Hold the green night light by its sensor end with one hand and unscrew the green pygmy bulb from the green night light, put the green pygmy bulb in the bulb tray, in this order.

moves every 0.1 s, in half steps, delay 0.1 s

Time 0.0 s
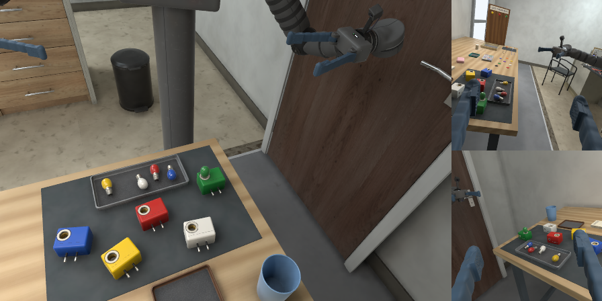C545 R397593399592507462461501408124e329593508 L555583419406507468467493594124e586616508

hold
R508502496504502500500 L494506492500500498500
R522502490510504502500 L482518480502500494500
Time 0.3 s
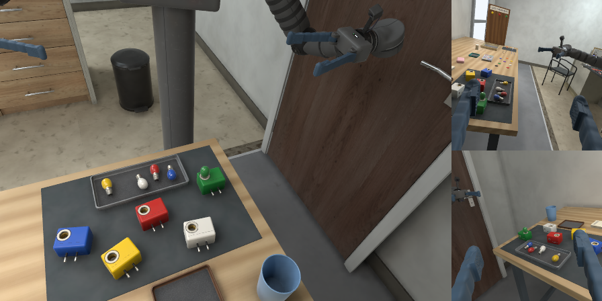C545 R397593399592507461461501408124e329593508 L555583419406507468467493594124e586616508

R540504482520508502500 L468534462502500490500
R556506474526512502460 L454546446502500486460
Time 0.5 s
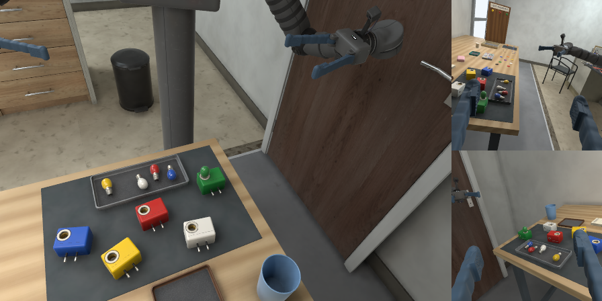C545 R399594398591509461460504408124e329593507 L553585417406509468467493594124e586616507

R570510471534516502460 L445556434504500482460
R578512465538518504460 L439564426504498480460e490504452
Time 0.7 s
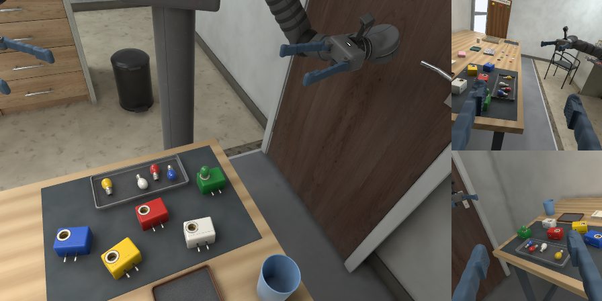C545 R404594396590513458457512411095e328591505 L549589412406513468468494594095e586616505

R582512463540520504460 L435570422504498478481e486506446
R584510463540522502460 L433572417504498478500e484506442
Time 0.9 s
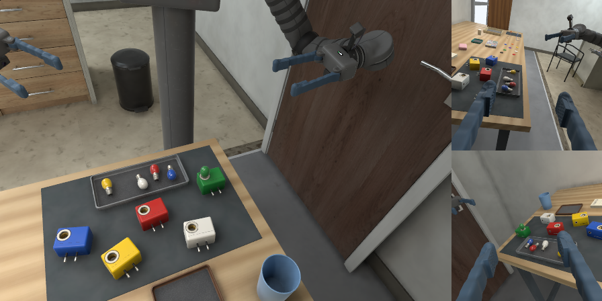C545 R412596393587519456452522415084e328589502 L544595405407519469467495594084e586616501

R584510465540524502460 L433570417504498478500e484502438
R582510465538526502468 L433570417504498476500e482502436
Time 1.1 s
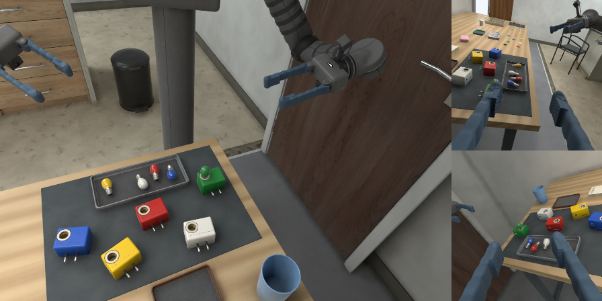C545 R419597389584526453447532422055e327587496 L537601398408526469467496594066e584617496

R582510465538528500500 L433570417504498476500e477502434
R584510463538528500500 L433570417504498476500e473500432
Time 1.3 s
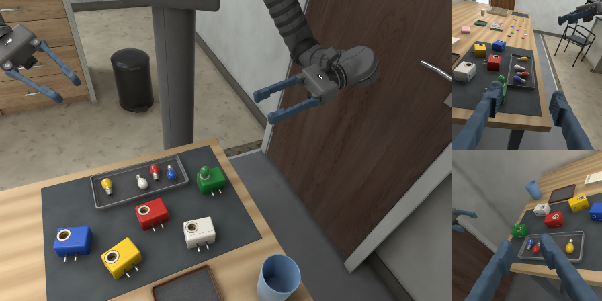C545 R426598386580532450441540430036e327584490 L531607391410532470467497594066e583617490

R584510463536528500500e553532410 L435570420504498478500e471500432
R584510461536530500500 L439566422504498478500e467498432
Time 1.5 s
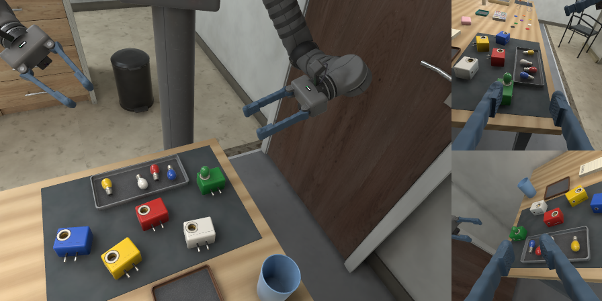C545 R434599383576538448436548440036e329584482 L525614384413539470467498594066e581617483

R576508465532528500500 L445560432504498480500
R566506469528526500500 L452550442502498482500
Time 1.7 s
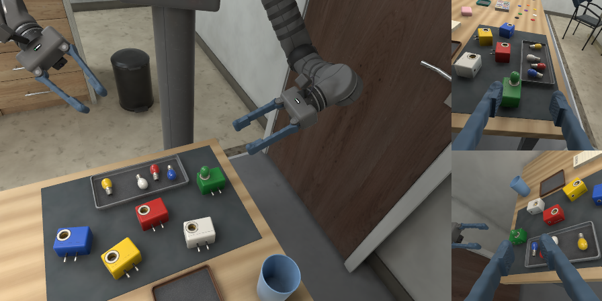C545 R442600380572544446431554451036e335588474 L520619377415544471467499594066e578617477

R552504474522522500500 L464538456502498488500
R538504482516516500500 L474526470500498492500
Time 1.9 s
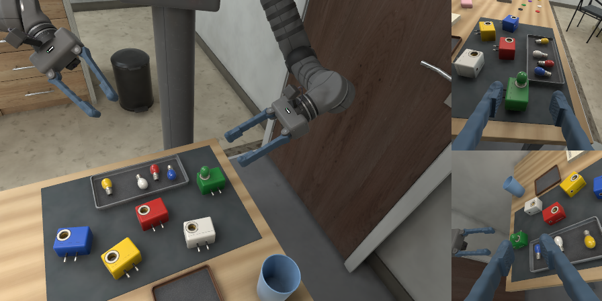C545 R447600377568548445428557461036e341591467 L516624372418549471467500594066e575616472

R524502488510510500500 L486514482500498494500
hold
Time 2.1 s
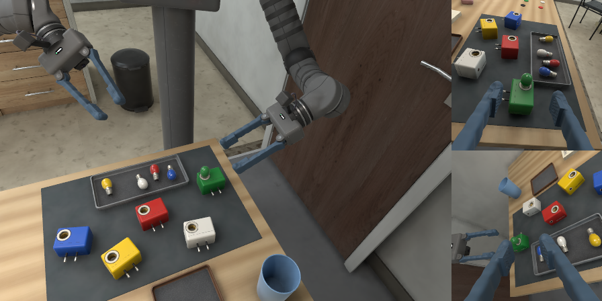C545 R450601376565551444426559468036e345593463 L514626370419551471466500594066e574616469

R504500498
hold
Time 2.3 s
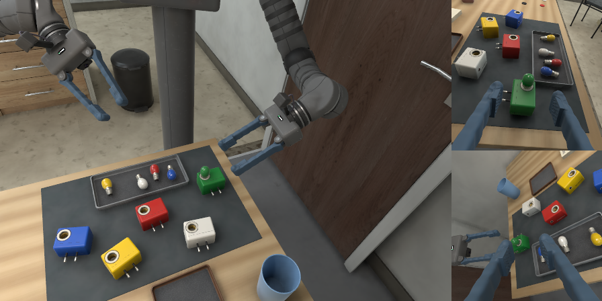C545 R451601375564551444426559469036e347593461 L513626369419552471466500594066e573616468

hold
R500500500504504496500 L500502500
R500500500524520478500 L496512498500498500500
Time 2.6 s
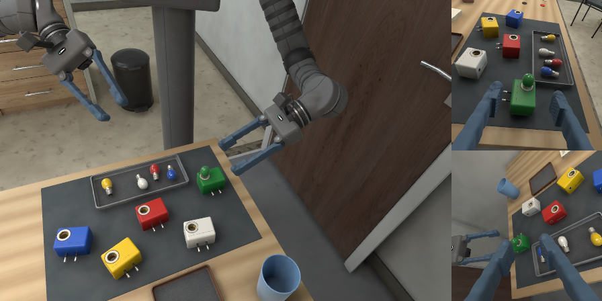C545 R451601375564551443426559469036e347593461 L513626369420552471466500594066e573616468

R500500500548538458500 L492524496
R502502502568554441500 L488538496500496500500
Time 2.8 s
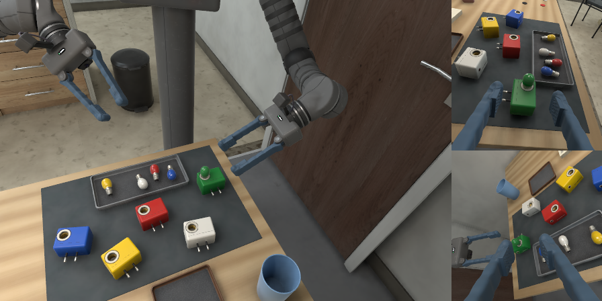C545 R451601375564551443427563475036e347594461 L513627369420552470466500594066e573616468

R500500500581564431500 L486548494500496500500
R500500500585570425500 L484554494500496500500
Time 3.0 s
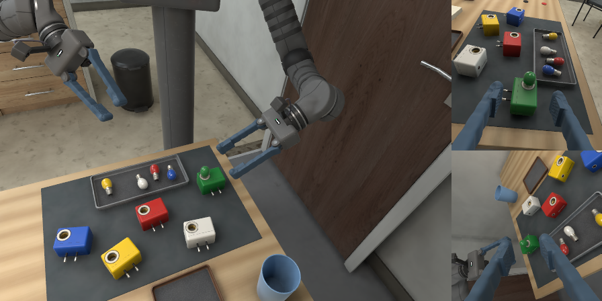C545 R451601375565552444437578499036e350599462 L512630368420552470465500594066e572617469

R500500500585568427500 L482554494e472520506
R500502500564552442500 L484546494500498500500
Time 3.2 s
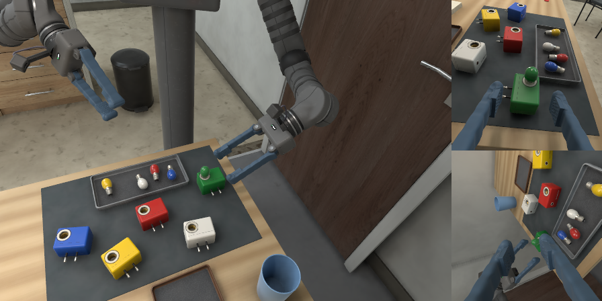C545 R451601375565551444459586532036e355604463 L511634368420552469464500593066e570618470

R500502500542534464500 L488538496500498500464
R500500498520518482500 L494526496
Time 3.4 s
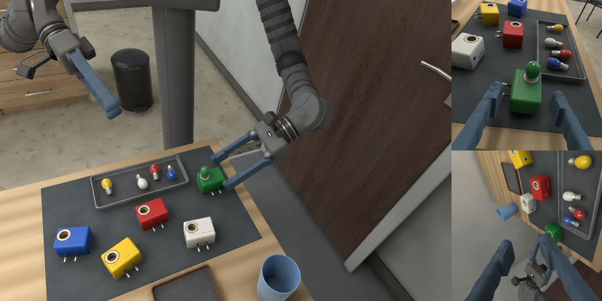C545 R452601375565551444485581557036e360609465 L509639367420551468463500593066e567620470

R500500500 L496516498
hold
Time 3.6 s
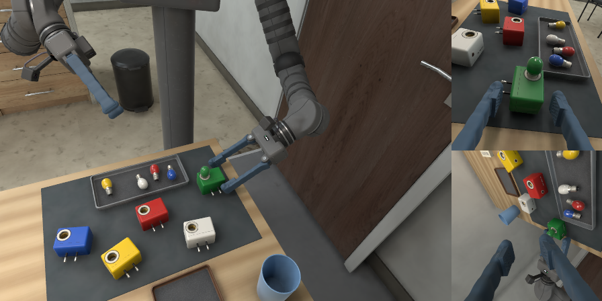C545 R451601375564551443495577564036e362611465 L508642367420551468463500593066e566621470

hold
hold
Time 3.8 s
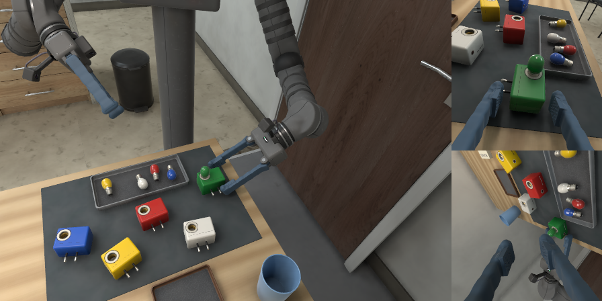C545 R451601375564551443496576564036e362611465 L508642367420551468463500593057e566621470

hold
hold
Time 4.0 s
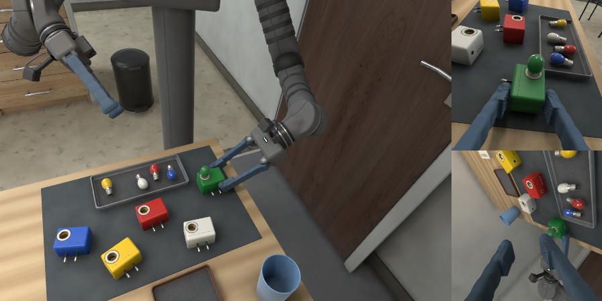C545 R451601375564551443496576564036e362611465 L508642367420551468463500593044e566621470

hold
R508502496506504496500 L500480500
R518502492510508492500 L500460500498500498500
R530506486516512486500 L502446498492500492500
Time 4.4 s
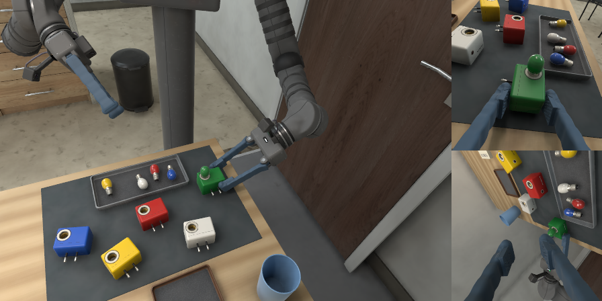C545 R452601375564551443497576565036e363612465 L508642367421551468463500593044e566621470

R538508480522516482500 L502446498484500484500
R546510476526520478500 L500450494478500476500e516490498
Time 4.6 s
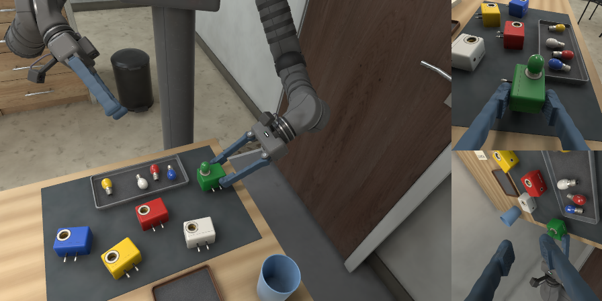C545 R454601374564551443502573568036e366613464 L508637367422552467462502593044e568620470

R550510476528524474500 L500456492474500470500e514490496
R552512476530524474500e560514480 L500460486472502468500e512490492
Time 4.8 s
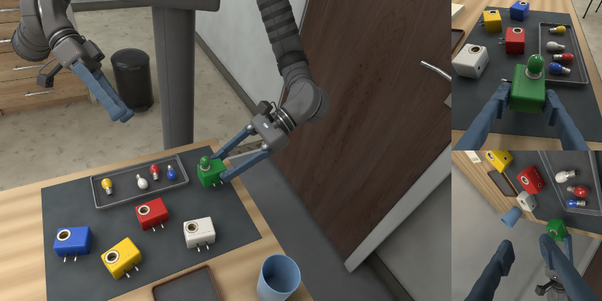C545 R458602372565552444510567573036e371614462 L508633366425556463463511592044e569619470

R552512474530524474500e548504476 L498462482470502468500
R552510472530524474500e540498474 L498466476470500468500
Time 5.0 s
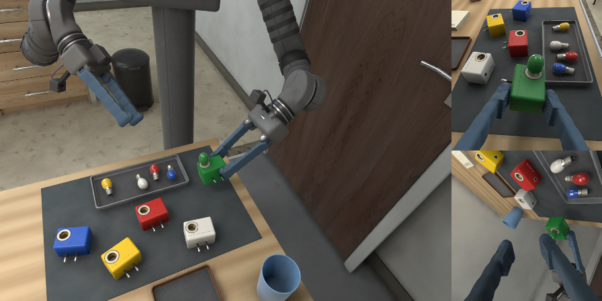C545 R463603370565552444521559578036e377616460 L508629365431560459465522591044e571618469

R552510474530526474500e534494474 L496468474470500468500
R552512474530526474500e528490474 L496470470470500468500
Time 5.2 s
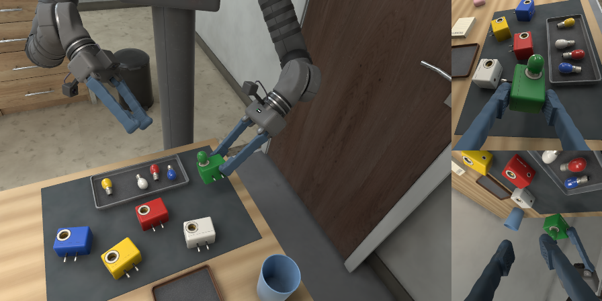C545 R467604367565552444531549581036e380616458 L508626363437562454468534589044e571617468

R550514472528524474500e534494478 L494474466470500468500
R550514472528524474500e550504484 L494480464472500468500e510478476
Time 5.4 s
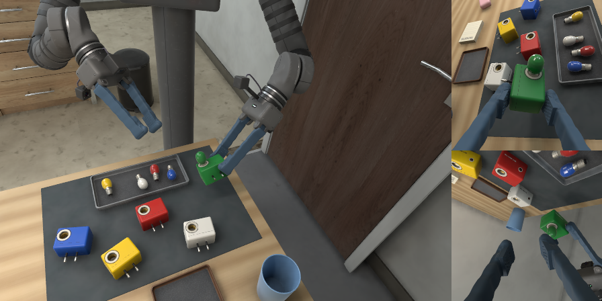C545 R472605365564552444541538583036e383615455 L508623361443564448472545585044e572616466

R550516472530524472500e564510492 L494480462470500468500e516472474
R548518470530524474500e562508492 L494482462472500468500e514474474
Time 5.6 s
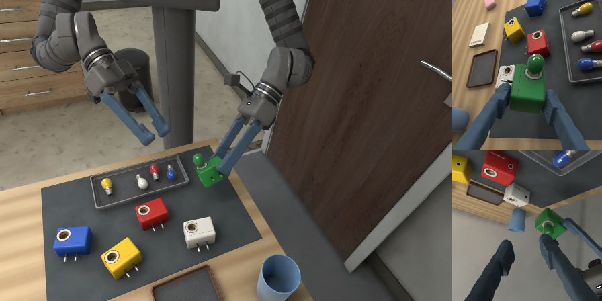C545 R476606363564552444550527582036e387615454 L507621358450564442477555580044e572614464

R544522470528524474500e550502490 L492484462472500470500e512476474
R538520472526522478500e538498490 L492484466474500474500e532454468
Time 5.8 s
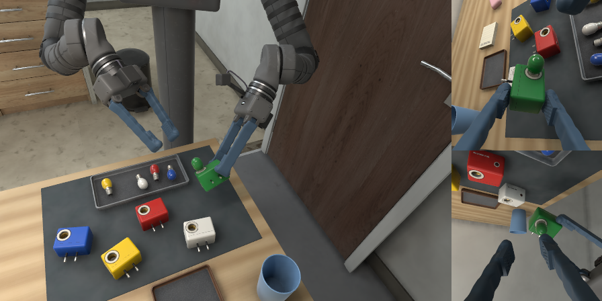C545 R481608360565552444558515580036e393616453 L507620354457564436483564575044e574612462

R532520476522518480500e530498492 L494488472478500478500e562420462
R524514482516514484500e522498494 L496490480484500484500e570404461
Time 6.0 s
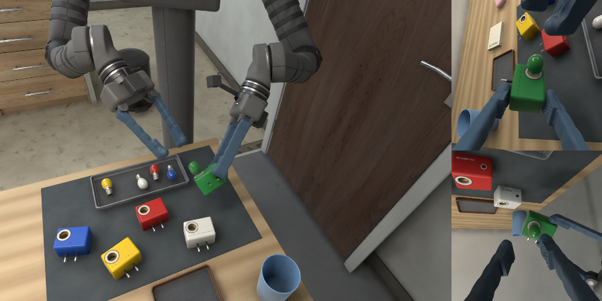C545 R484610357564552444564504577036e397615452 L506619351462562431489571570044e576609459

R514512488512510490500 L500496488490500490500e560408466
R508506494506506494500 L504500494e536440480
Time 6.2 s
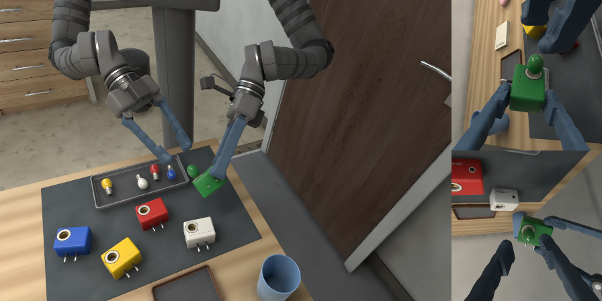C545 R487612355565552444567496574036e399615451 L505617349466560427493575565044e582600455

hold
L502500500
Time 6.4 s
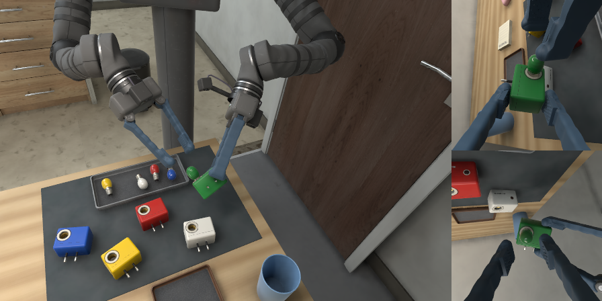C545 R488612355564552444569492572036e400615451 L505617348468559426495577564044e586594453

hold
L500500502500500498500
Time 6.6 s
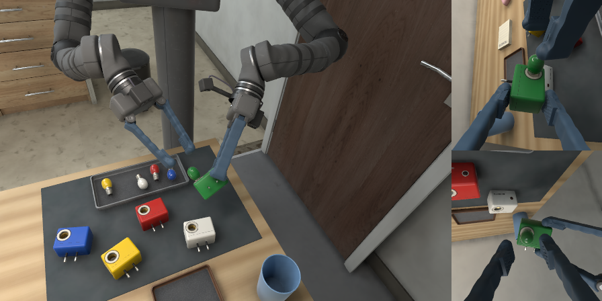C545 R488612355564552444569492572036e400615451 L506617348467559426495577564044e587593453

hold
hold
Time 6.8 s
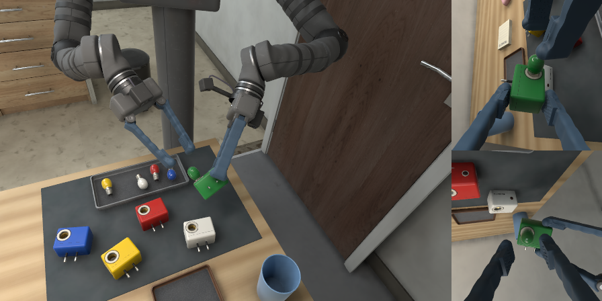C545 R488612355564552443569492572036e400615451 L506617348468559426495577564044e587593453

R508506492502502498500
R518512484506504496500
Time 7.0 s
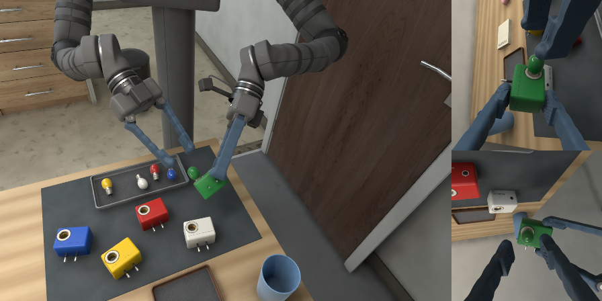C545 R488612355564552443569492572036e400615451 L506617348468560426495577564044e587593453

R526518478508504494500
R528520476508506492500
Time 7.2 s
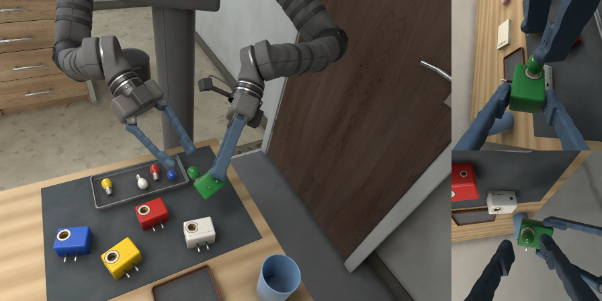C545 R489613354564552444570490571036e402615451 L506617348468560426495577564044e587593453

R524520478506506492500
R522518484506504494479
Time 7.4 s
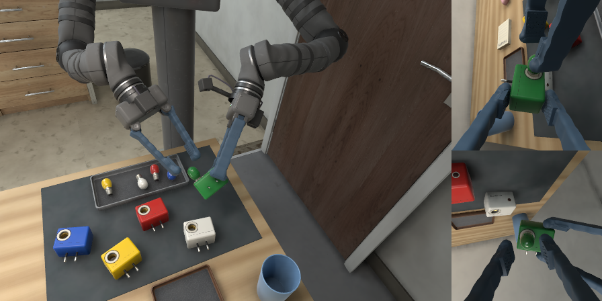C545 R492615351565552444571487570036e405615450 L506617348468560426495577564044e586593453

R514512488
R508506492502502498500
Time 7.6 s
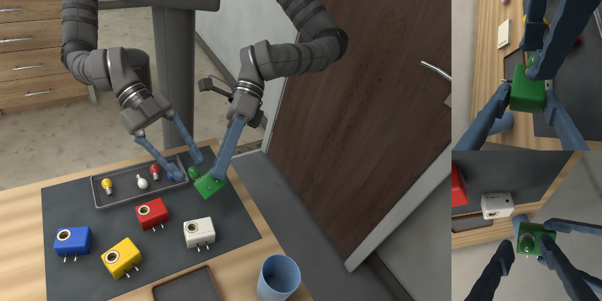C545 R494617350565551444571484568036e408615450 L506617348468560426495577564044e586593453

hold
hold
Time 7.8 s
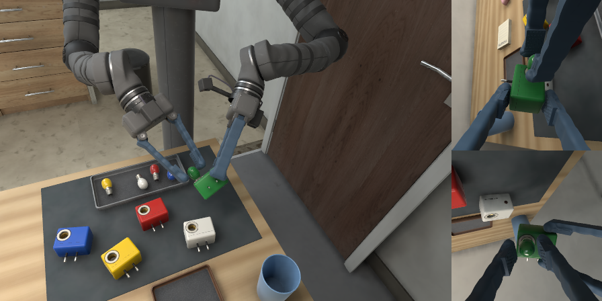C545 R495617349565552444571483568021e409615450 L506617348468560426495577564044e586593453

hold
R500500498500500500492
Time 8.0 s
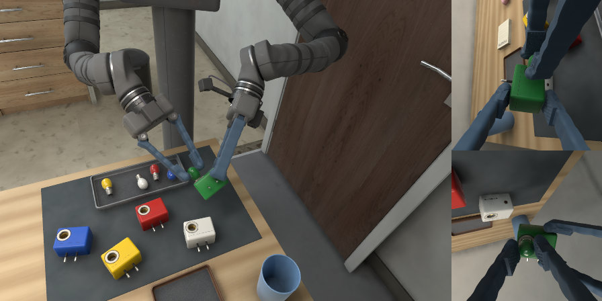C545 R495618349565551444572483568020e409615450 L506617348468560426495577564044e586593453

hold
hold
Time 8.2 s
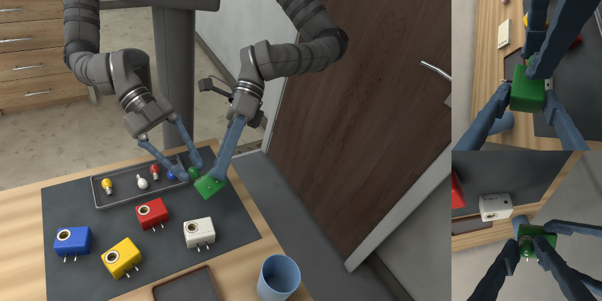C545 R495618349565551444571483568020e409615450 L506617348468560426495577564044e586593453

R500500500476482520500
R500500500452464542500
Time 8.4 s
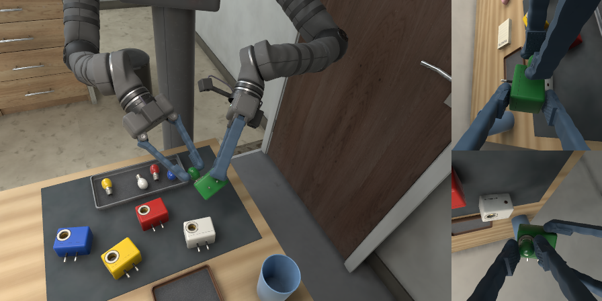C545 R495618349565551444571484568020e409614450 L506617348468560426495577564044e586593453

R500500500430444561500
R500500500419436569500
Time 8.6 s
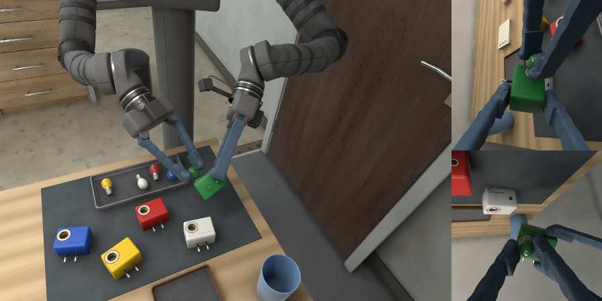C545 R495617349565551444563506578020e406613449 L506617348468559426495577564044e586593453

R500500500413432573500e430448457
R500500500411430575500e432442457
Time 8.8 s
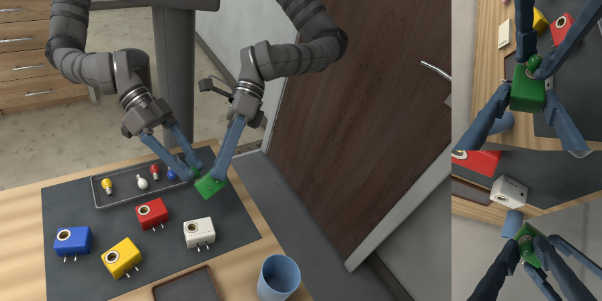C545 R495617349565551444541538583020e401610445 L506617348468559426495577564044e586593453

R500500500411430577500e438436458
R500500500411432577500e446434460
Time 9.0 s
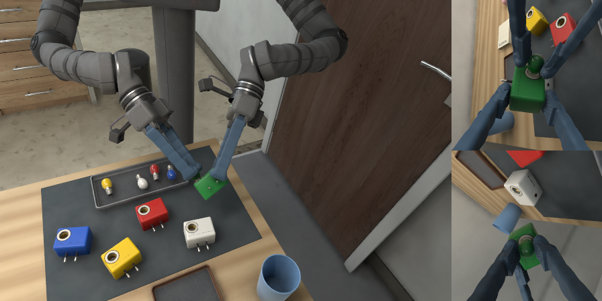C545 R495617349565551444512566574020e394605442 L506617348468559426495577564044e586593453

R500500500411432577500
R500500500413430575500
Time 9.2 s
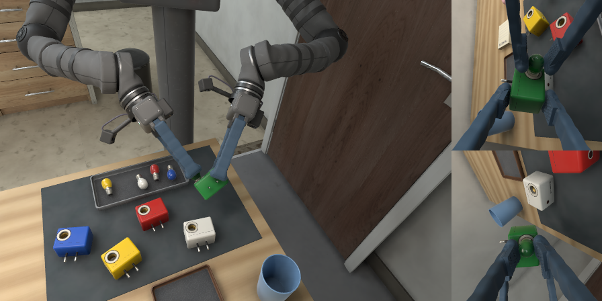C545 R495617349565551444481583553020e390600438 L506617348468559426495577564044e586593453

R500500500413430575500
R500500500413430575500
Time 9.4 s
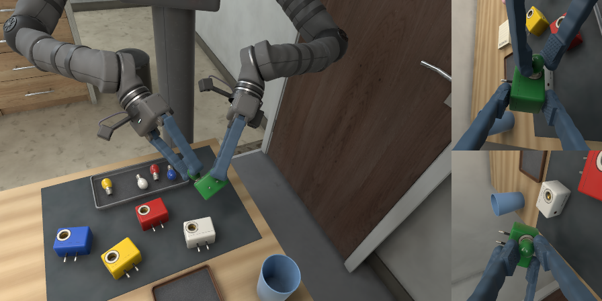C545 R495617349565551444453585523020e386593435 L506617348468559426495577564044e586593453

R500498500411432577500e476416464
R500498498411432577500e482410464
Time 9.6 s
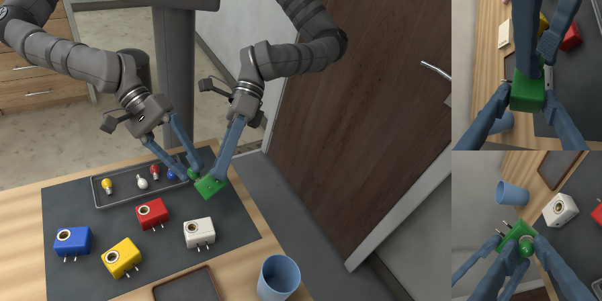C545 R495618349565551444433573489020e383587432 L506617348468559426495577564044e586593453

R500498500411430577500e490408466
R500500498413430575500e496408470
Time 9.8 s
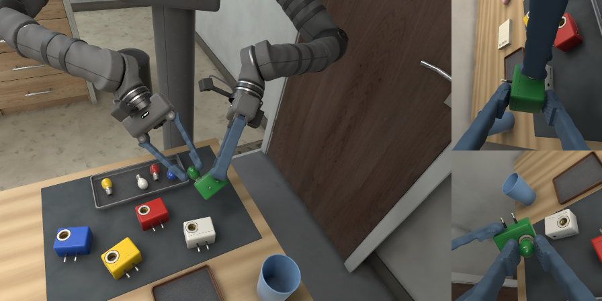C545 R495617349565551443424548456020e381579429 L506617348468559426495577564044e587593453

R502500500413430575500e504408472
R502500500413432575500e510408474
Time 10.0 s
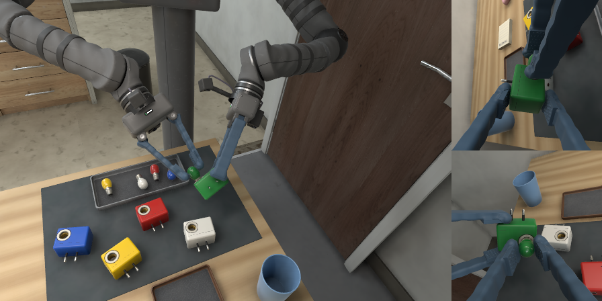C545 R495617349565551444429516431020e380572426 L506617348468559426495577564044e586593453

R502498500411432577500e516414478
R502498500411430577500e514438484
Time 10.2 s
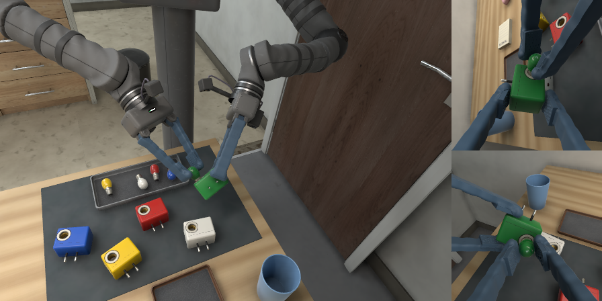C545 R494617349565551444445480419020e381564424 L506617348468559426495577564044e586593453

R502498500411430577500e510464492
R502500500411430577500e506484496 L498500500
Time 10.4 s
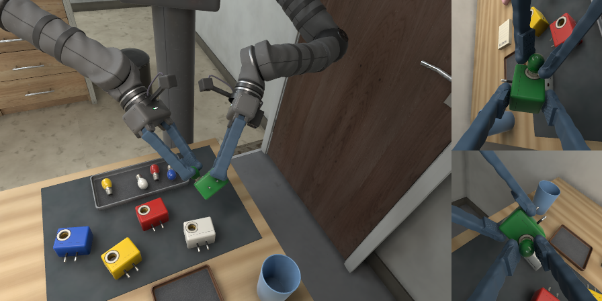C545 R494617349565551444472448420020e382557423 L506617348468559426495577564044e587593453

R502500500411432575500e504490498
R502500500411432575500e504494498
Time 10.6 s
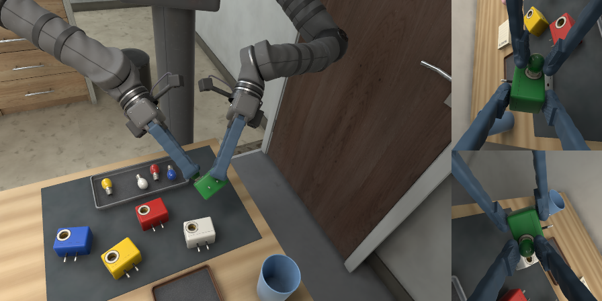C545 R494617349565551444503425434020e382556422 L506617348468559426495577564044e586593453

R502500500411430575500e504494498
R502500500411430577500e504496498
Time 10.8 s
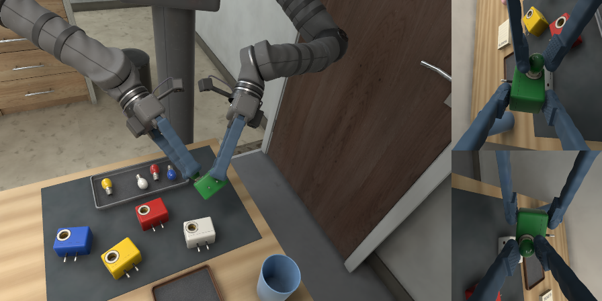C545 R494617349565551444533414460020e382555422 L506617348468559426495577564044e586593453

R502500500411430577500e504496498
R502500500411430575500e504494498
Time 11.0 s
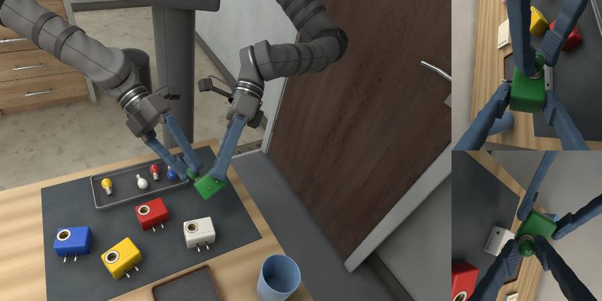C545 R494617349565551444558419493020e383554422 L506618348468560426495577564044e586593453

R502500500411430575500e504494498
R502500500413432575500e504494498
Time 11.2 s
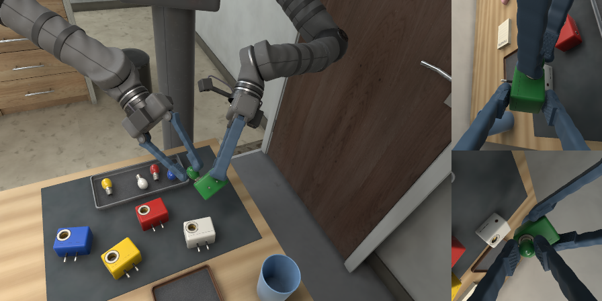C545 R494617349565551444573437528020e383554422 L506618348468560426495577564044e586593453

R502500500411432577500e504494498
R502500500411430577500e504494498
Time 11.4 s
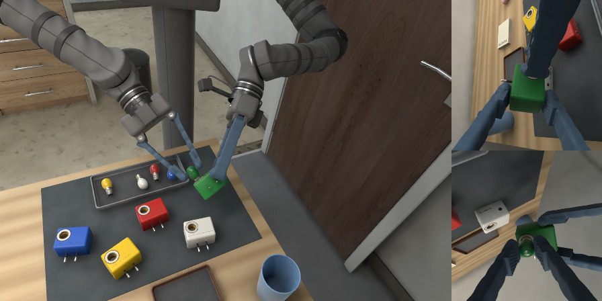C545 R494617349565551444575466556020e383553422 L506617348468560426495577564044e586593453

R502500500411430577500e506490498
R502500500413430575500e512474494
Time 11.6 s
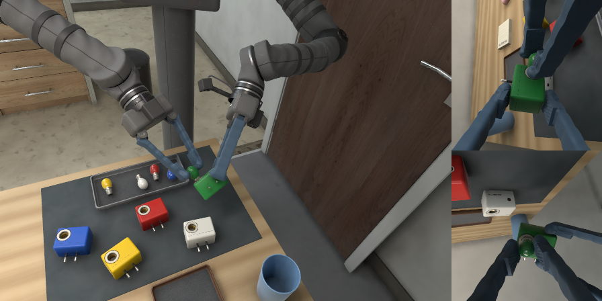C545 R494617349565551444565501576020e383553422 L506617348468560426495577564044e586593453

R502500500411432575500
R502500500415434573510
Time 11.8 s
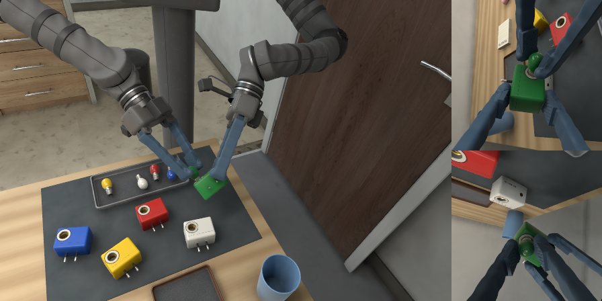C545 R494617349565551444543536583020e384551421 L506617348468560426495577564044e586593453

R502500500438452554500
R502500500464472532500
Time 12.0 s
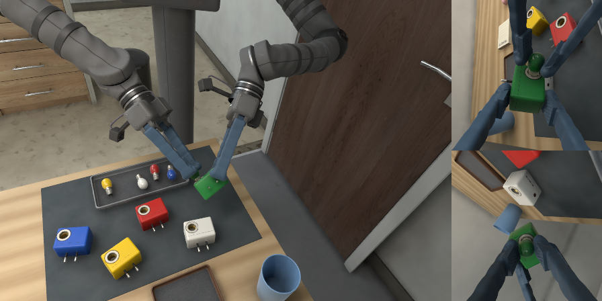C545 R494617349565551444516563576020e385547421 L506617348468559426495577564044e586593453

R500502500486488514500
hold
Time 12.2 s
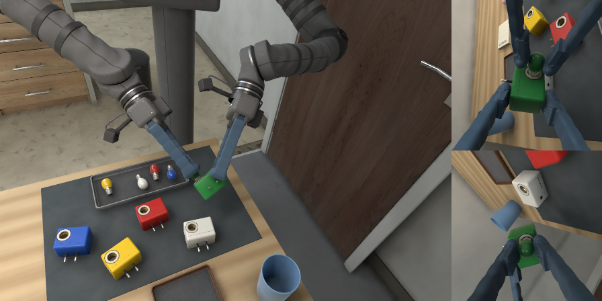C545 R494617349565551444505571570024e386546421 L506617348468560426495577564044e586593453

hold
R500500500
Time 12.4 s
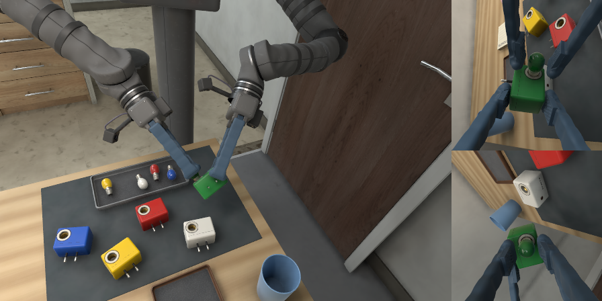C545 R494617349565552444503571570030e386546420 L505617348468560426495577564044e586593453

hold
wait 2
R500500500522518478500
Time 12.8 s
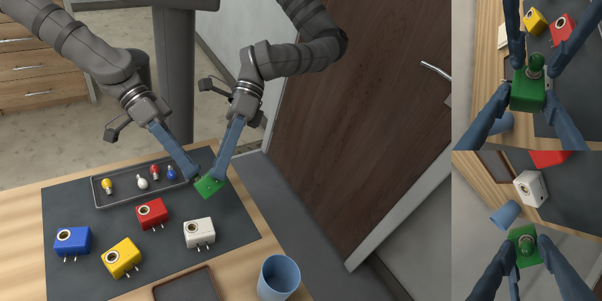C545 R494617349565552444504571570030e386545420 L506617348468560426495577564044e586593453

R500500500548538458500
R498502500570556439500
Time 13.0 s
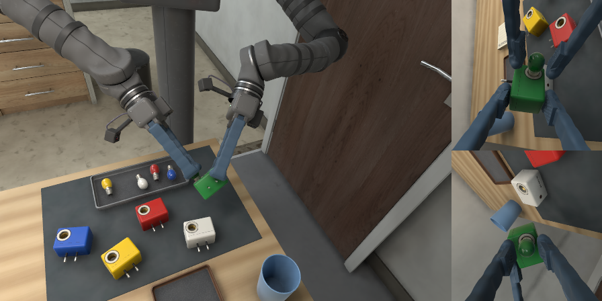C545 R495617349565551444512566574030e386546421 L506617348468560426495577564044e586593453

R500498500581564431500
R500500500587568427500
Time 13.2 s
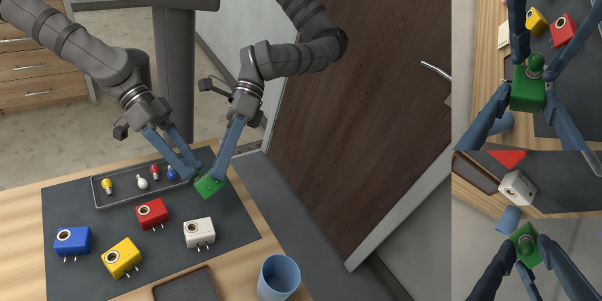C545 R495617349565551444537543582030e384551421 L506617348468560426495577564044e586593453

R500500500587568425500
R500500498587570425500
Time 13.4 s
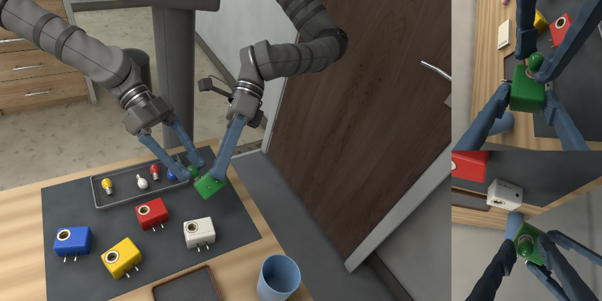C545 R495617349565552444561509579030e382557422 L506617348468560426495577564044e586593453

R498500498587570425500
R498500500587570423500
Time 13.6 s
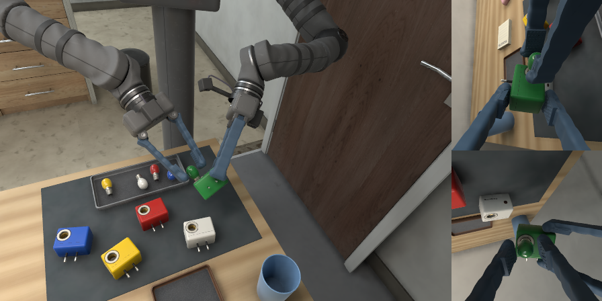C545 R495617349565552444574474562030e381565424 L506617348468560426495577564044e586593453

R500502500587568423500
R500502500587568425500
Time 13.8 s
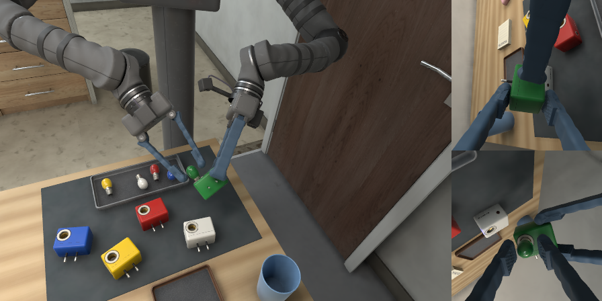C545 R495617349565552444575443534030e380573427 L506617348468560426495577564044e586593453

R500500498587568425500
R500500500587570425500
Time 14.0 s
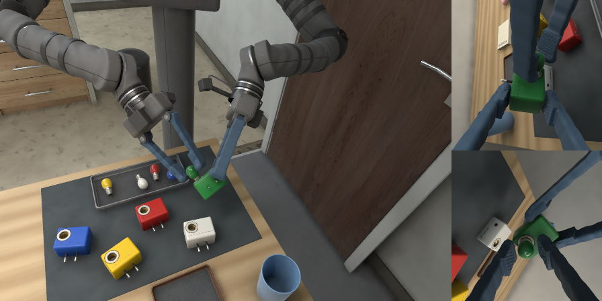C545 R495617349565552445563422501030e381581429 L506617348468560426495577564044e586593453

R498500500587570425500
R500500500587570425500
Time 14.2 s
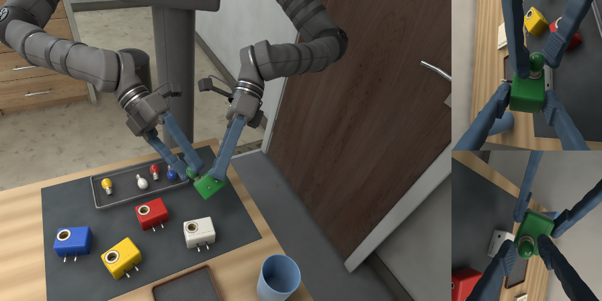C545 R494617349565552445540414467030e383588432 L506617348468560426495577564044e586593453

R500500500587570425500e548578542
R500500500587570425500
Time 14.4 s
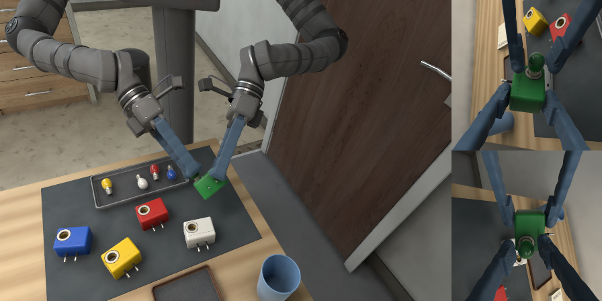C545 R494617349565552445511421439030e386594436 L506617348468560426495577564044e586593453

R500500500587572425500
R500500498587572425500
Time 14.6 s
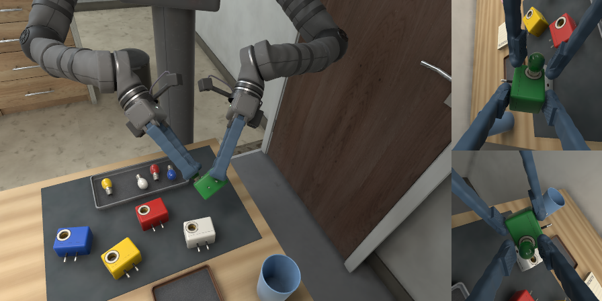C545 R494617349566551445479442421030e391601439 L506617348468560426495577564044e586593453

R500502498587570425500
R500502500587570425500e540532524
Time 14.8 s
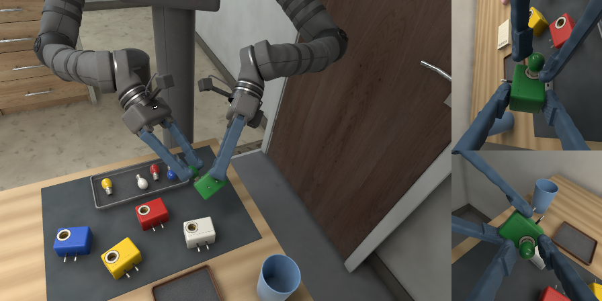C545 R495617349565551444451472417030e396607443 L506617348468560426495577564044e586593453

R500502500587570425500e520514512
R500500500587570427500e504502502
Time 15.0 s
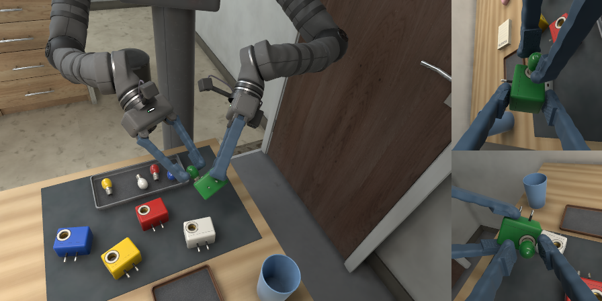C545 R494617349565551444432507427030e400610446 L506617348468560426495577564044e586593453

R500500500589570425500e506502502
R500498500589570425500e504500500
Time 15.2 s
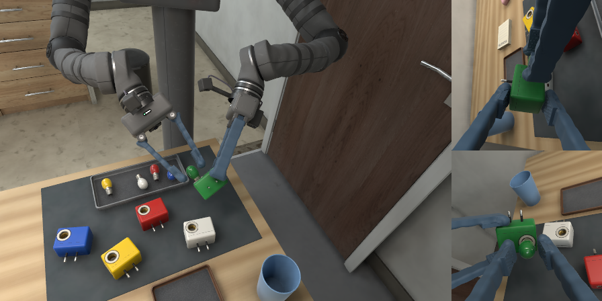C545 R494617349565551444424541449030e401611446 L506617348468560426495577564044e586593453

R500500500589570425500e502502500
R500500500589570425500e498498498
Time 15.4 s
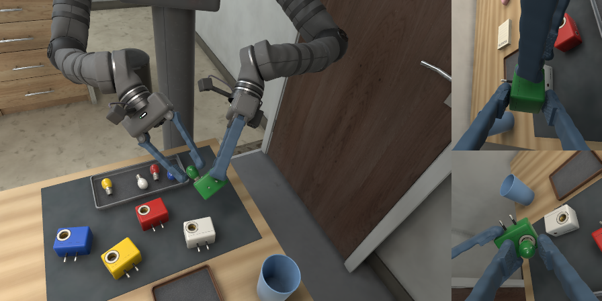C545 R494617349565551444429568480030e401611446 L506617348468560426495577564044e586593453

R500500500589570425500e500500500
R500500500589570425500e502502502
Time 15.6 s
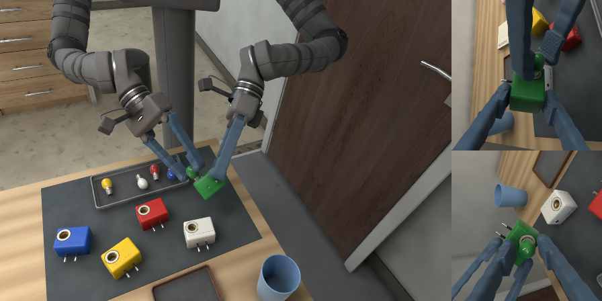C545 R494617349565551444447583515030e401611446 L506617348468560426495577564044e586593453

R500500500589570423500e502502502
R500500500589570423500e504502502
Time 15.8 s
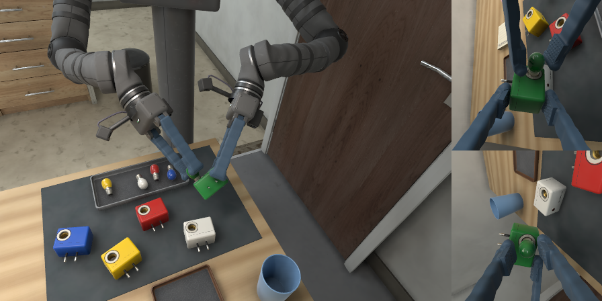C545 R494617349565552444473584546030e402611446 L506617348468560426495577564044e586593453

R500500500589570425500e502502500
R500500500589570425500e502500500
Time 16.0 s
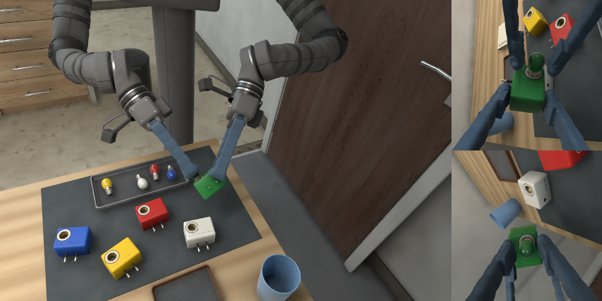C545 R494617349565551444505571570030e402611447 L506617348468560426495577564044e586593453

R500500500589570425500e510506504
R500500500587570425500e534518518
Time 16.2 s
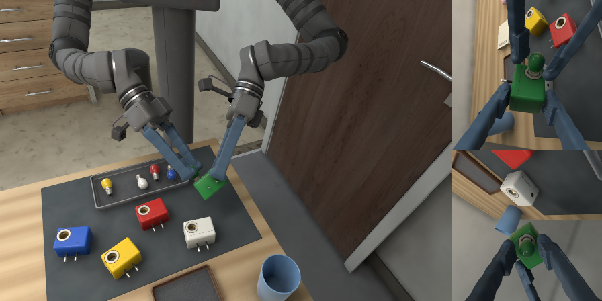C545 R494617349565552444535545582030e402611447 L506617348468560426495577564044e586593453

R502500500583566427485e548524524
R500500500562548446500e536518518
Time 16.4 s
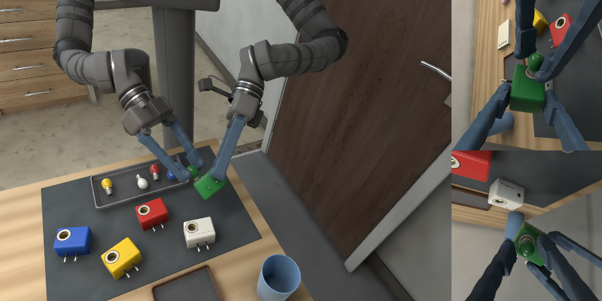C545 R494617349565552444559512580030e404612448 L506617348468560426495577564044e586593453

R500500500536528468500e518508508
R500500500514512488500
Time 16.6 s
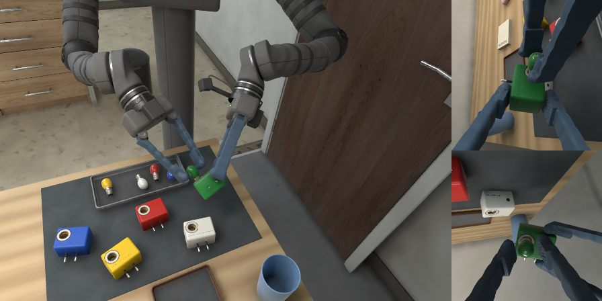C545 R494617349565551444570488570029e408614450 L506617348468560426495577564044e586593453

hold
R500500500
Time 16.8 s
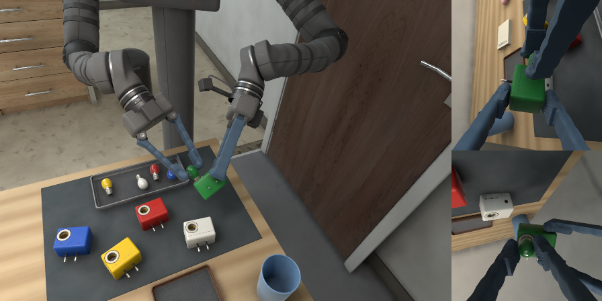C545 R494617349565551444572483568021e409615450 L506617348468560426495577564044e586593453

R500500500500500500492
hold
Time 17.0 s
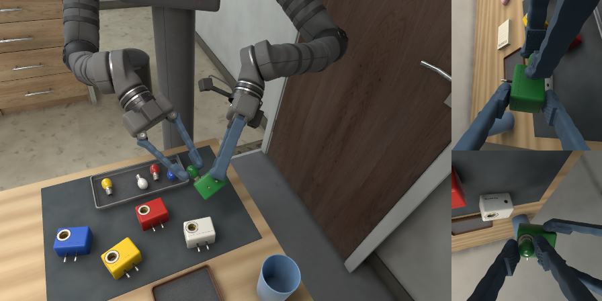C545 R494617349565551444572483567020e409615450 L506617348468560426495577564044e586593453

hold
hold
R500500500476482520500
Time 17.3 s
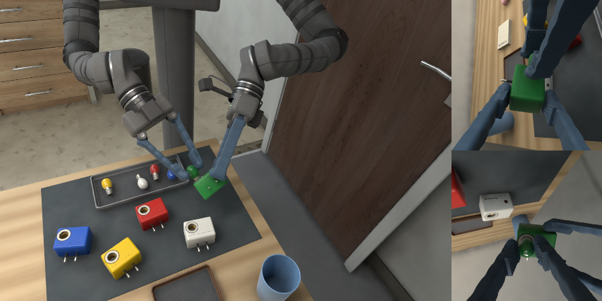C545 R494617349565551444572483567020e409615450 L506617348468560426495577564044e586593453

R500500500452462542500
R500500500430444561500
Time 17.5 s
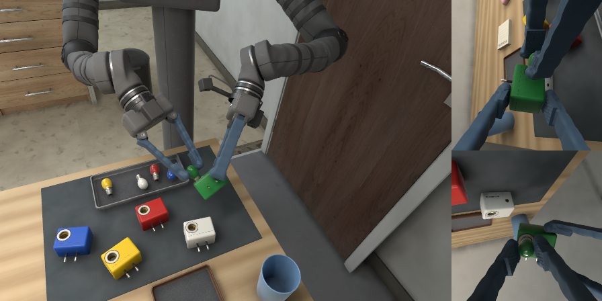C545 R495617349565551444569492572020e408614450 L506617348468560426495577564044e586593453

R500500500419436569500
R500500500415432573500
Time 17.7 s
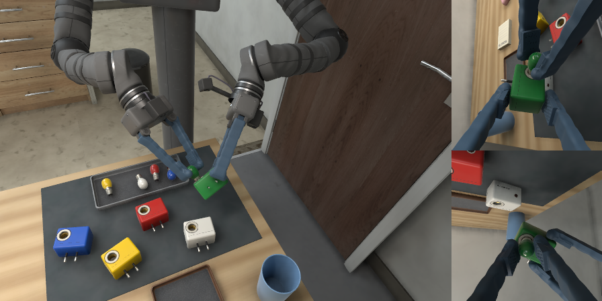C545 R495617349565551444553522582020e403612447 L506617348468559426495577564044e586593453

R500500500413432575500e432442459
R500500500411432575500
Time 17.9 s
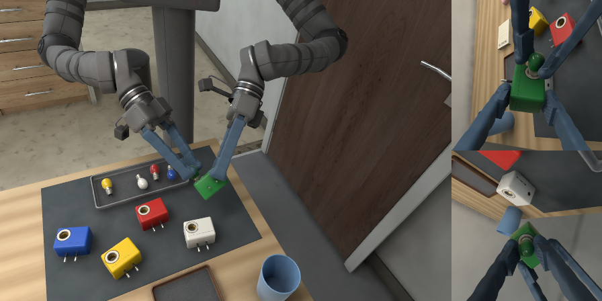C545 R495617349565551444527553580020e397608444 L506617348468559426495577564044e586593453

R498500500411430575500
R498500500411430575500
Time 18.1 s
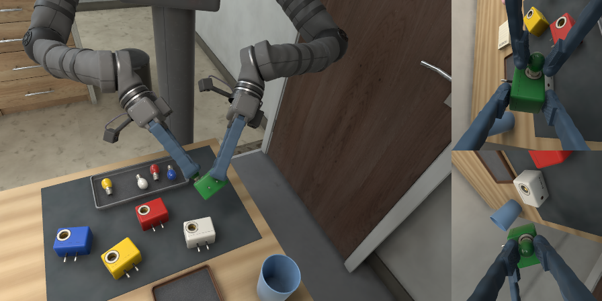C545 R495617349565551444496576565020e392602440 L506617348468559426495577564044e586593453

R498498500411432575500
R500498500411432575500e464422464
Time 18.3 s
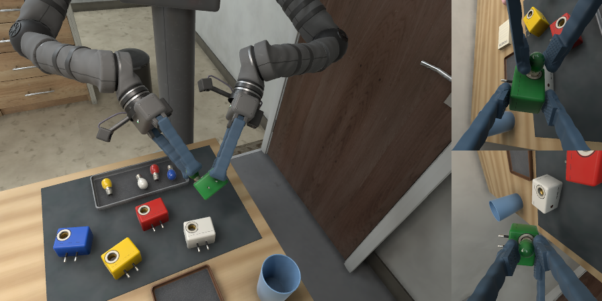C545 R494617349565551444466586539020e387597437 L506617348468559426495577564044e586593453

R500498500411432575500
R500498500411430575500
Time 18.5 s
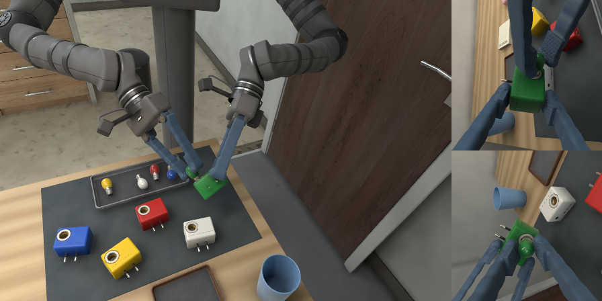C545 R494617349565551444441581506020e384590434 L506617348468559426495577564044e586593453

R500498500411430575500
R500498500411430575500e488410468
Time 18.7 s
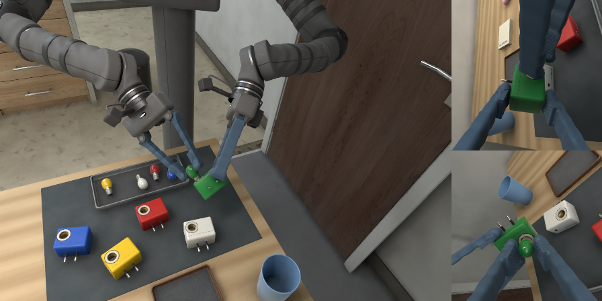C545 R494617349565551444427562472020e381583431 L506617348468559426495577564044e586593453

R502498500413432575500e496408470
R502498500413430575500e502406472
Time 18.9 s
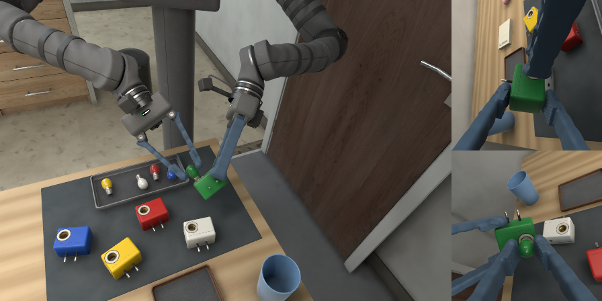C545 R494617349565551444425532442020e380576428 L506617348468559426495577564044e586593453

R502498500413430575500e510408474
R500498500413430575500
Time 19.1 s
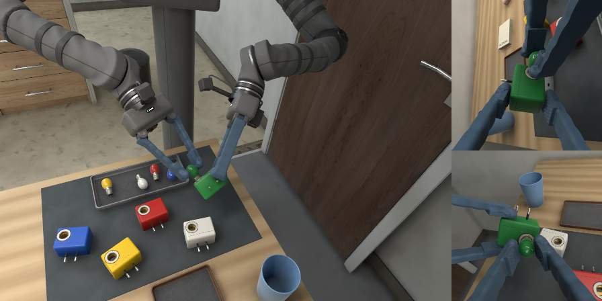C545 R494617349565551444436497423020e380568425 L506617348468559426495577564044e586593453

R500498500411430575500e512438486
R502498500411430575500e508466492
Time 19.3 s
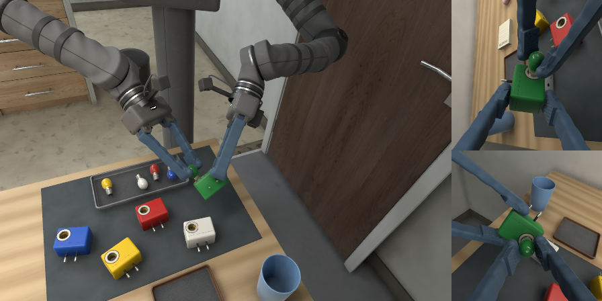C545 R494617349565551444458463417020e381560423 L506617348468559426495577564044e586593453

R502498500413430575500e506486496
R502498500413432575500e504492498
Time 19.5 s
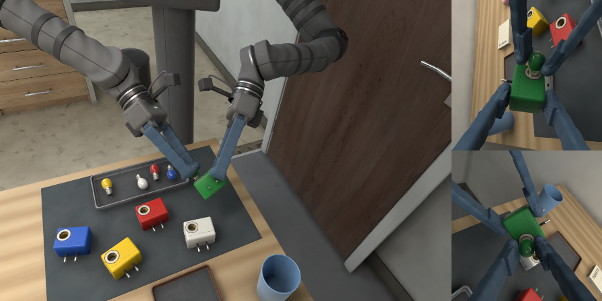C545 R494617349565551444487435425020e381556422 L506617348468559426495577564044e586593453

R504498502411432575500e502494498
R502498502411430575500e502494498
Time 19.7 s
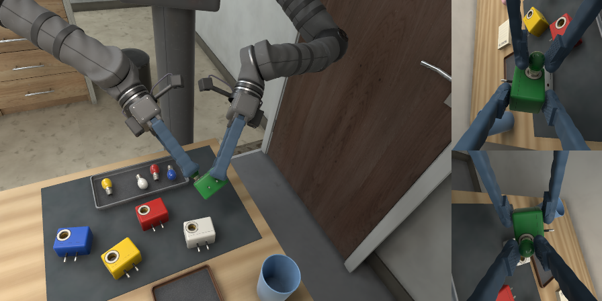C545 R494617349565551444518418446020e382555422 L506617348468559426495577564044e586593453

R504498502411430575500e502496498
R502500502413430575500e502496498
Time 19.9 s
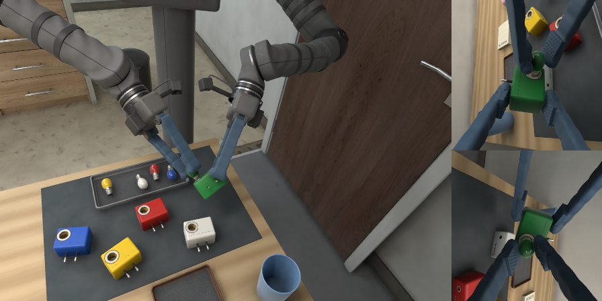C545 R494617349565551444547415476020e382554422 L506617348468559426495577564044e587593453

R502500500411430575500e502496498
R502500500411430575500e502496498
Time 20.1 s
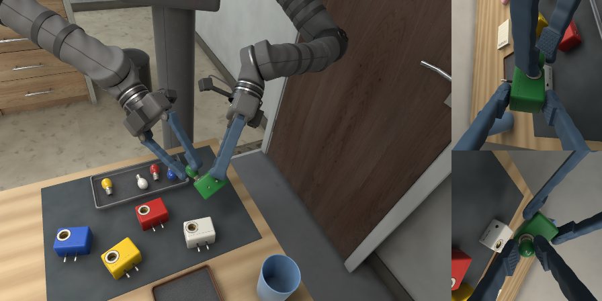C545 R494617349565551444567426510020e382554422 L506617348468560426495577564044e587593453

R502500500411430575500e502496498
R502500502413430575500e502496498
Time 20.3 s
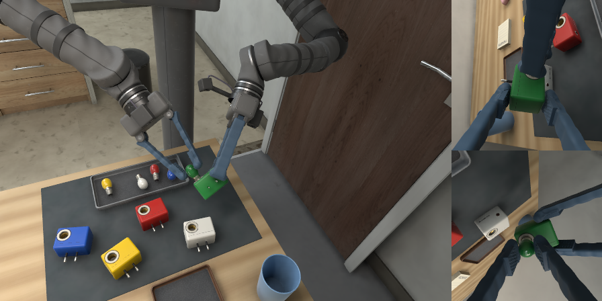C545 R494617349565551444576451543020e382553422 L506617348468560426495577564044e586593453

R502500502411430575500e502496500
R500500502411430575500e504492498
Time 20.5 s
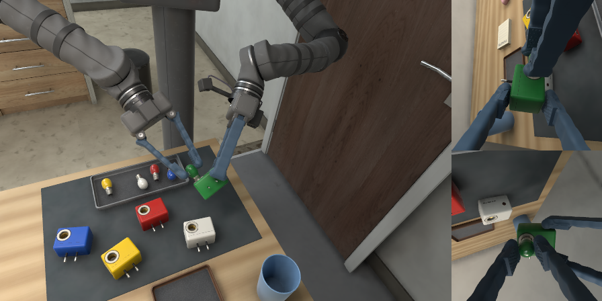C545 R494617349565552444572483568020e382553422 L506617348468560426495577564044e586593453

R500500500411430575500e510474496
R500500500411430575500e518456492
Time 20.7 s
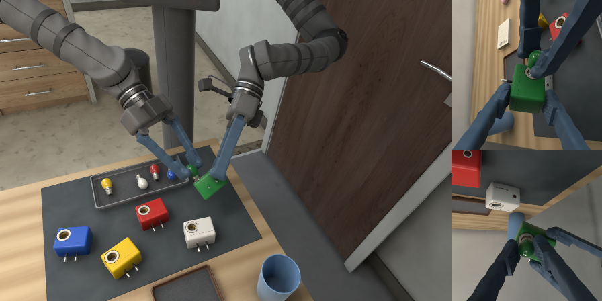C545 R494617350565551444555519581020e383552422 L506617348468560426495577564044e586593453

R500500500415434573510e518458494
R500500500440452554500e512474496
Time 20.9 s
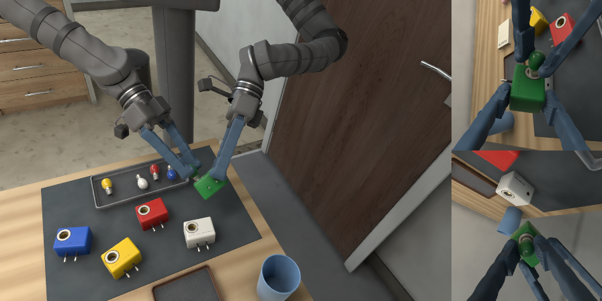C545 R494617350565551444529551581020e384549421 L506617348468560426495577564044e586593453

R500500500466472532500e504492498
Re502498500
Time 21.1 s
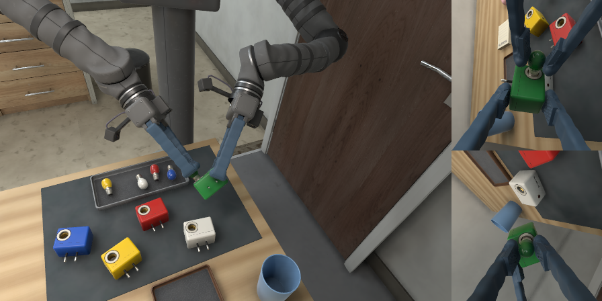C545 R494617350565551444508569572020e385546421 L506617348468560426495577564044e586593453

R500500500496496504500
R500500500
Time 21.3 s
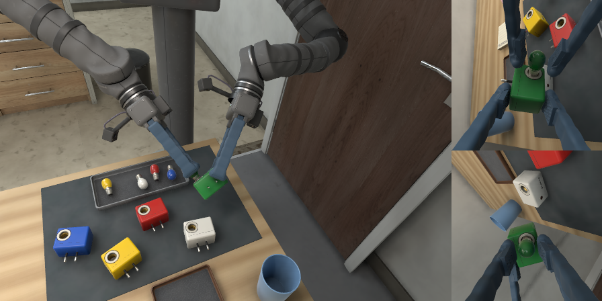C545 R494617350565552444504571570030e385546421 L506617348468560426495577564044e586593453

hold
hold
hold
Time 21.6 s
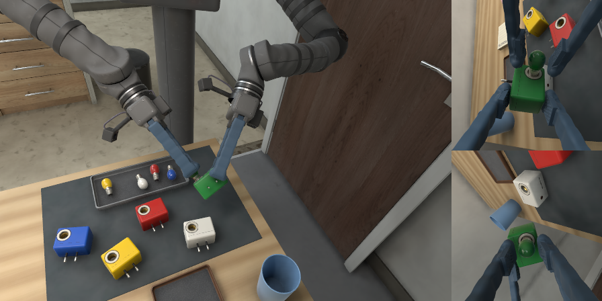C545 R494617350565552444503571570030e385546421 L506617348468560426495577564044e586593453

hold
R500500500522520480500
R500500500548538458500
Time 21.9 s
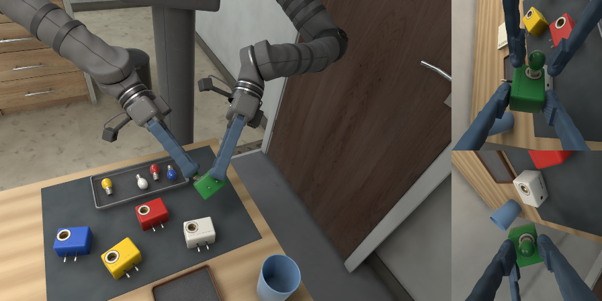C545 R494617350565552444504571571030e385546421 L506617348468560426495577564044e586593453

R500500500570556439500
R498500500581564431500
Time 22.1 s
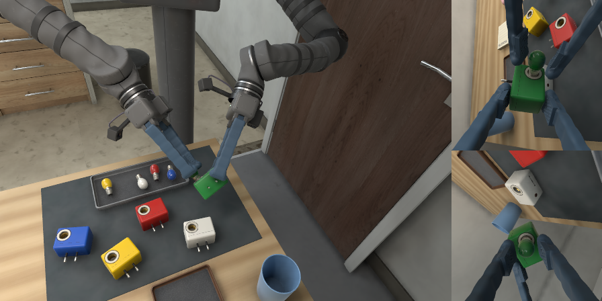C545 R494617350565552444524556579030e384549421 L506617348468560426495577564044e586593453

R500500500585568427500
R500500500587568425500
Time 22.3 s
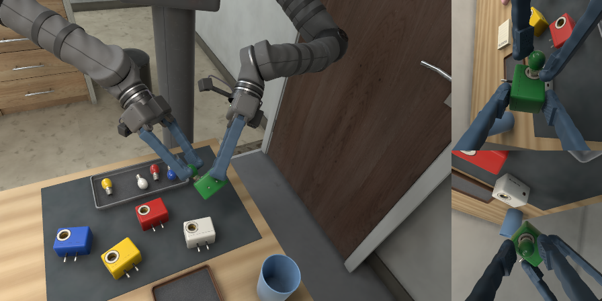C545 R494617350565552444550527582030e382555422 L506617348468560426495577564044e586593453

R500500500587570423500
R500500500587570423500
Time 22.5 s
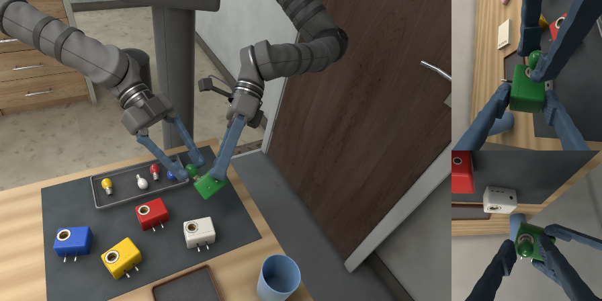C545 R494617350565552444569492572030e380562424 L506617348468560426495577564044e586593453

R498500500587570425500
R498500498587568425500
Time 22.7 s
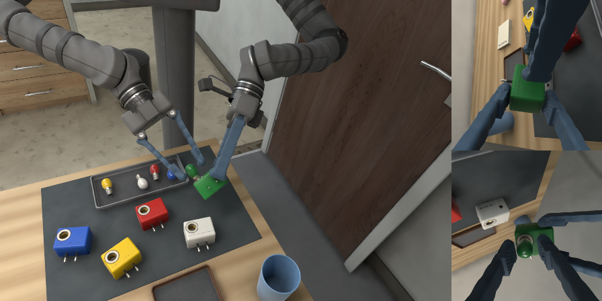C545 R494617350565552444576458549030e380570426 L506617348468560426495577564044e586593453

R500500500587568425500
R500502500587570425500
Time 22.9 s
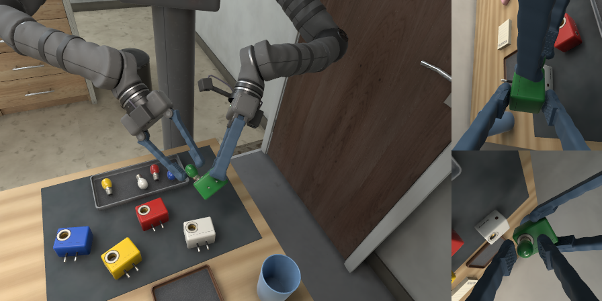C545 R494616350565552444570431518030e380578429 L506617348468560426495577564044e586593453

R500500500587570425500
R500500498587570425500
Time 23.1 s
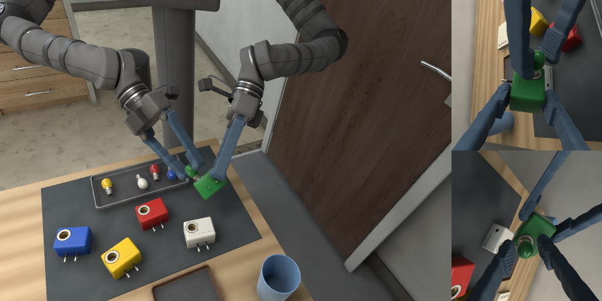C545 R494617350565552445553417484030e382585432 L506617348468560426495577564044e586593453

R500500498587570425500
R500502500587570425500
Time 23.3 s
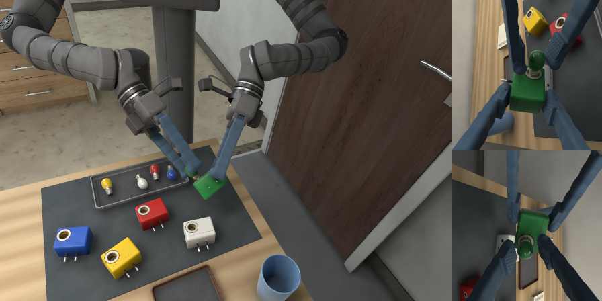C545 R494616350565552445526416452030e384592435 L506617348468560426495577564044e586593453

R500502500587570425500
R500500500587572425500
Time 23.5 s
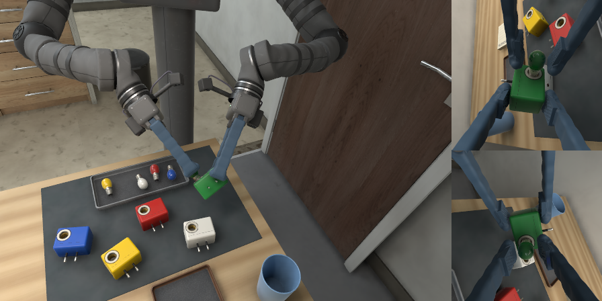C545 R494617350565552445495430429030e388599438 L506617348468560426495577564044e586593453

R500500500587572425500
R500500500587570425500
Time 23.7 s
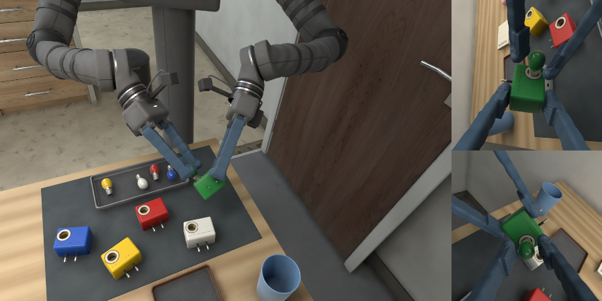C545 R494617350565552445465456417030e393604441 L506617348468560426495577564044e586593453

R500502500587570425500e540532526
R500502500587570425500e520514512
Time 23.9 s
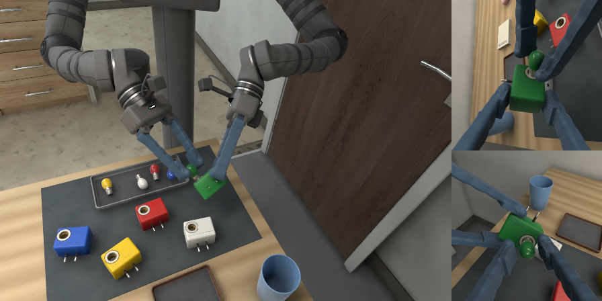C545 R494617350566551445441490420030e398609445 L506617348468560426495577564044e586593453

R500500500587570425500e504502502
R500500500589570425500e504502502
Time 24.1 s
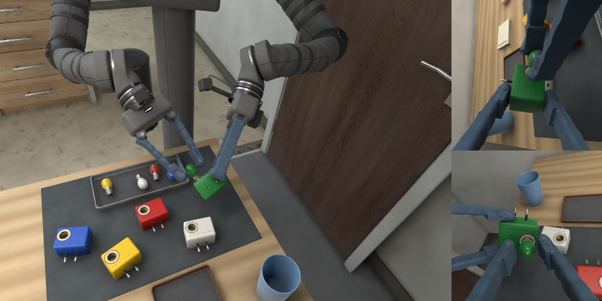C545 R494617350565551444427524437030e400611446 L506617348468560426495577564044e586593453

R500500500589570425500e502500500
R500500500589570425500e504500500
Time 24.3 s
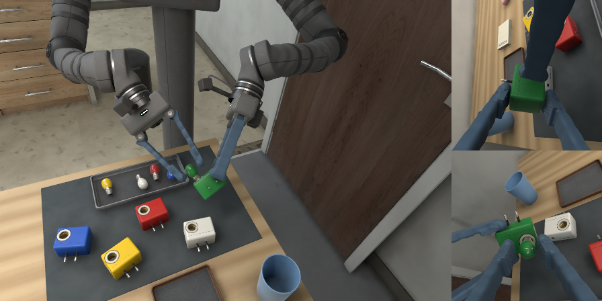C545 R494617350565551444425556464030e401611446 L506617348468560426495577564044e586593453

R500500500589570425500e498498498
R500498500589570425500e500500500
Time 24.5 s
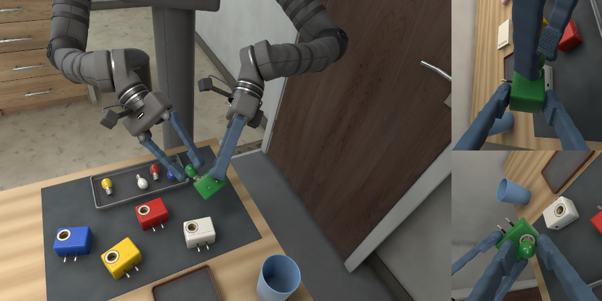C545 R494617350565551444437577497030e401611446 L506617348468560426495577564044e586593453

R500500500589570425500e502502500
R500500500589570425500e502502502
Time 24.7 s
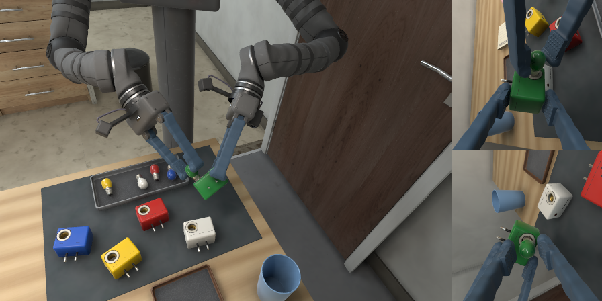C545 R494617350565551444459586531030e401611446 L506617348468560426495577564044e586593453

R500500500589570425500e504502502
R500500500589570423500e502502502
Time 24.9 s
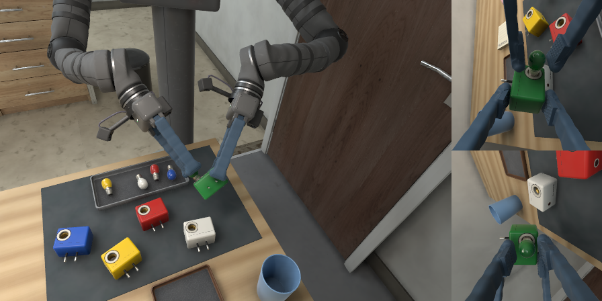C545 R494617350565552444488579560030e401611447 L506617348468560426495577564044e586593453

R500500500589570423500e502502502
R502500500589570425500e510506506
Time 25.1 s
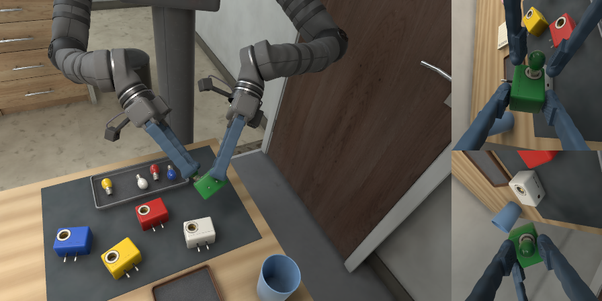C545 R494617350565551444520559578030e402611447 L506617348468560426495577564044e586593453

R502498500589570425500e534518516
R502500500583566429485e546522522
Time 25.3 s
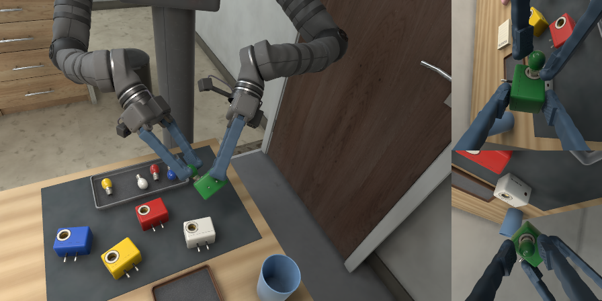C545 R494617350565552444548529583030e402612447 L506617348468560426495577564044e586593453

R498500500560548446500e534518518
R498502500536528468500e516508508
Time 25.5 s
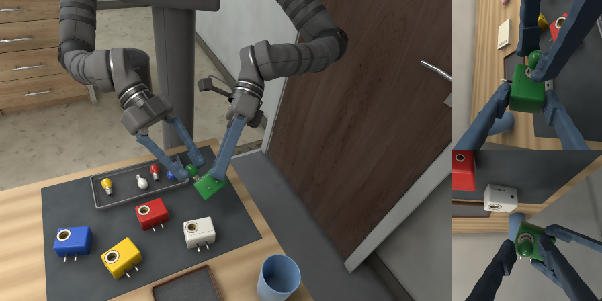C545 R494617350565551444567497574030e406614449 L506617348468560426495577564044e586593453

hold
hold
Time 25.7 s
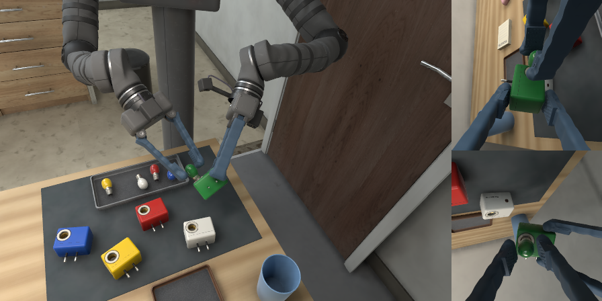C545 R494617350565551444571484568021e408615450 L506617348468560426495577564044e586593453

hold
hold
R500500500500500500492
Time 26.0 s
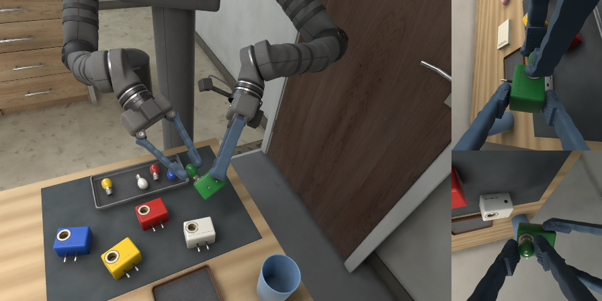C545 R494617350565551444572483568020e408615450 L506617348468560426495577564044e586593453

hold
hold
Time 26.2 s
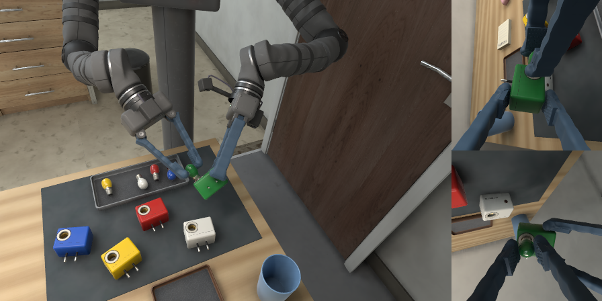C545 R494617350565551444572483568020e408615450 L506617348468560426495577564044e586593453

R500500500482486516500
R500500500460470536500
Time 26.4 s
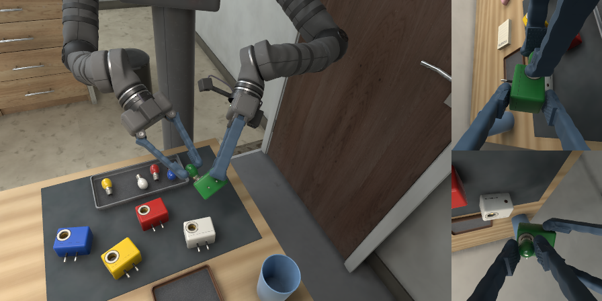C545 R494617350565551444572483568020e408615450 L506617348468560426495577564044e586593453

R500500500438450556500
R500500500423440567500
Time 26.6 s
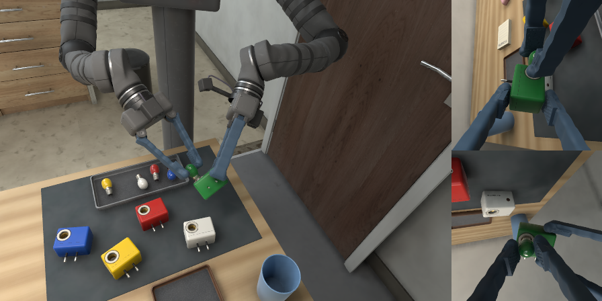C545 R494617350565551444567496574020e406614449 L506617348468560426495577564044e586593453

R500500500415434573500
R500500500413432575500
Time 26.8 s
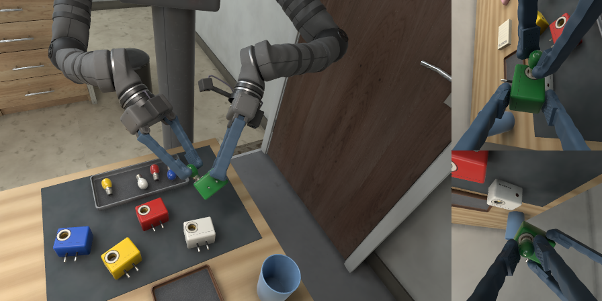C545 R494617350565552444551525582020e400610446 L506617348468559426495577564044e586593453

R500500500411430575500e436438460
R500500500411430575500e440432460
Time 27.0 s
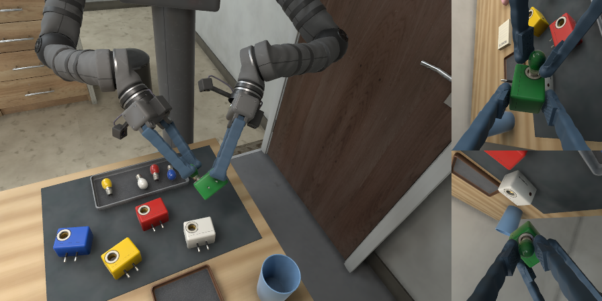C545 R494617350565552444524556579020e395606443 L506617348468559426495577564044e586593453

R498498500411430575500
R500498500411432575500
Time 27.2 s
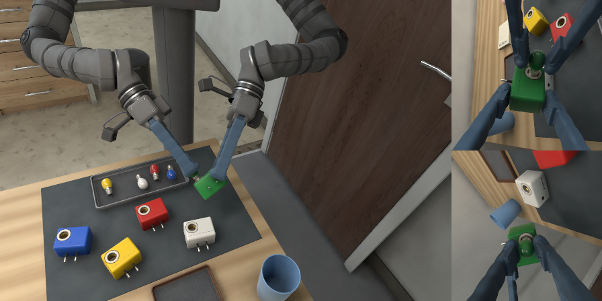C545 R494617350565551444493577563020e389600439 L506617348468559426495577564044e586593453

R500498500411432575500
R500498500411430575500
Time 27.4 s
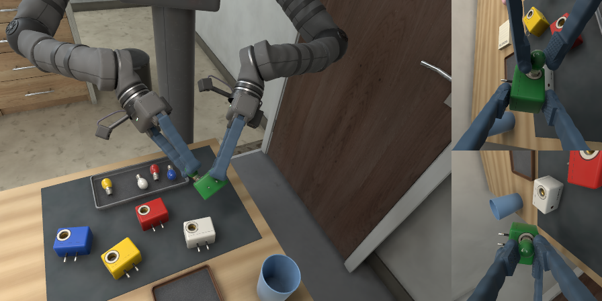C545 R494617350565552444463586536020e385594435 L506617348468559426495577564044e586593453

R500498500411430575500e472416466
R500498500413430575500e478412466
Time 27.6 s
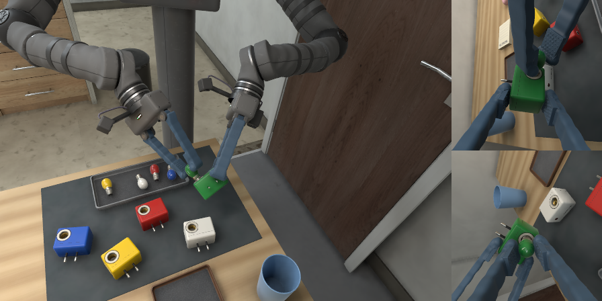C545 R494617350565552444439579502020e382588433 L506617348468559426495577564044e586593453

R500498500413430573500e486410468
R502498500413430573500e492412470
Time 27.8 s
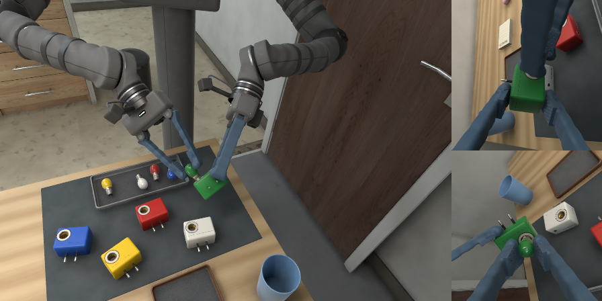C545 R494617350564552444425559469020e380580429 L506617348468559426495577564044e586593453

R502498500411430575500e500410472
R502498500411430575500e506410474
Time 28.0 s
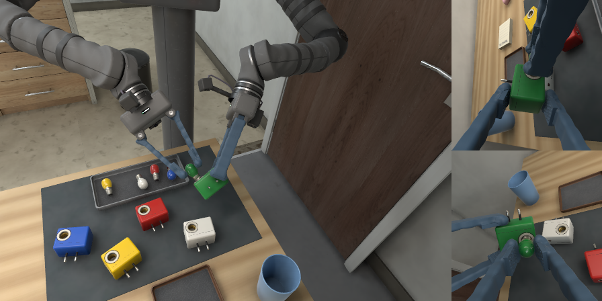C545 R494617350565551444425529440020e379572427 L506617348468559426495577564044e586593453

R502498500413430575500
R502498500413430575500e514430484
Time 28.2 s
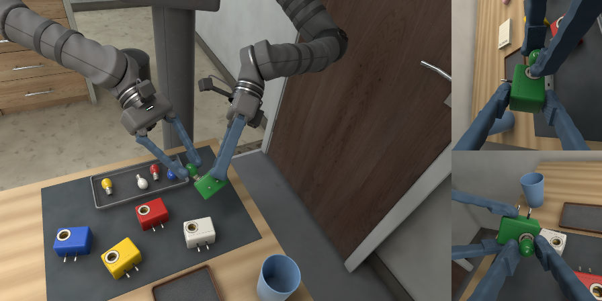C545 R494617350565551443437493422020e379564425 L506617348468559426495577564044e586593453

R502498500413430575500e510456490
R502498502411430575500e506480496
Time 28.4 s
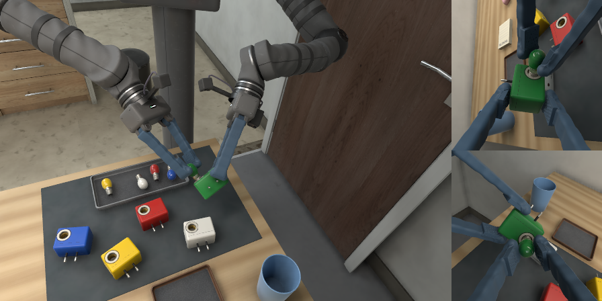C545 R493617350565551444460460418020e380558423 L506617348468559426495577564044e586593453

R502498502411430575500e504490498
R502498502415434571500e502496498
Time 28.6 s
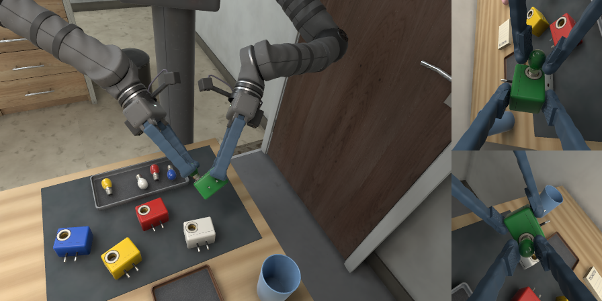C545 R493617350565551444490432427020e381555422 L506617348468559426495577564044e586593453

R500496504436448556500e498498500
R498496504458466538500e494500502
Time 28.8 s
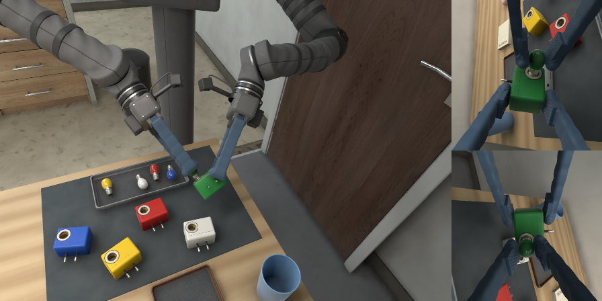C545 R493616350565551444521417449020e381555422 L506617348468560426495577564044e587593453

R498496504480482518500
hold
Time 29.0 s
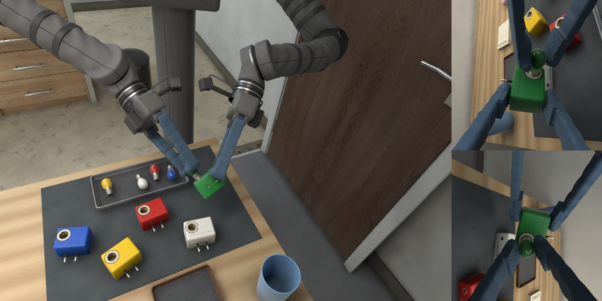C545 R493616350565551444538414465020e381554422 L506617348468560426495577564044e587593453

hold
R500498502500500500500
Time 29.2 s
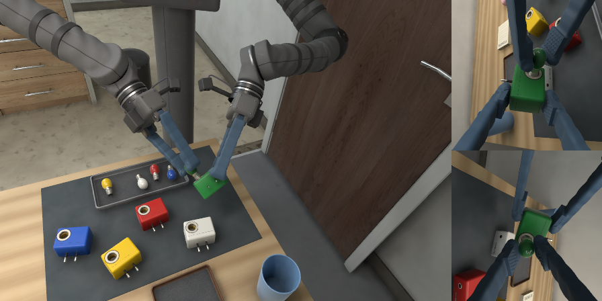C545 R493616350565551444541414470020e380554423 L506617348468560426495577564044e586593453

hold
hold
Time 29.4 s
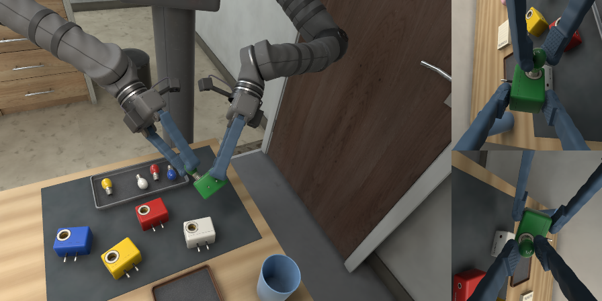C545 R493616350565551444542414470020e380554423 L506617348468560426495577564044e586593453

R494494506
R486488512
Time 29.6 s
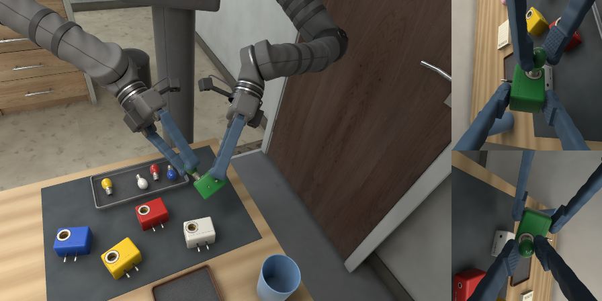C545 R493616351565551444542414470020e380554423 L506617348468560426495577564044e586593453

R474480520
R466476528 L500500502500500502500
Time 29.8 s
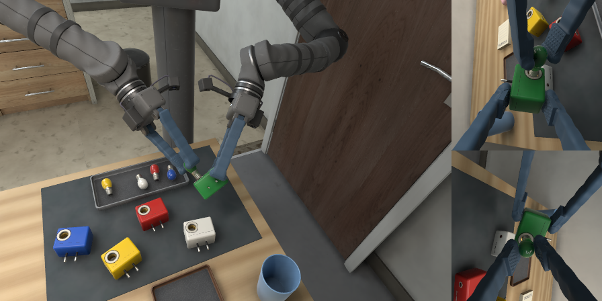C545 R492615352565551444541414470020e379554423 L506617348468560426495577564044e586593453

R468476528 L502502506506500506500
R472480524504502496500 L504506514510500512500
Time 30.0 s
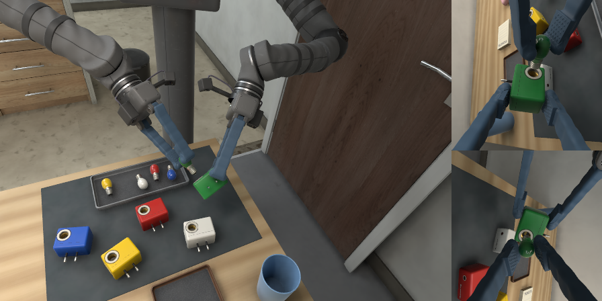C545 R489613354565551444541414470020e375553424 L506617348468559426495577564044e586593453

R484488514522518480500 L504510522518500520500
R492494508546536460500 L504512532524500526500
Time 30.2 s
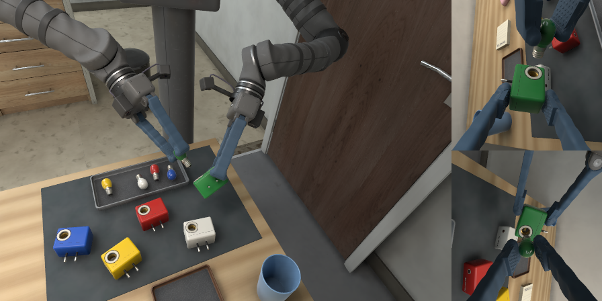C545 R487611356565551444541414469020e372552425 L506618349466560428493575566044e587592453

R498500502566554443500 L506512536528500530500
R500500500579562433500e490580518 L508514540530500534500
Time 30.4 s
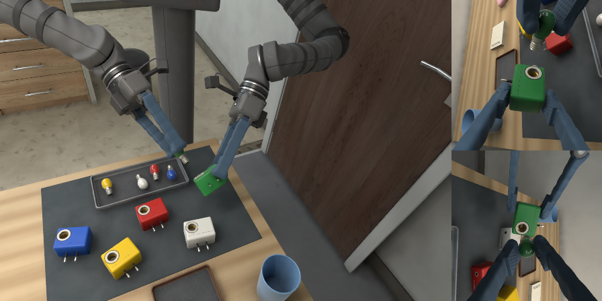C545 R486610357565551444529415456020e370555427 L506619351462562432487569571044e589592455

R500500500581564431500e494582520 L508518540530502536500
R496500498574560437500e496576522 L506520540532502536500
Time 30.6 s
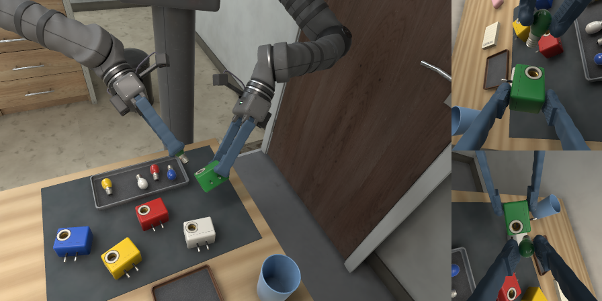C545 R486610357565552444502425434020e369562428 L507620355455564438481561577044e591592457

R482508502554546454500e490562524 L506524538532500536500
R466516508534532472500e478546526 L504524534532500536500
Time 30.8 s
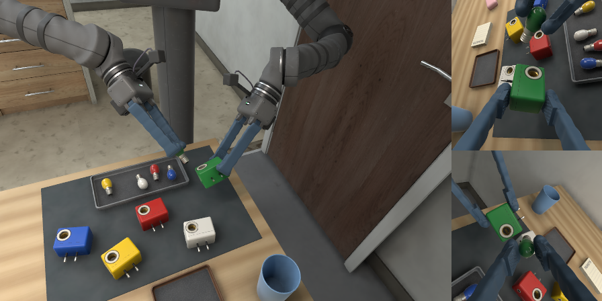C545 R486610357565552444475446420020e369568430 L507622359448564444475551582044e592592460

R448526514522526482500e464536532 L504530532532500536500
R436532518522526486500 L504534526532500536500
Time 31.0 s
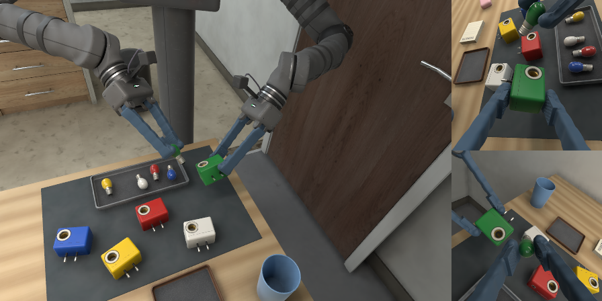C545 R483611357564552444461459418020e367573432 L508624362441563450470540587044e593593463

R426536519524528486500 L502536522532500536500
R424536519524530486500 L500538516530500536500
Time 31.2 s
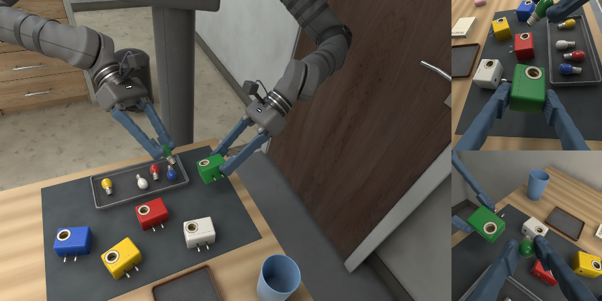C545 R478614359562553442452467419020e363575435 L508627364434561457466527590044e594595464

R424538521526530486500 L500540512528500532500
R426536519526530486500 L500538506522500526500
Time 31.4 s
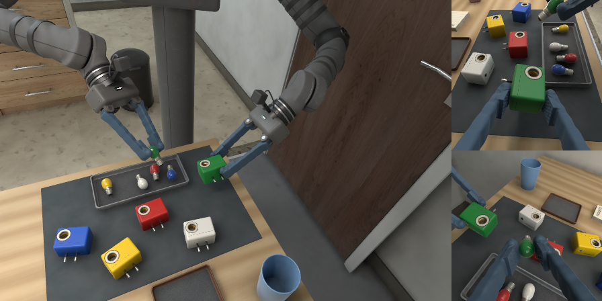C545 R471617361559555441444475421020e359578439 L508630366427557462464514592044e592597466

R428538519526528486500 L500540504514500516500
R432538517522526486500 L498538502
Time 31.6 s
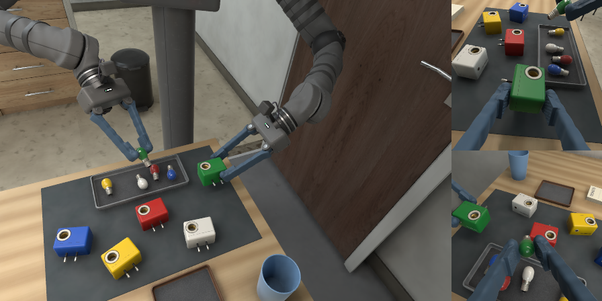C545 R464620363556557440436484425020e355581443 L508634367422553466463504593044e591600466

R448544514518522488500 L500528500
R464546510514516492500e486516524 L500514500
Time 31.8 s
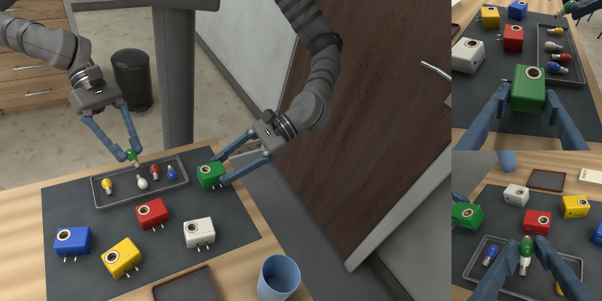C545 R458624364553559440429493430020e352583447 L508637367420551468463500593044e589601466

R480542504508510496500
R492532502
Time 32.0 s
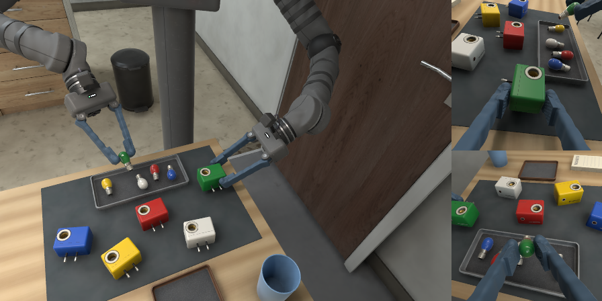C545 R454628365552561440425498434020e350585450 L508639367420551468463500593044e589602466

R498518502
hold
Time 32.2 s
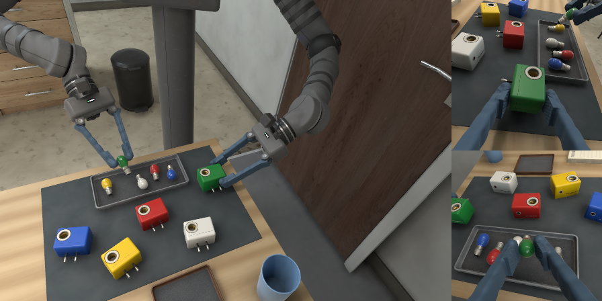C545 R453631365551561440424500435020e350586451 L508639367420551468463500593044e589602466

R500502500
hold
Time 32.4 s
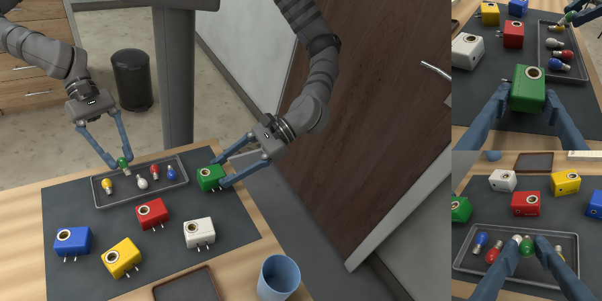C545 R453632366551561440424500435020e350586451 L508639367420551468463500593044e589602466

hold
R502510500 L500502500
R502520500 L500506500
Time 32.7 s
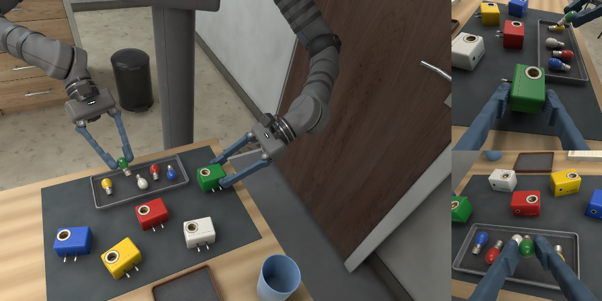C545 R453632366551561440424500435020e350586451 L508639367420551468463500593044e589602466

R500534500 L500512500
R500540500 L500516500
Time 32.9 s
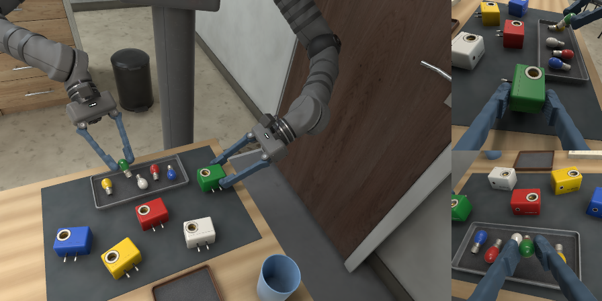C545 R453634366551561440424500435020e351587451 L508640367420551468463500593044e589602466

R500540500 L500516500
R500532502 L500512500
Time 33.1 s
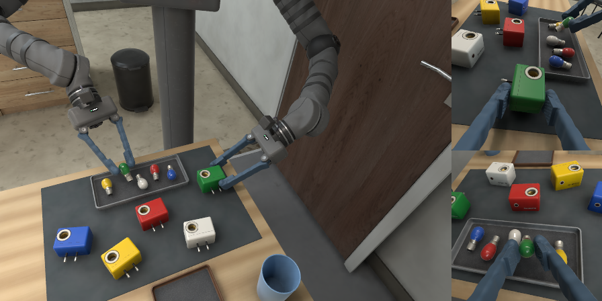C545 R453638366551561440424500435020e351589452 L508641367420551468463500593044e588602466

R498522500 L500508500
R500512500500500500510 L500504500500500500516
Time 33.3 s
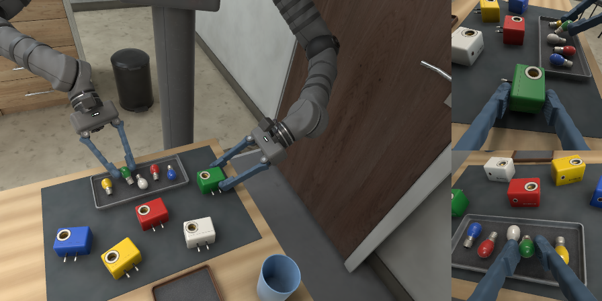C545 R453641366551561440424500435020e352591453 L508642367420551468463500593044e588603466

R500506500500500500506
hold
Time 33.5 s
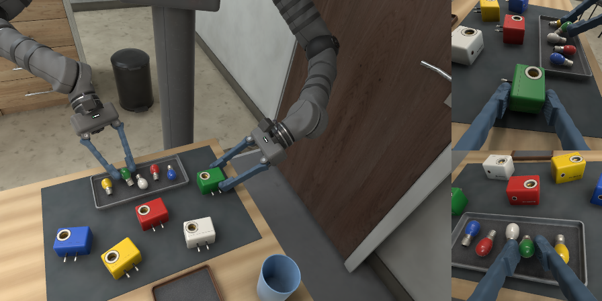C545 R453642366551561440424500435020e352591453 L508642367420551468463500593044e588603466

hold
hold
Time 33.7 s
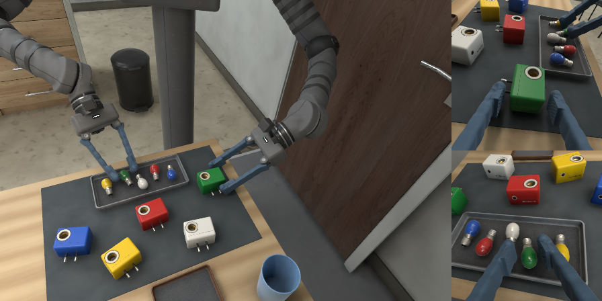C545 R453642366551561440424500435029e352591453 L508642367420551468463500593060e588603466

hold
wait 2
R500486500 L504486502
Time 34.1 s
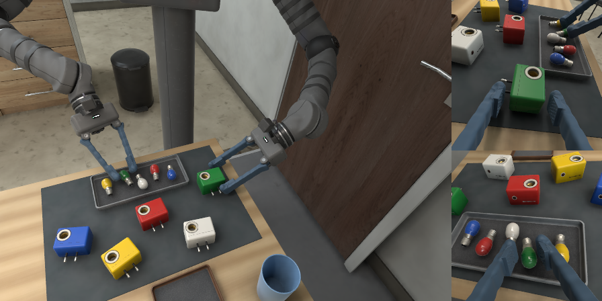C545 R453642366551561440424500435026e352591453 L508642367420551468463500593060e588603466

R500470500 L510470504
R500442500 L518446506
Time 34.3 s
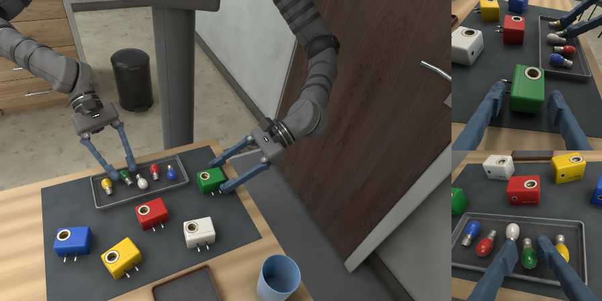C545 R453640366551561440424500435026e352591453 L508641367420551468463500593060e588603467

R498424502e484456484 L524428508
R494412506 L526416510
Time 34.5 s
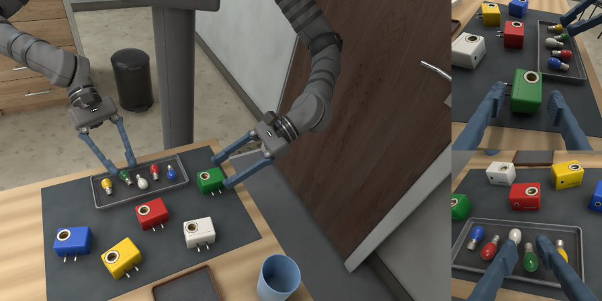C545 R453635366551561439424500435026e351589452 L510636368420551468463500593060e590601467

R494416510 L526416510
R494430510 L522430510
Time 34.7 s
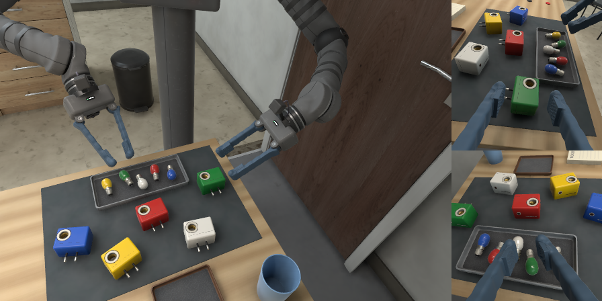C545 R453627366551561439424500435026e350585451 L513629368421551468462501593060e593598468

R494448506 L516448506e516482504
R498470504 L510470504
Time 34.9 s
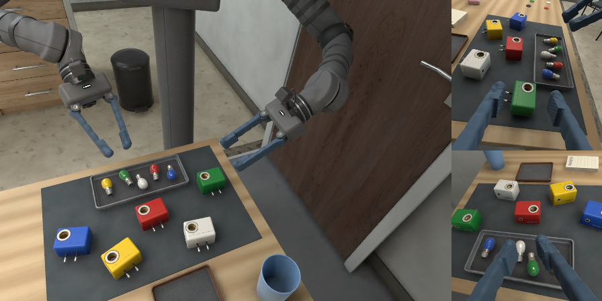C545 R452621367551561439424500435026e348582450 L515623369421552468462500593060e596594468

hold
R500498500
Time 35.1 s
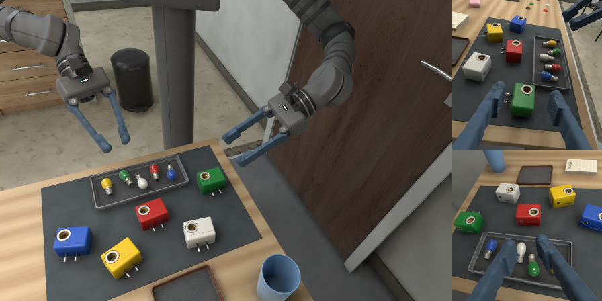C545 R452619367551561440424500435026e347580450 L515620370421552468463500593060e597593468

hold
hold
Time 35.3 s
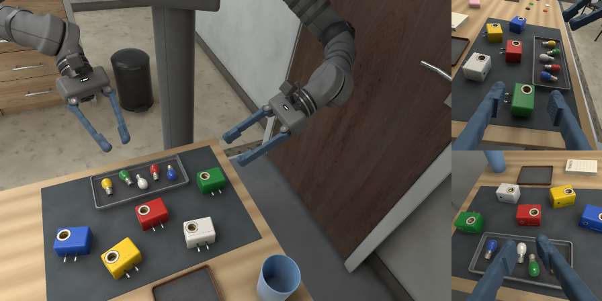C545 R452619367551561440424500435026e347580450 L515620370420551468463500593060e597593469

hold
hold
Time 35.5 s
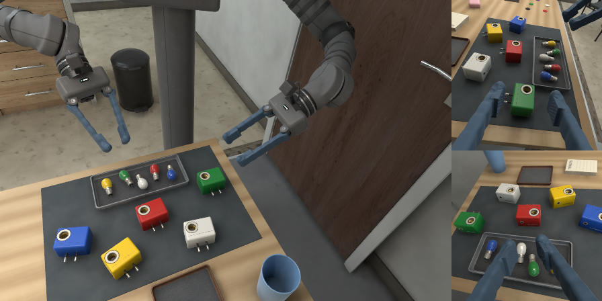C545 R452619367551561440424500435026e347580450 L515620370420551468463500593060e597593468

hold
hold
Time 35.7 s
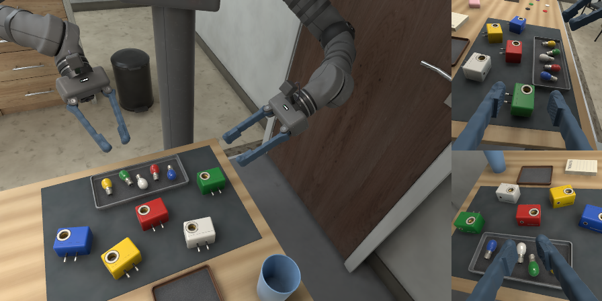C545 R452619367551561440424500435026e347580450 L515620370420551468463500593060e597593468

hold
hold
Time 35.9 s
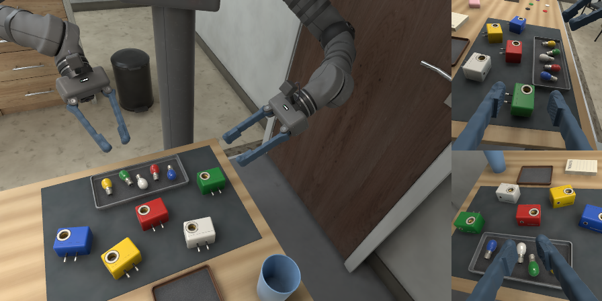C545 R452619367551561440424500435026e347580450 L515620370420551468463500593060e597593468

done
